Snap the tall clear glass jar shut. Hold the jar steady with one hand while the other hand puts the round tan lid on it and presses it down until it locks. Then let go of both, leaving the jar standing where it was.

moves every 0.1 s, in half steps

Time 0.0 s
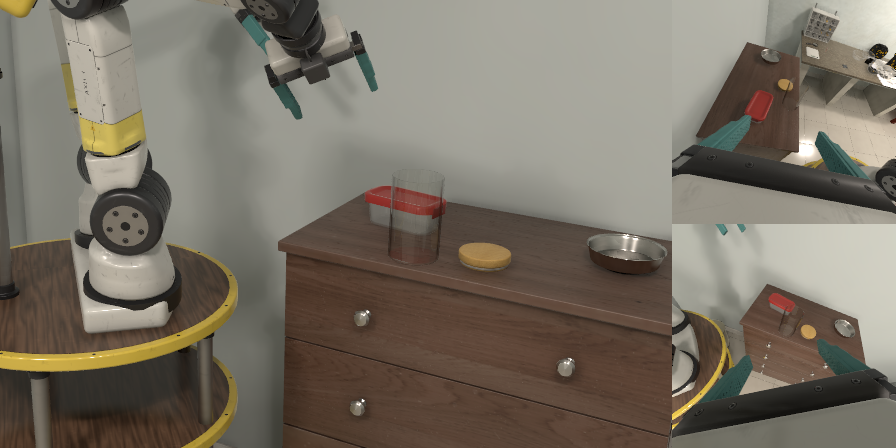C519 R504568596529566570592461499110e412526598 L480572730561567458450492414110e374526699

R497498499 L497500499
R507502507 L500504496499500498500
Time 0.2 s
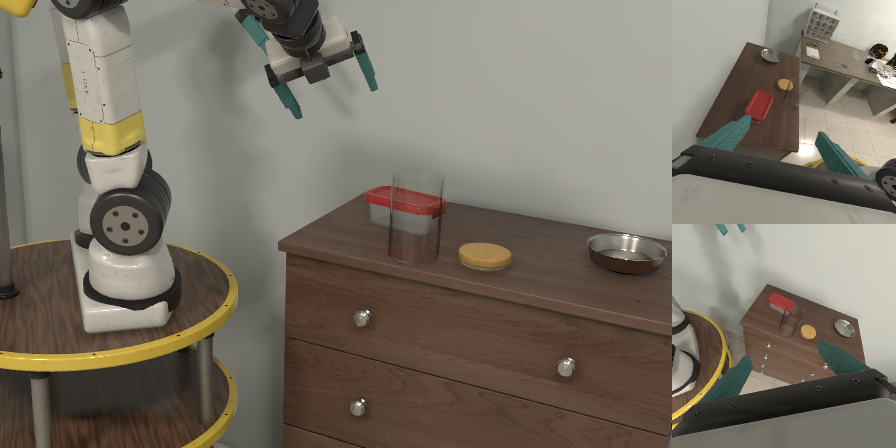C519 R504568596529566570592461499110e412526598 L480572730561567458450492414110e374526699

R523508518499500503500 L505510490
R544514531499502506500 L512520481500500496500
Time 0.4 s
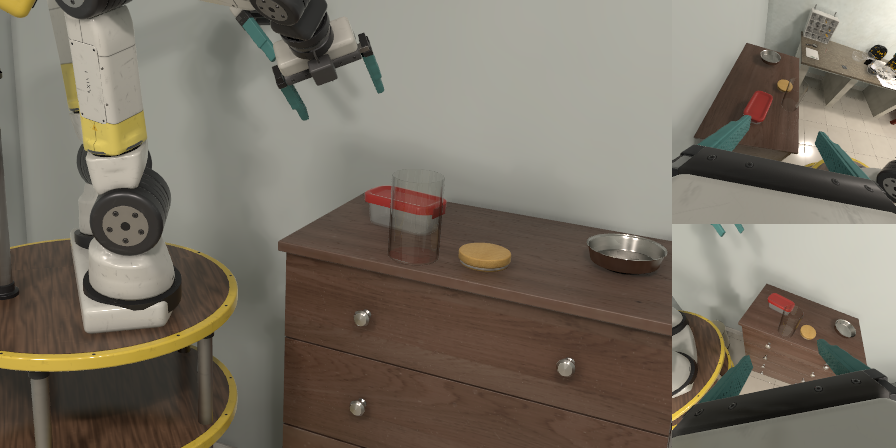C519 R508569599528566569593462499110e414526598 L481573729562567458449492414110e374526699

R563520543497504507500 L516530473497498492500
R574524553495502508500 L522538467496498490500
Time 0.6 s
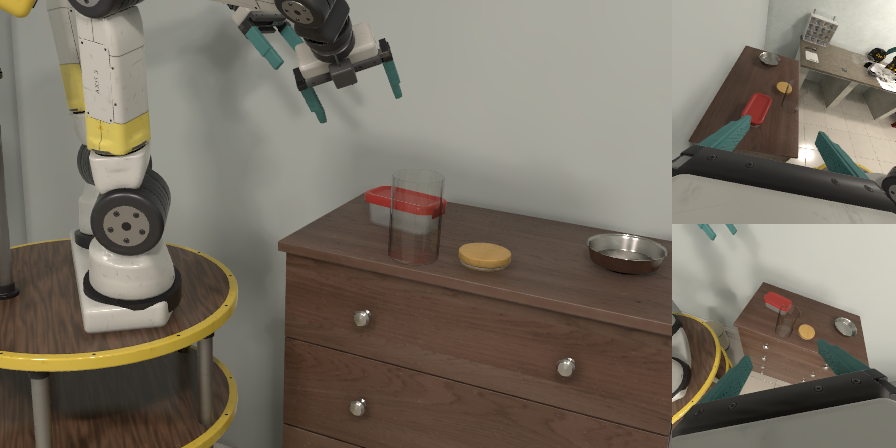C519 R514571603527568568593464498110e418526599 L483576726563565458450493414110e373527698

R579528557496502509500 L526546462495498489500
R580530558498504508500 L530550457495498489500
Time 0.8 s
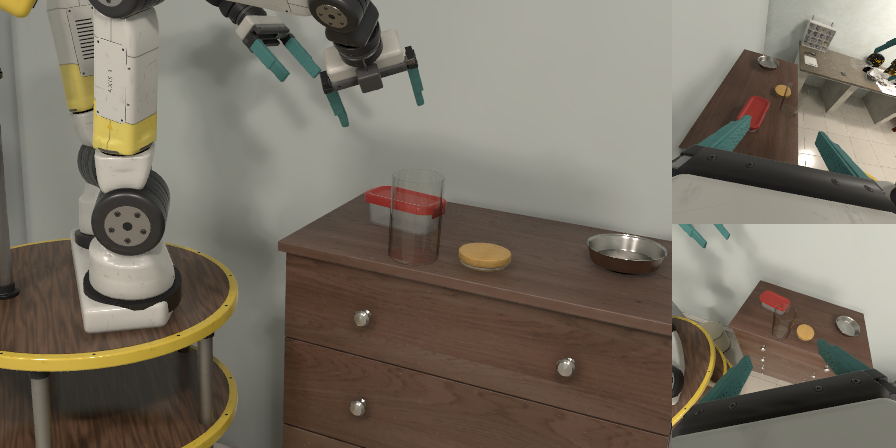C519 R523574609525570567595468498110e426526600 L486581722566561457450493414110e372527698

R578532559497504507500 L530550457497498488500
R576532560495504508500 L530550457497500488500
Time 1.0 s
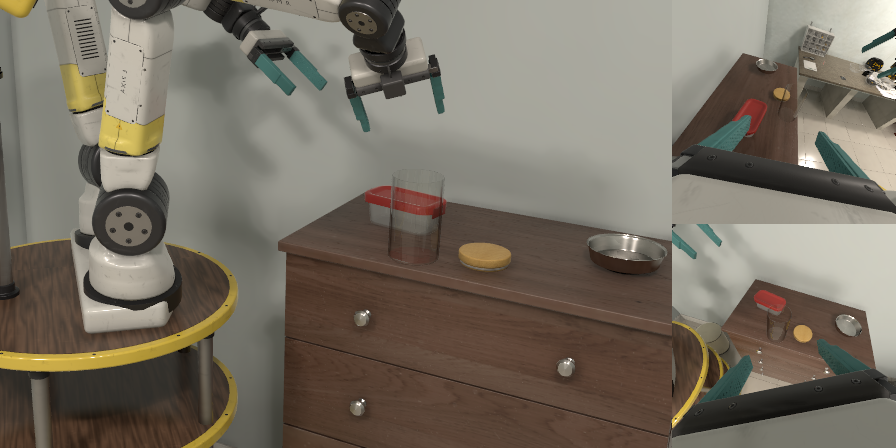C519 R534578617523572566596472497110e433526601 L490588716570557457450495413110e372527698

R575534562496504509500 L530550457495500489500
R574538560498504508500 L533548458494498487500
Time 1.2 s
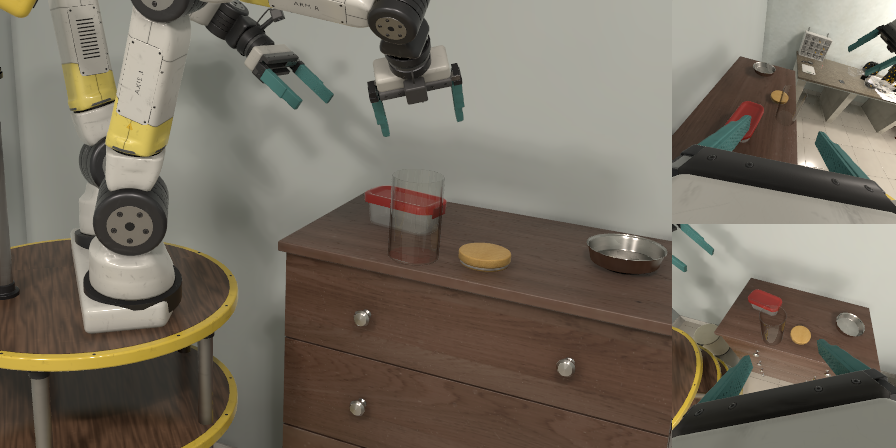C519 R540581622521573565597475497110e441528603 L493592713571554456450495413110e373527700

R572542561497504507500 L533548458496498486500
R567544561497504507500 L533548458497498488500
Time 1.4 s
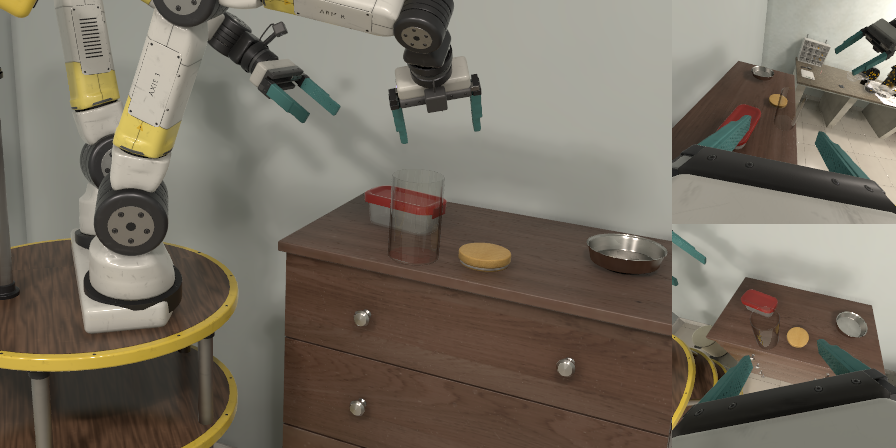C519 R550587630519575563598478496110e449529605 L498599707575549455451496413110e375526702

R566546562497502507500 L531548459495498489500
R563550562495502508500 L533548458495498489500
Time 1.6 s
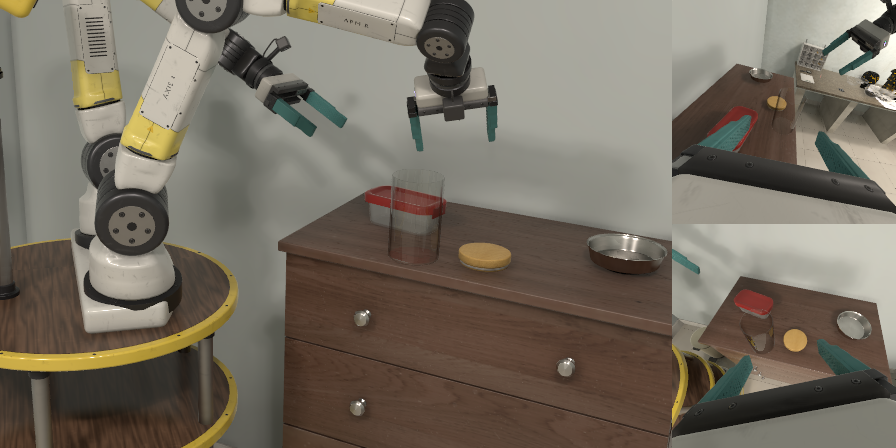C519 R558593637517576562598482495110e457532608 L502605703577545455451497413110e379526704

R561556563496504509500 L534548460495498489500
R556560562498504508500 L535548461494500487500
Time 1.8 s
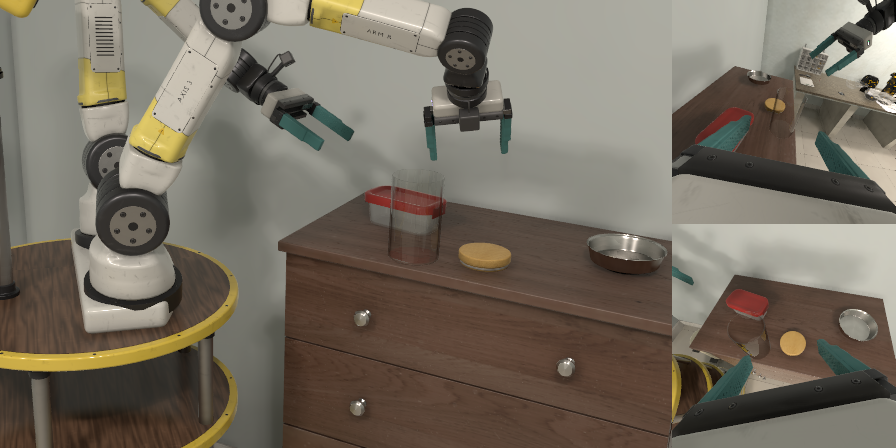C519 R564599644515578561599486494110e465535612 L506610698579541455452497413110e386525707

R551564562497504507500 L536548460496498486500
R545570559497504507500 L536548460497498488500
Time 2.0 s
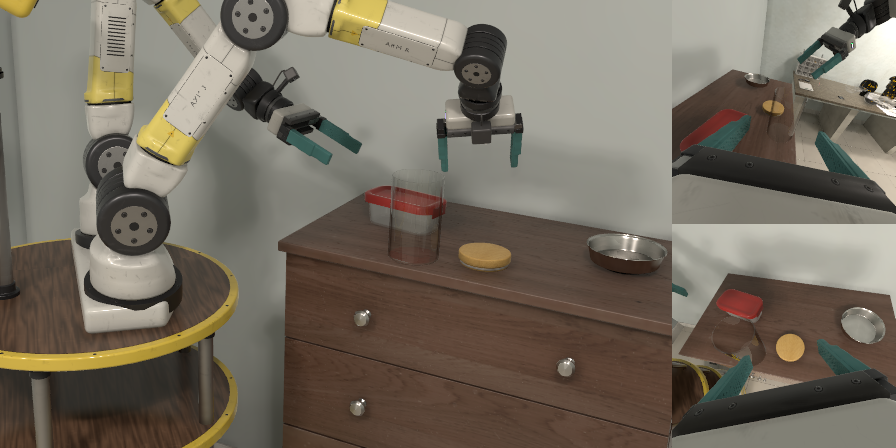C519 R570607651513579560599488493110e472539615 L510616694581537455452498412110e395525710

R538576556498504508500 L537546462495498489500
R533582555496504509500 L541544464494498487500
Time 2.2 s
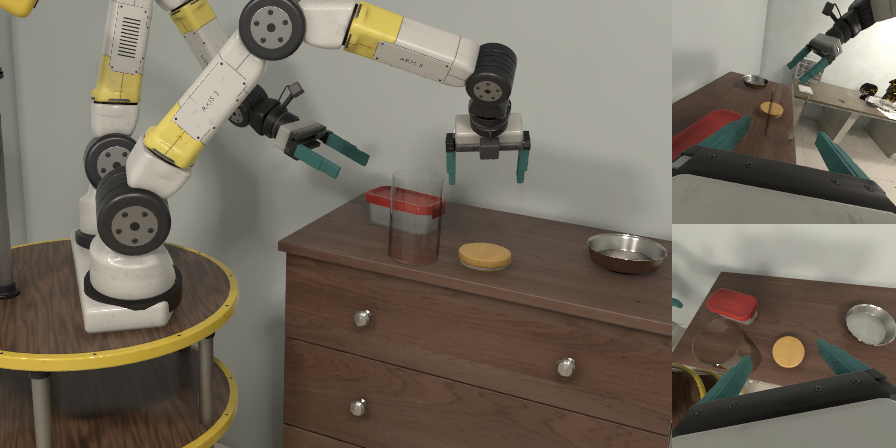C519 R574616657511580559599492492110e478543619 L515621690583532454452498412110e405526713

R525588550495502508500 L541544464496498486500
R518588543497502507500 L538540471497498488500
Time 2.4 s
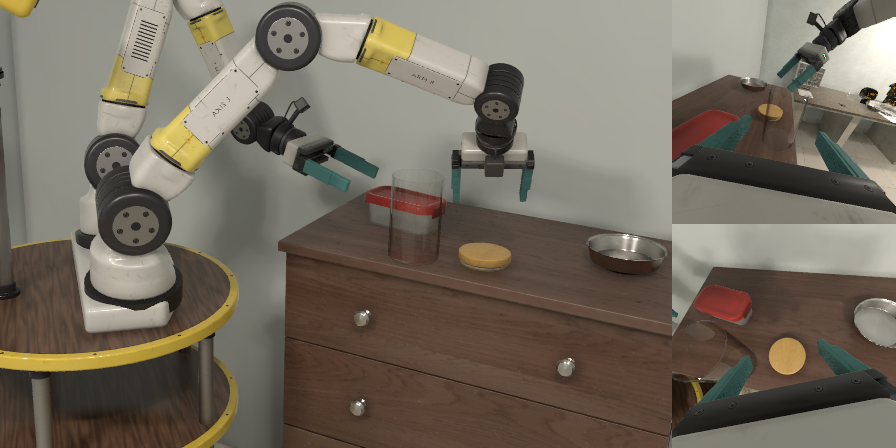C519 R577626662509581558600495491110e484548622 L519626686585528455453499412110e416529715

R511586536498504508500 L533534474496498490500
R503574527497504507500 L528526480497498492500
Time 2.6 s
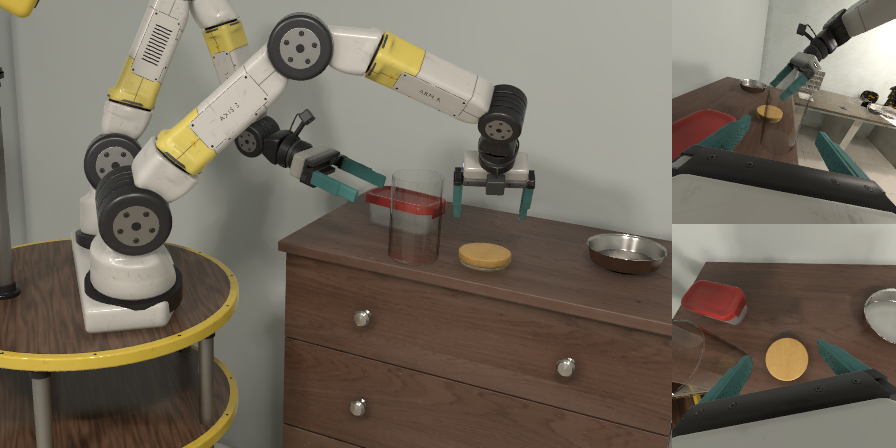C519 R579635666507582557599498490110e488552625 L523630684586525455454500411110e426532716

R499556517498502504500 L519516485498500494500
R498530508 L510508494
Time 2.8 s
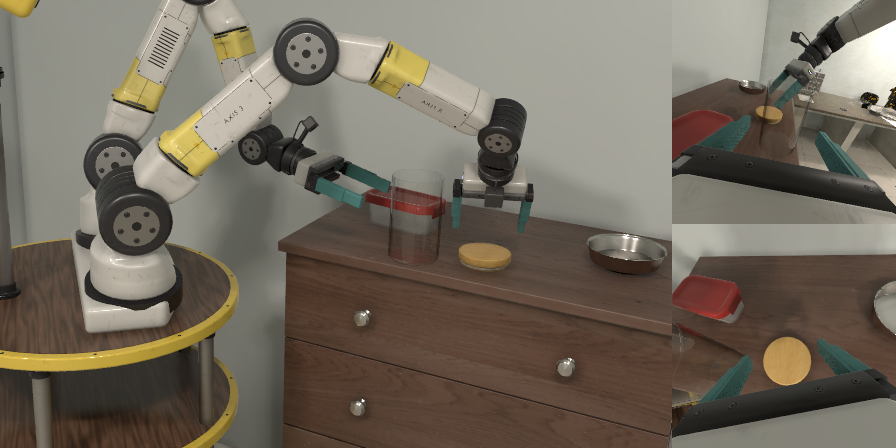C519 R579641668506582556599500490110e490554626 L525631682586523455453500411110e432534716

R499510503 L503502498499500498500
R497500499500500500500
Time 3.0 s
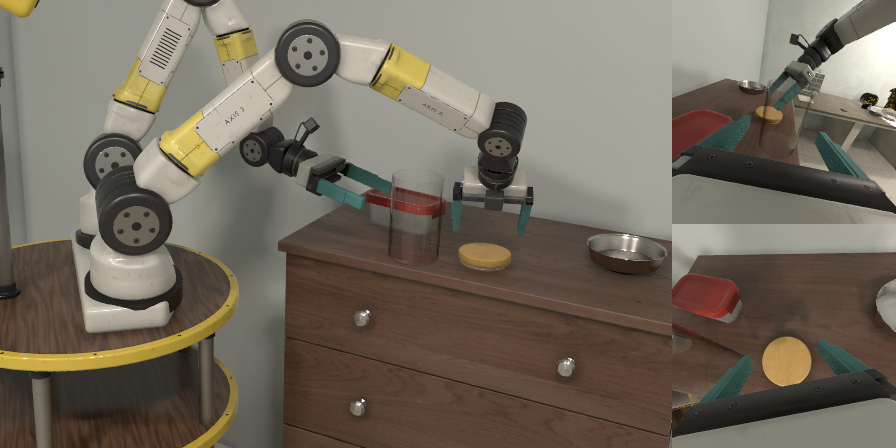C519 R579641668506582556599499489110e491555627 L526632682586522455454500411110e433535716

R497498499
hold
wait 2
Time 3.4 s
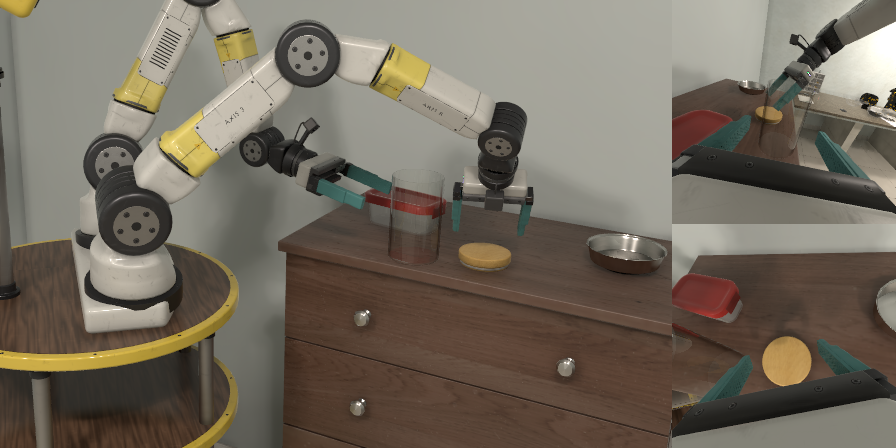C519 R579641668506582556599500490110e491555627 L526632682586522455454500411110e433535716

R496496500 L496496500
hold
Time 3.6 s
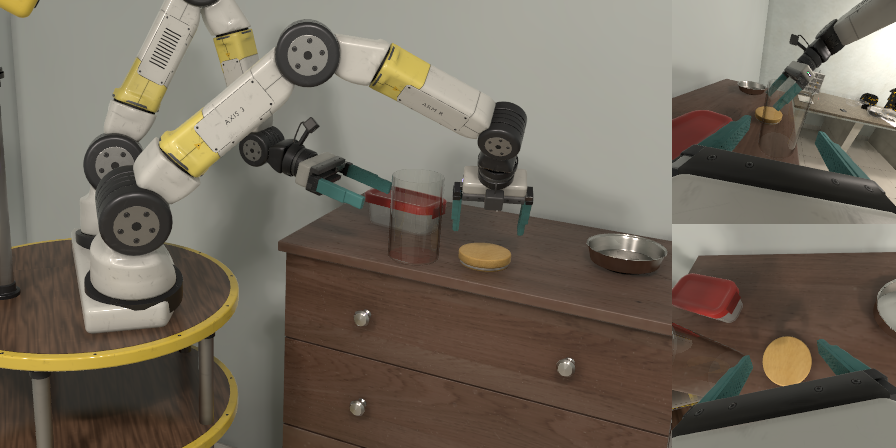C519 R578641668506582556599500490110e491555627 L525631682586522455454500411110e433535716

hold
hold
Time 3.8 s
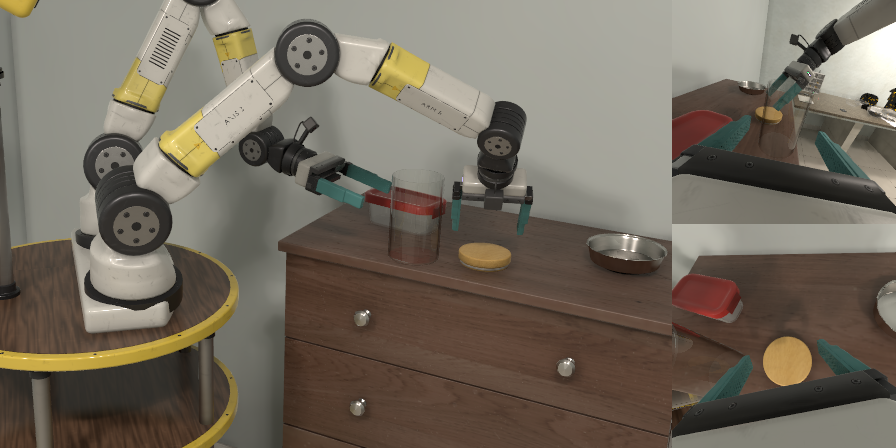C519 R578641668506582556599500490110e491554627 L525631682586522455454500411110e433535716

R497506499 L510502494
R496514500 L524508485
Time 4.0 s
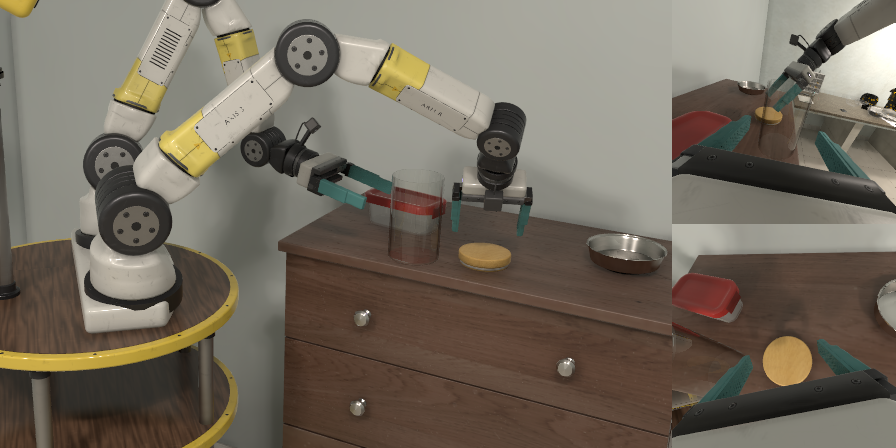C519 R578642668506582556599500490110e491555627 L527632681586522455454500411110e433535716

R497524502 L540512477
R498530504 L553514471
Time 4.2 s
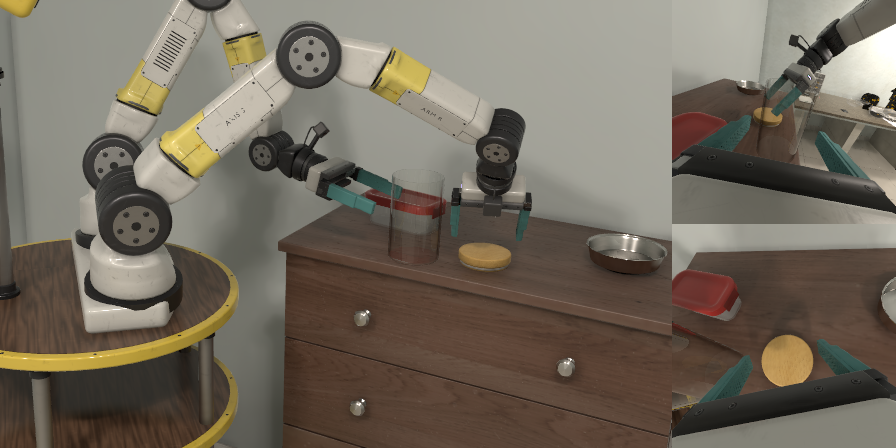C519 R578644668506582556599500490110e492555627 L531633679586522455454500411110e437537715

R496532505 L558516468
R497530507e513516513 L556516469
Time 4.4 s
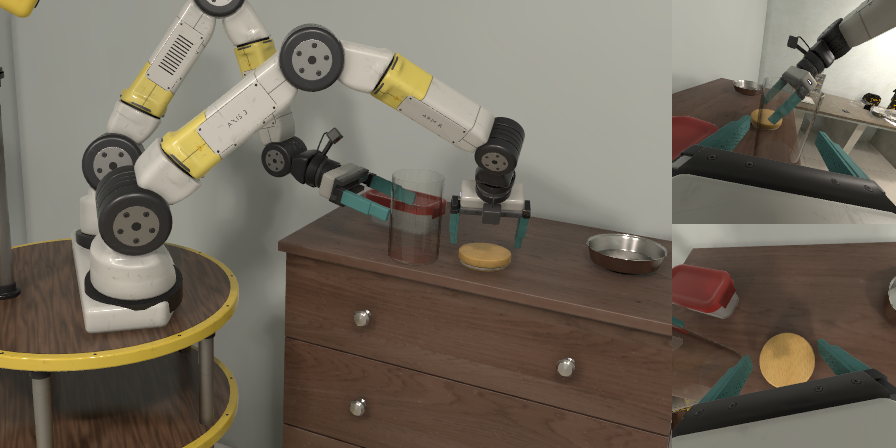C519 R578649669506582556599500490110e493556627 L539635675586522455453500412110e443539714

R499524506 L547512473
R496520505498500501500 L537508479
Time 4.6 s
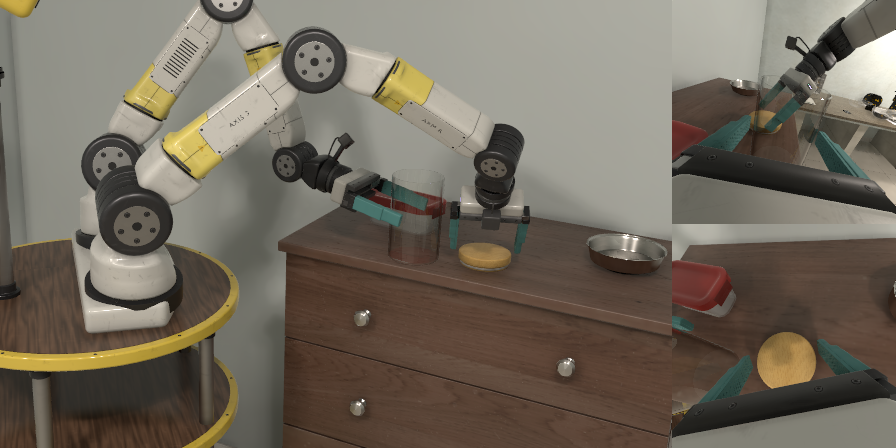C519 R578651669506583556599500490110e493558628 L544637672586522455453500412110e447541712

R498516504 L528506485
R498514504 L519504488
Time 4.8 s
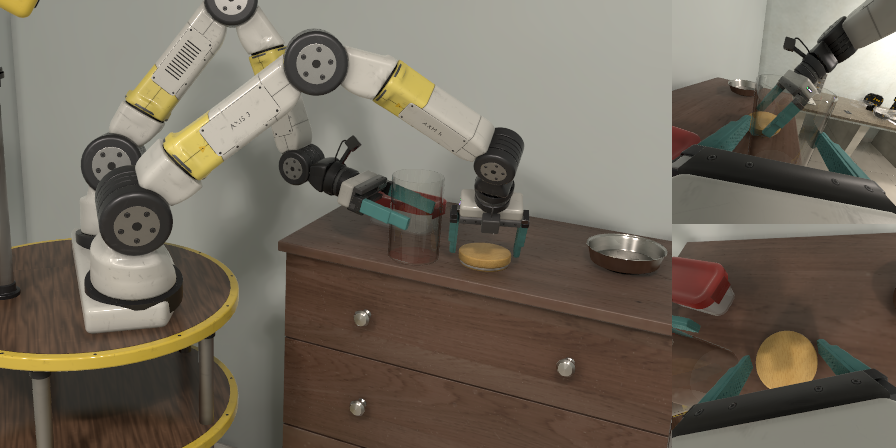C519 R578653670506583556599500490110e494558629 L547638671586522455453500411110e450543711

L510502494
hold
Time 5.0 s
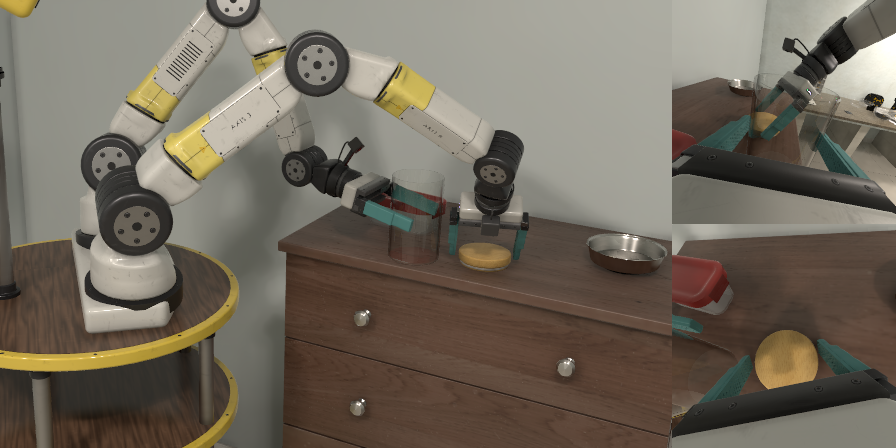C519 R578654670506583556599500490110e494559629 L548638670586522455454500411110e451544711

R498498501
R498498501500500500460 L496498500500500500460
R498498501500500500460 L497498499500500500460
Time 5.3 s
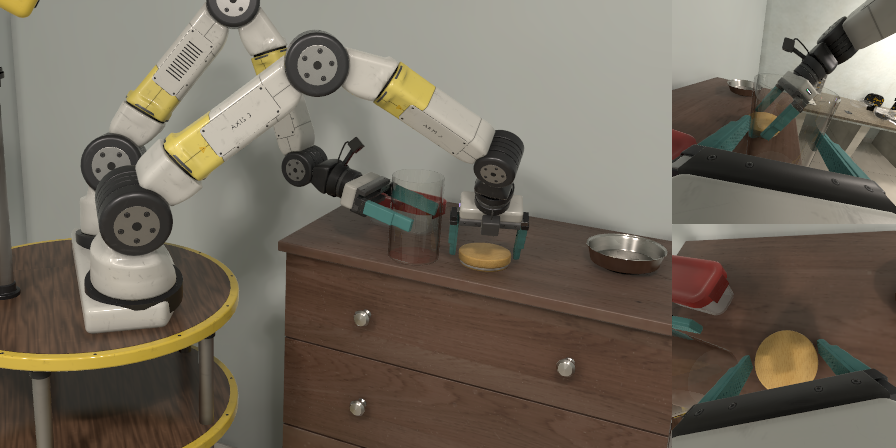C519 R578654670506583556599500490110e494559629 L548638670586522455454500411110e451544711

R497498499500500500460 L498498501500500500460
R497498499500500500460
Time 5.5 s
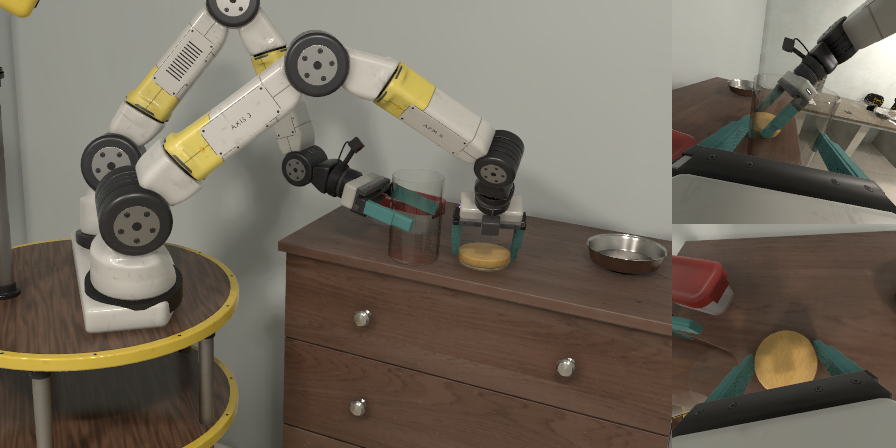C519 R578654670506583556599500490099e494559629 L548638670586522455453500411109e451544711

R497498499500500500490 L497498502500500500460
R497498499500500500490 L497498499500500500490
R497498499500500500490 L497498499500500500490
L497498499500500500490
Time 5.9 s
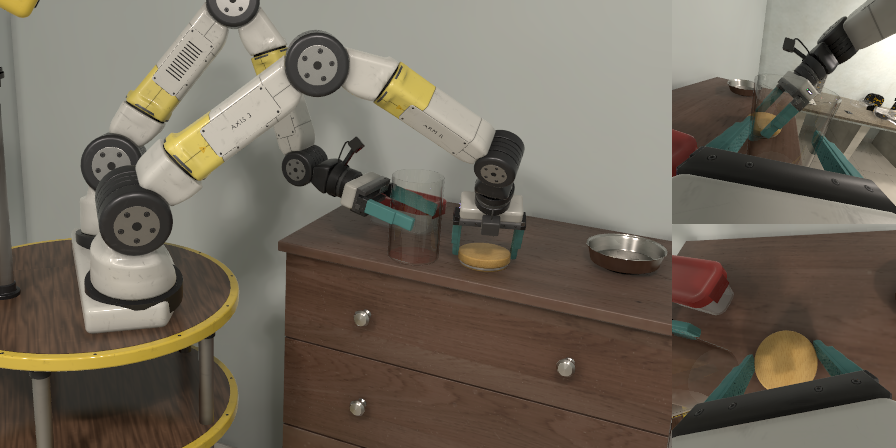C519 R578654670505583556599501490099e495559629 L548638670586523455454500411098e451543711

hold
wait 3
R498480501500506500500
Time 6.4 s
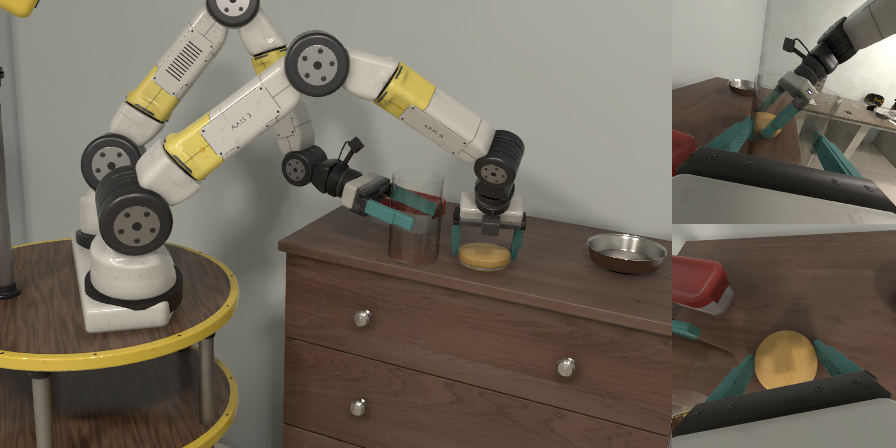C519 R578654670506583556599501489099e495559629 L548638670586523455454500411098e451543711

R498458501502510499500
R497434502501516497500
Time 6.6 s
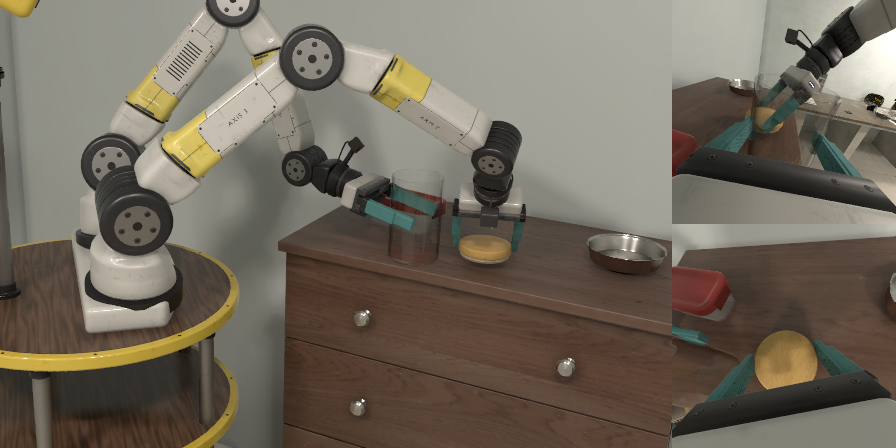C519 R578648670509582556599500484099e492556629 L548638670586523455454500411098e451543711

R496418500500520500500
R493406500498524501500
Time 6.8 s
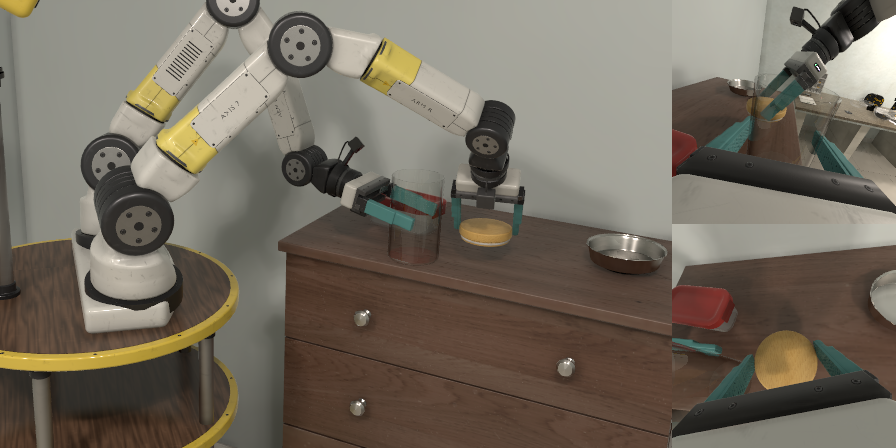C519 R578639670513583555597500476099e488552629 L548638670586523455454500411098e451544711

R489402502500524500500
R484400501500524500500
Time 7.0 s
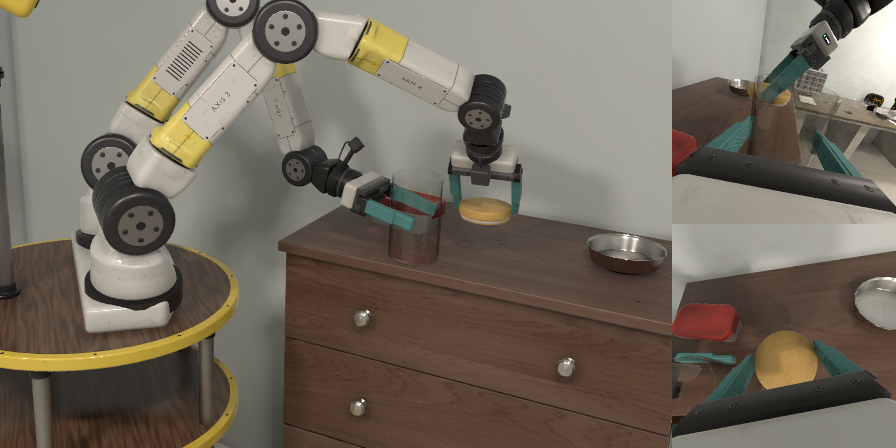C519 R577628670519582553594500467099e481546629 L548638670586523455453500411098e451544711

R479402501500526500500
R470406505500526500500
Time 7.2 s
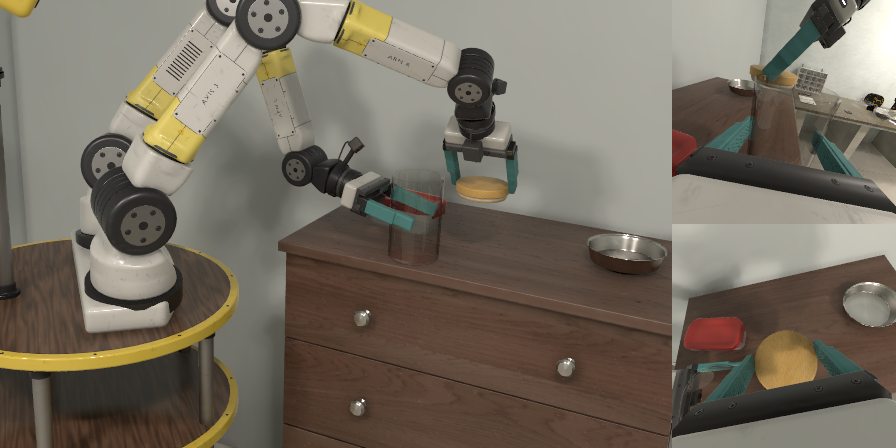C519 R575620670522583552592500460099e474541629 L548638670586522455454500411098e451544711

R459412507500526500500
R445422507500526500500
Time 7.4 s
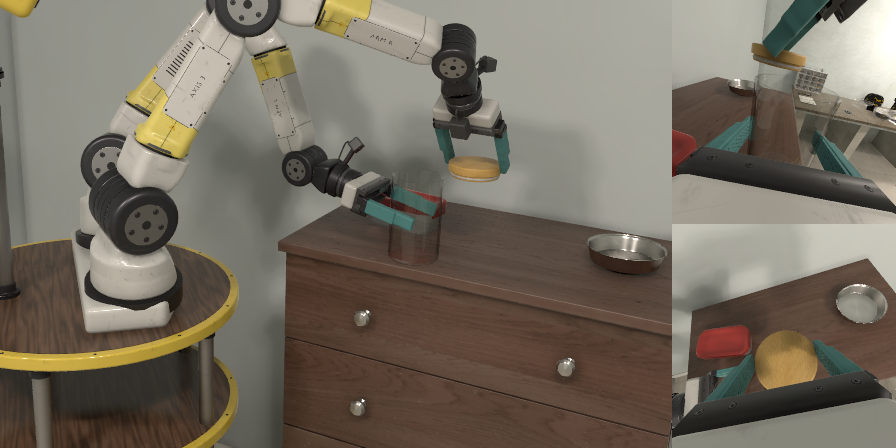C519 R570608671529582549586500449099e466536628 L548638670586522455453500412098e451544711

R430438509500524500500
R418468512498524501500
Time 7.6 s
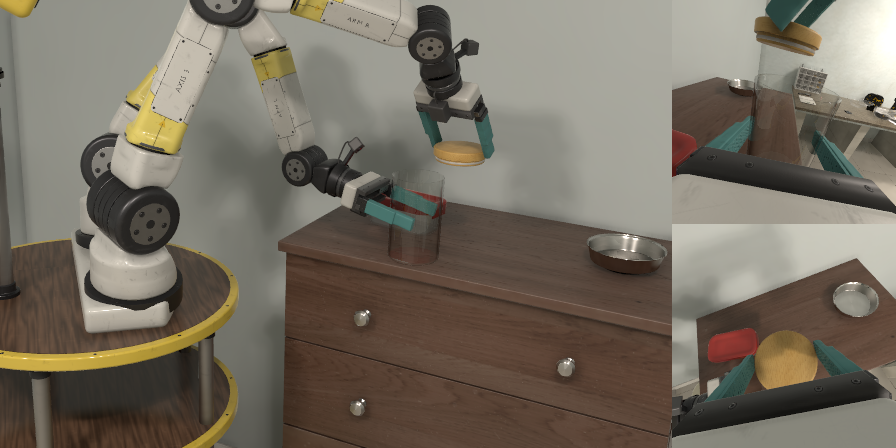C519 R562603672533582546581500441099e456531625 L548638670586522455453500412098e451544711

R413496513498524501500
R425520510500522500500
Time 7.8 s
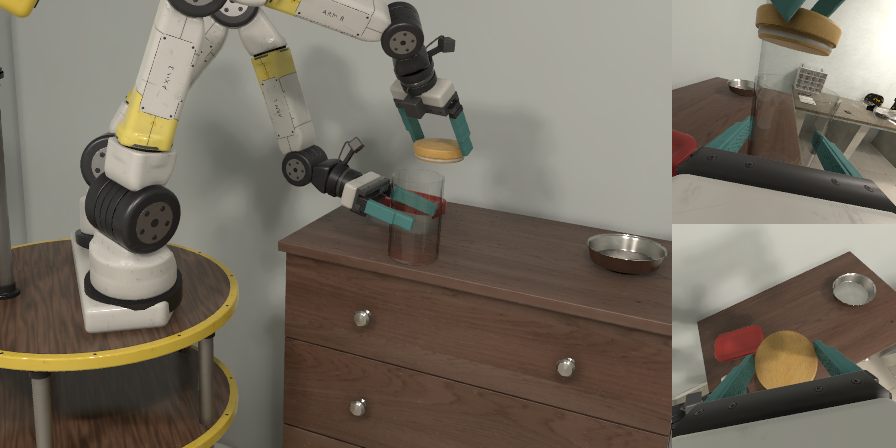C519 R553604674537582543575500434099e447528621 L548638670586522455453500412098e451544711

R440534507500518500500
R461536506501514502500
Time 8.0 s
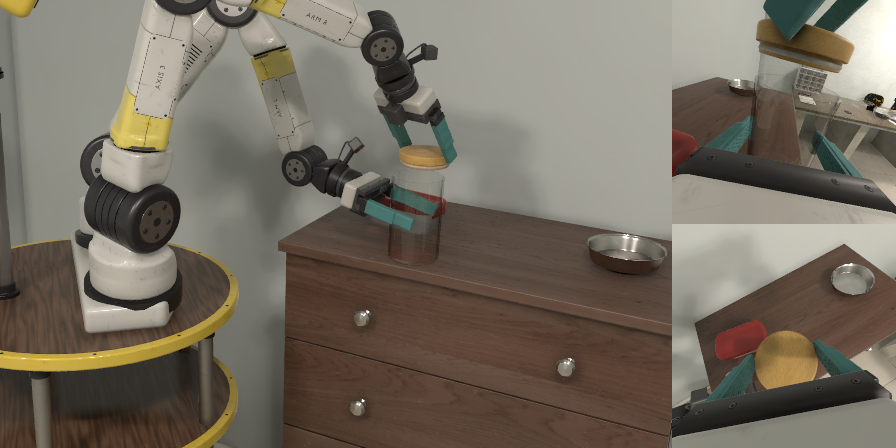C519 R548608674540582540571500429099e441526618 L548638670586522455453500412098e451544711

R479530504500510500500
R491516501
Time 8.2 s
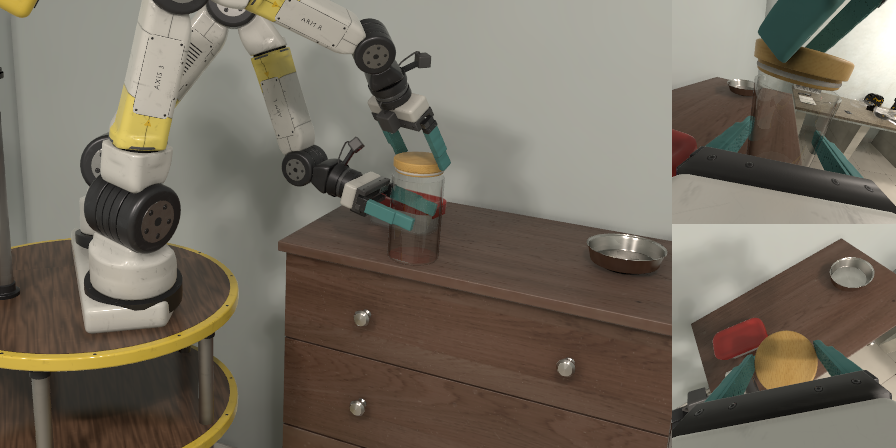C519 R546610674541582539569500427099e440526617 L548638670586523455453500412098e451544711

R496504500
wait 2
R497498499
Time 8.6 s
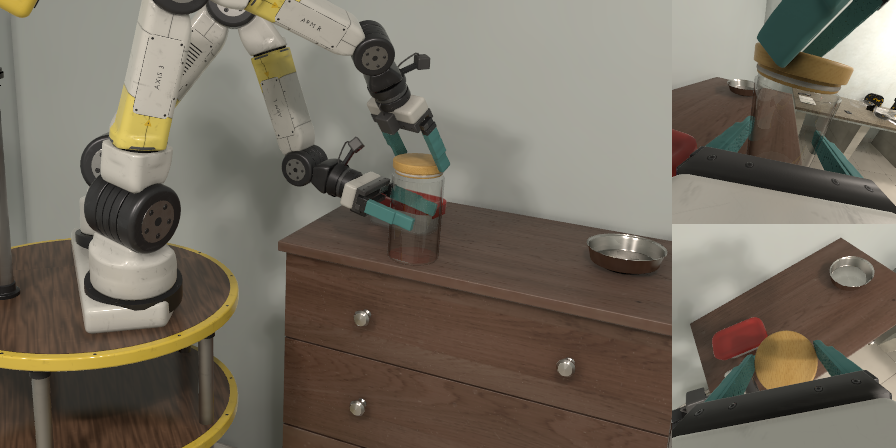C519 R546611674541582539568500427099e440526617 L548638670586522455453500412098e451544711

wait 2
R496502498
R495506496
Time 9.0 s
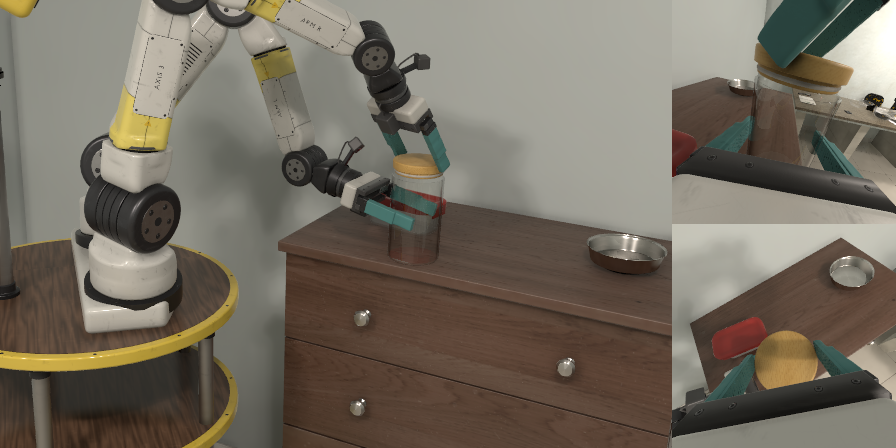C519 R546612674541582539568500427099e440526617 L548638670586522455453500412098e451544711

R493510497
R496512500
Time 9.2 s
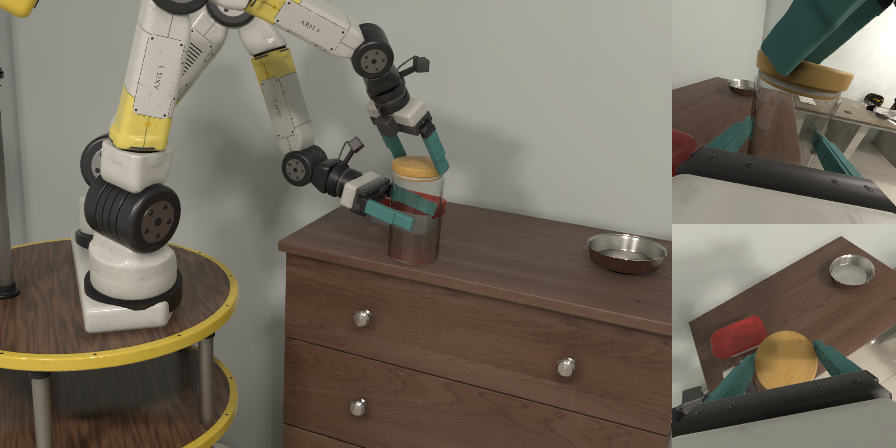C519 R546613674541582539569500427099e440526617 L548638670586523455453500412098e451544711

R497512499
R497512499
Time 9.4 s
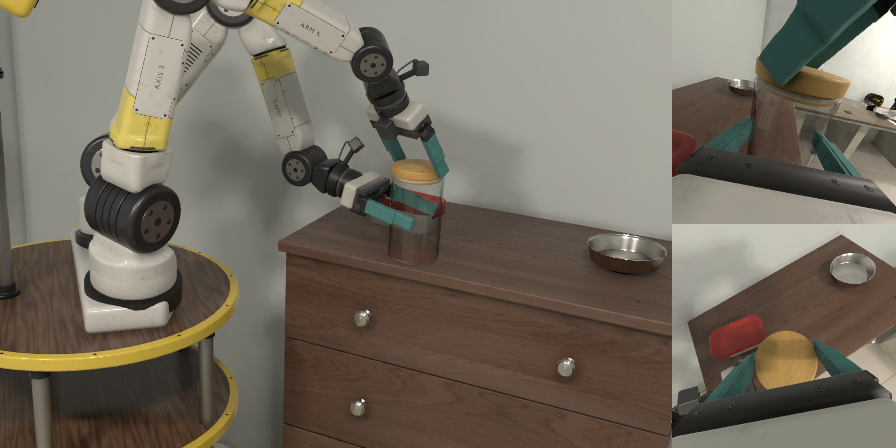C519 R546614674541582539568500427099e441526617 L548638670586523455453500412098e451544711

R497512499
R496512500
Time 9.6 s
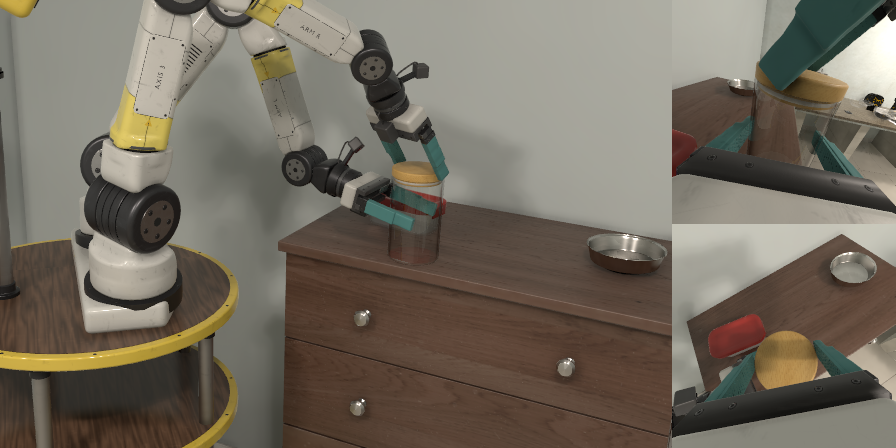C519 R546615674541582539568500427099e441526617 L548638670586523455453500411098e451544711

R496516500
R496520500
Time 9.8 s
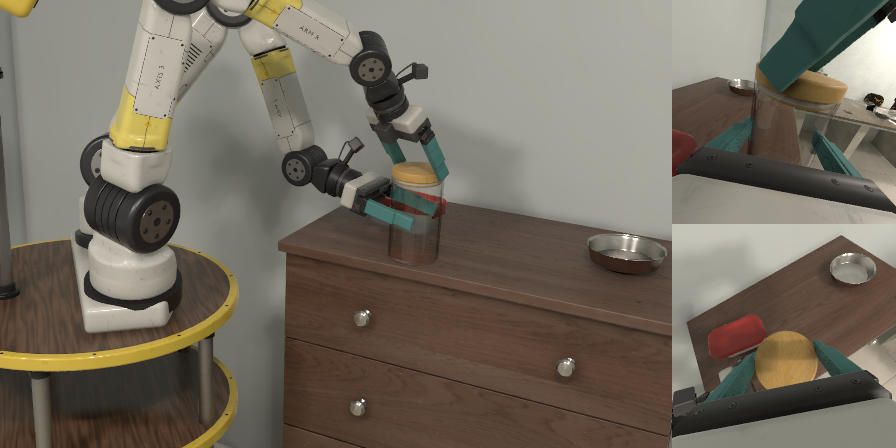C519 R546615674542582539568500427099e441526617 L548638670586523455453500412098e451544711

R496520500498500504500
R496518500498500504500
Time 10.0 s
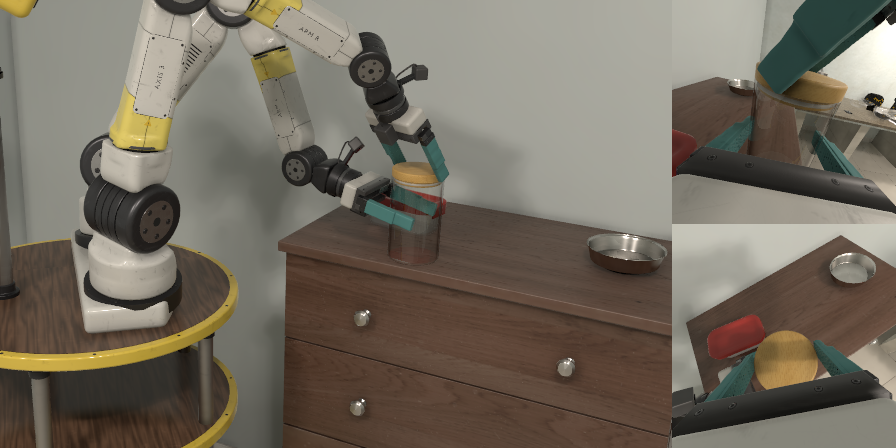C519 R546616674542582539568500427099e441526618 L548638670586523455453500412098e451544711

hold
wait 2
R496506500
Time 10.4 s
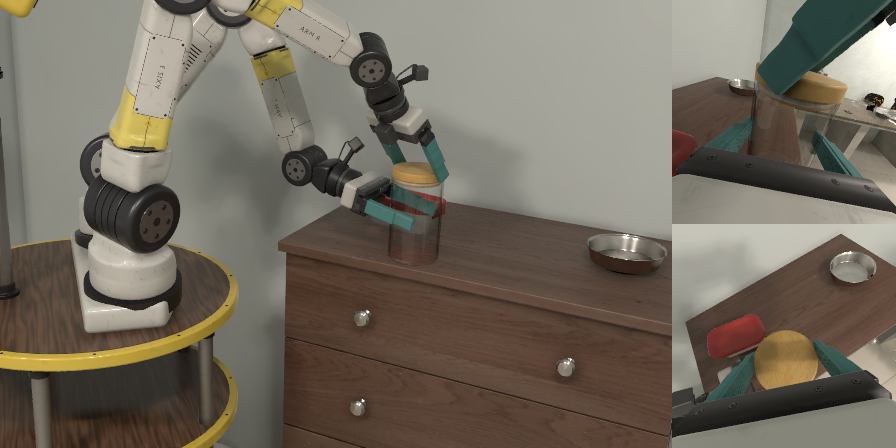C519 R546616674542582539568500427099e441526618 L548638670586523455453500411098e451544711

R496500500
R496496500
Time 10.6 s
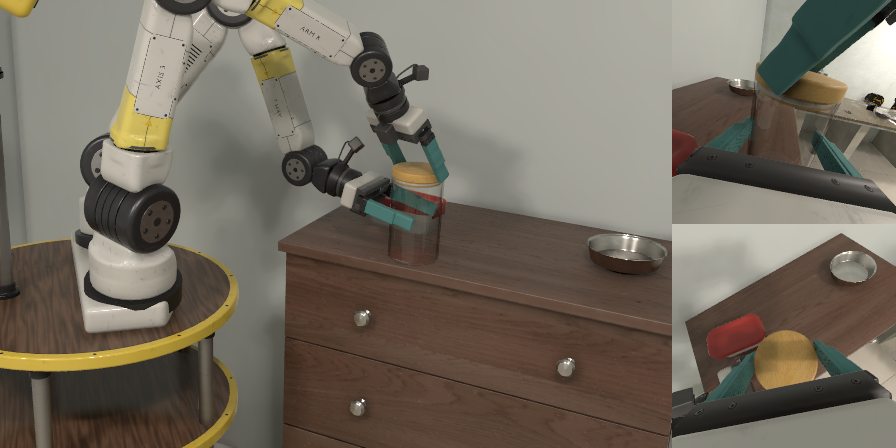C519 R546616674542582539568500427099e441526618 L548638670586523455454500411098e451544711

R496494500
hold
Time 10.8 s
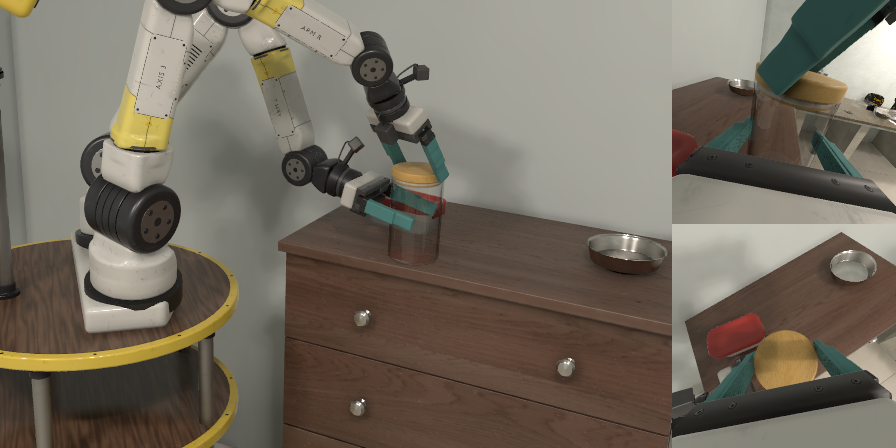C519 R546616674541583539568500427099e441526618 L548638670586523455454500411098e451543711

hold
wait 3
R496498500500500500512 L497500499500500500512
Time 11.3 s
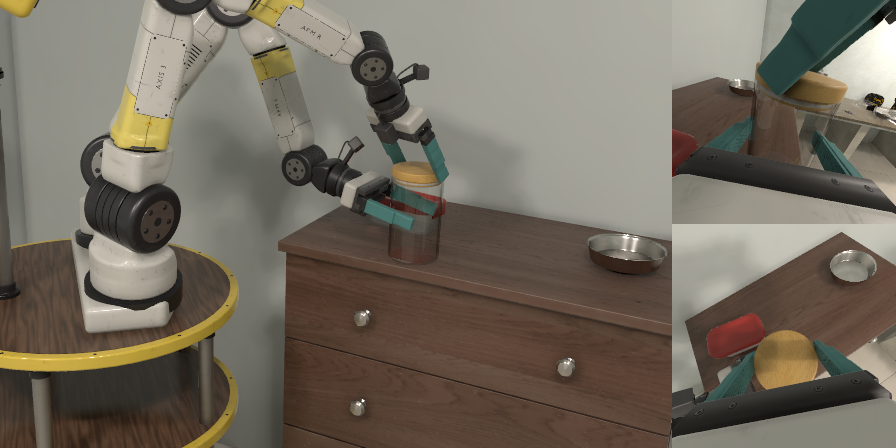C519 R546616674541583538568500427099e441526618 L548638670586523455454500411098e451543711

hold
hold
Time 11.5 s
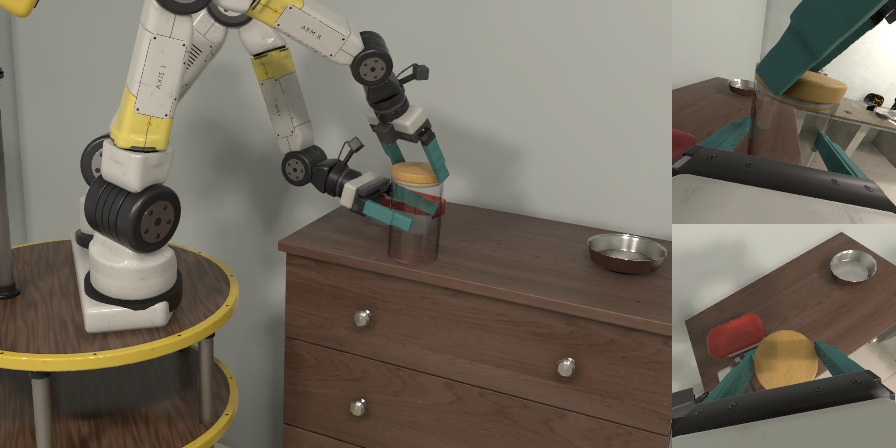C519 R546616674541583538568500427110e441526618 L548638670586523455454500411110e451544711

L498498501
R495490496 L487494506
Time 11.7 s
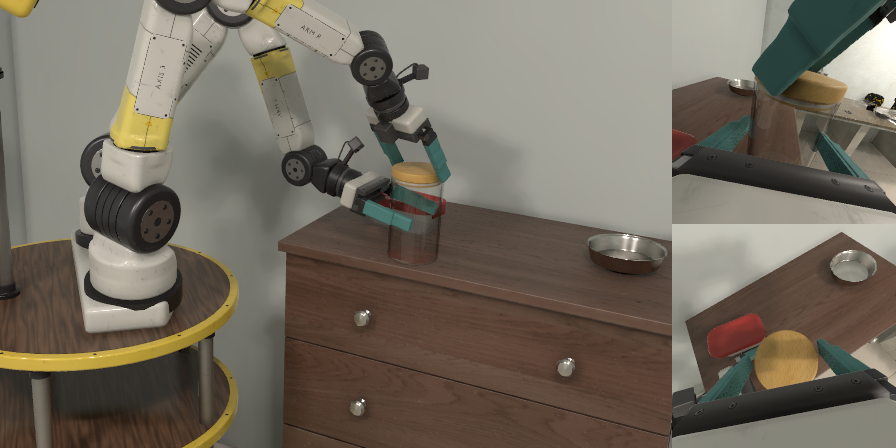C519 R546616674541583538568500427110e441526618 L548638670586523455453500411110e451544711

R491478494 L475492513
R486460490 L463490516
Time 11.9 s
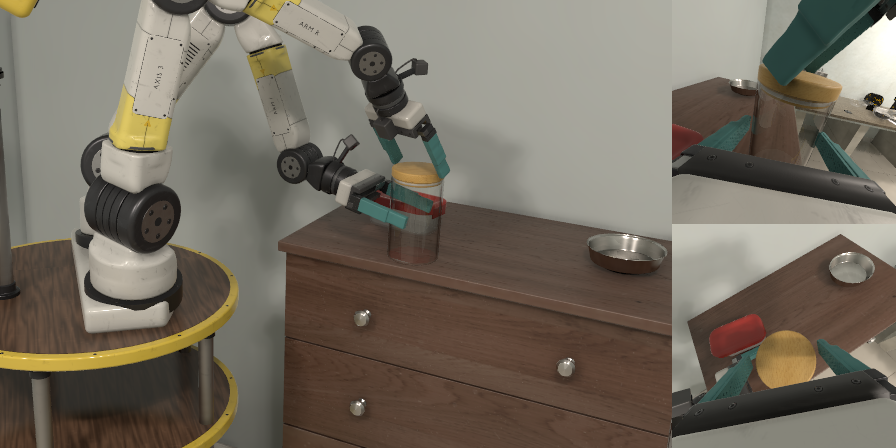C519 R545613673541583538568500427110e440526616 L545637672586523455454500411110e449542712

R481448486 L456486521
R477438479 L448482526
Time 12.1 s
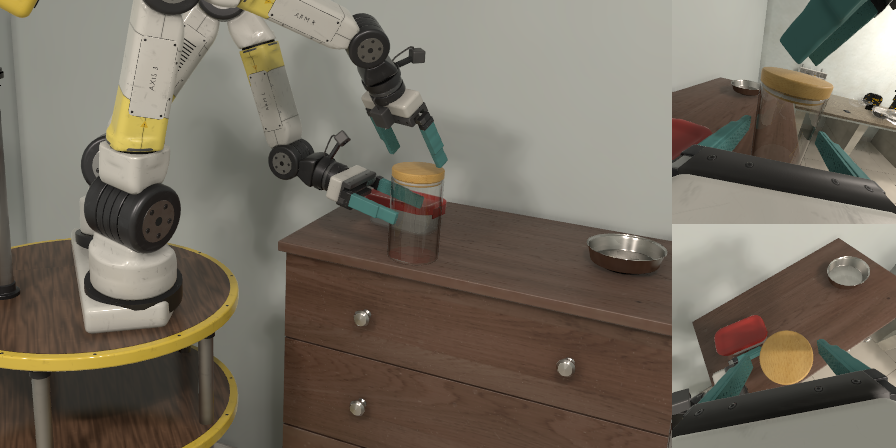C519 R543607671541583538568500427110e437526613 L540635675586523455454500411110e446540713

R473432477 L441480530
R473436477 L438478530
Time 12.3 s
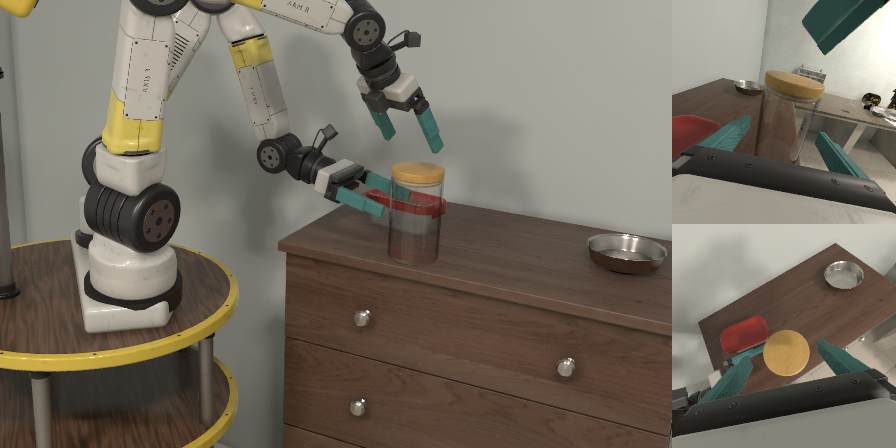C519 R540599669541583538568500427110e434526608 L533633678586523455454500411110e440538714

R474446478 L443476529
R479462482 L456478523
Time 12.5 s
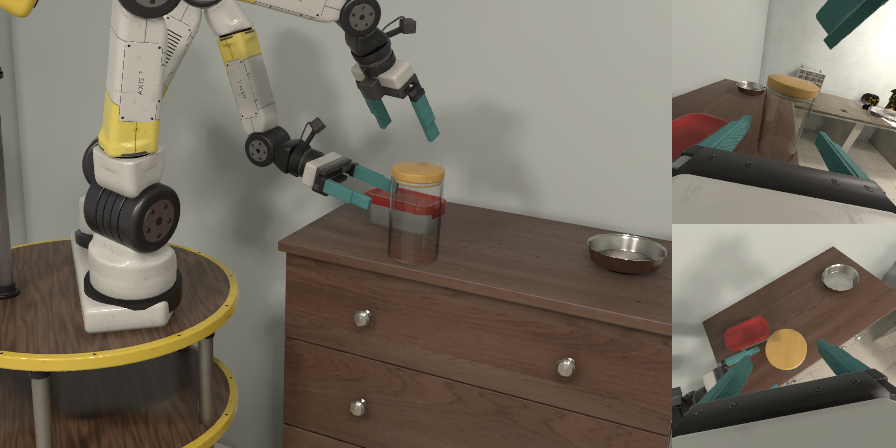C519 R538594666541583538568500427110e431526604 L528631681586523455454500411110e434535715

R485474488 L469484515
R492486495 L484492508
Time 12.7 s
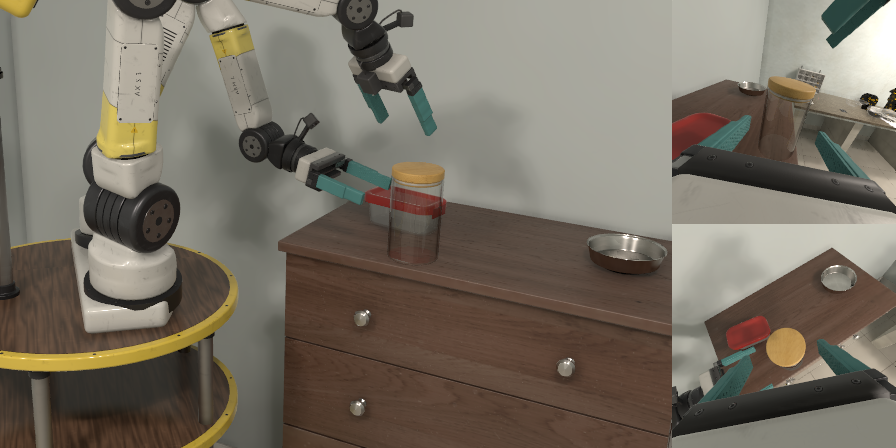C519 R537592665541583538568500427110e429526602 L525629682586523455454500411110e430534716

R496496498
hold
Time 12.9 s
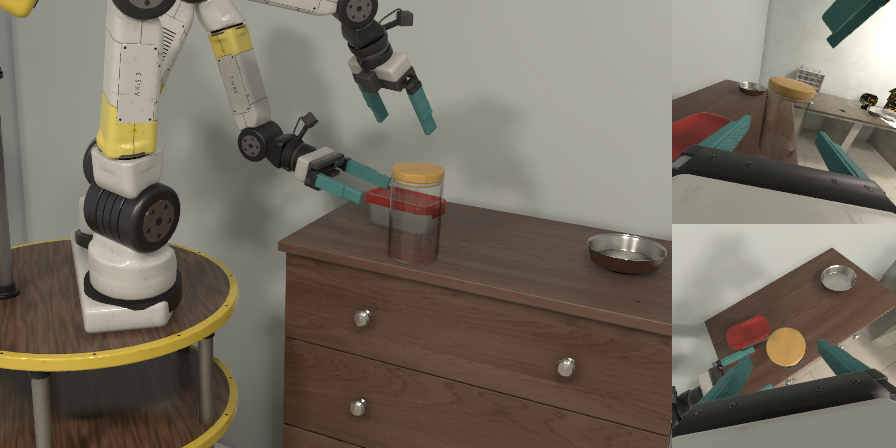C519 R537592665541583538568500427110e429526601 L525629683586523455454500411110e430533716

hold
hold
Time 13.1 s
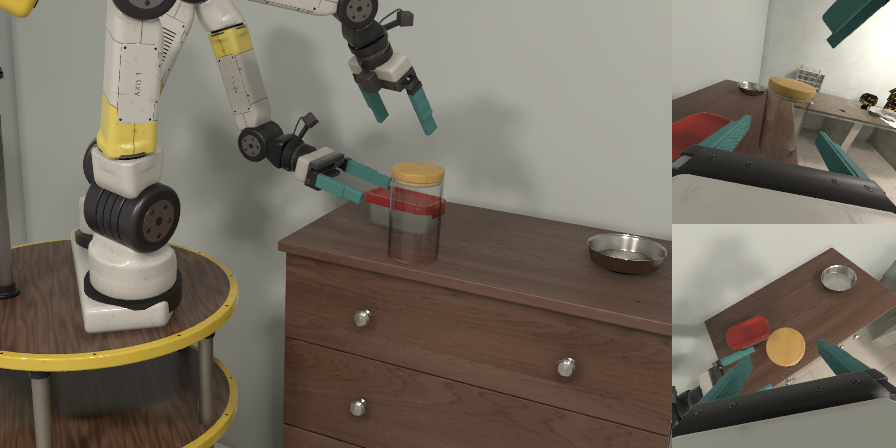C519 R537592665541583538568500427110e429526601 L525629683586523455454500411110e430533716

hold
hold
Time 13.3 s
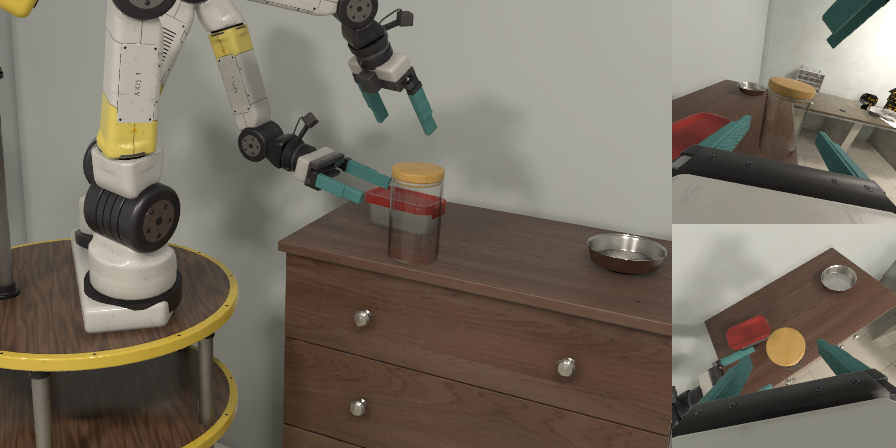C519 R537592665541583538568500427110e429526601 L525629683586523455454500411110e430533716

hold
hold
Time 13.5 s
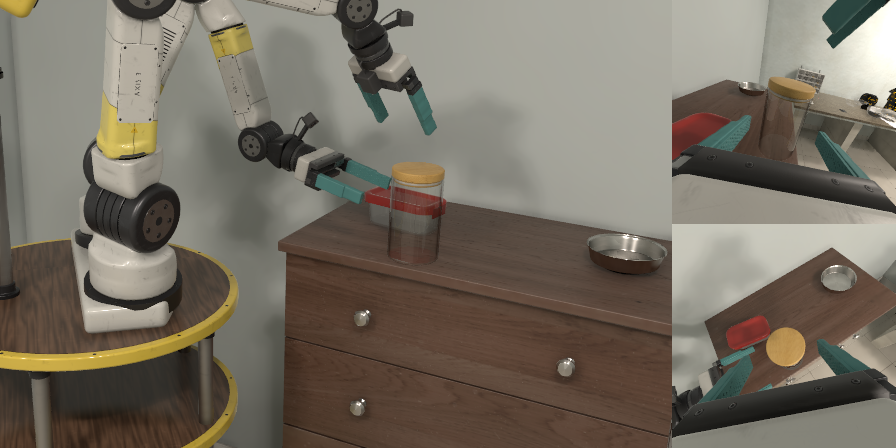C519 R537592665541583538568500427110e429526601 L525629683586523455454500411110e430533716

hold
hold
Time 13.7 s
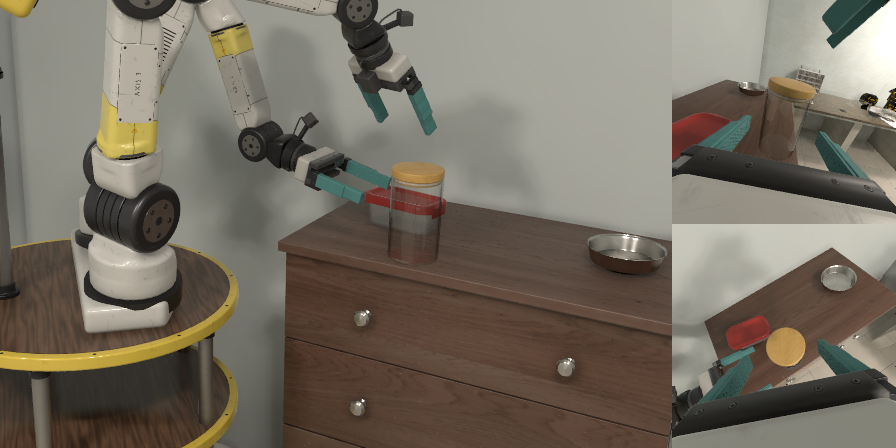C519 R537592665541583538568500427110e429526601 L525629683586523455454500411110e430533716

done
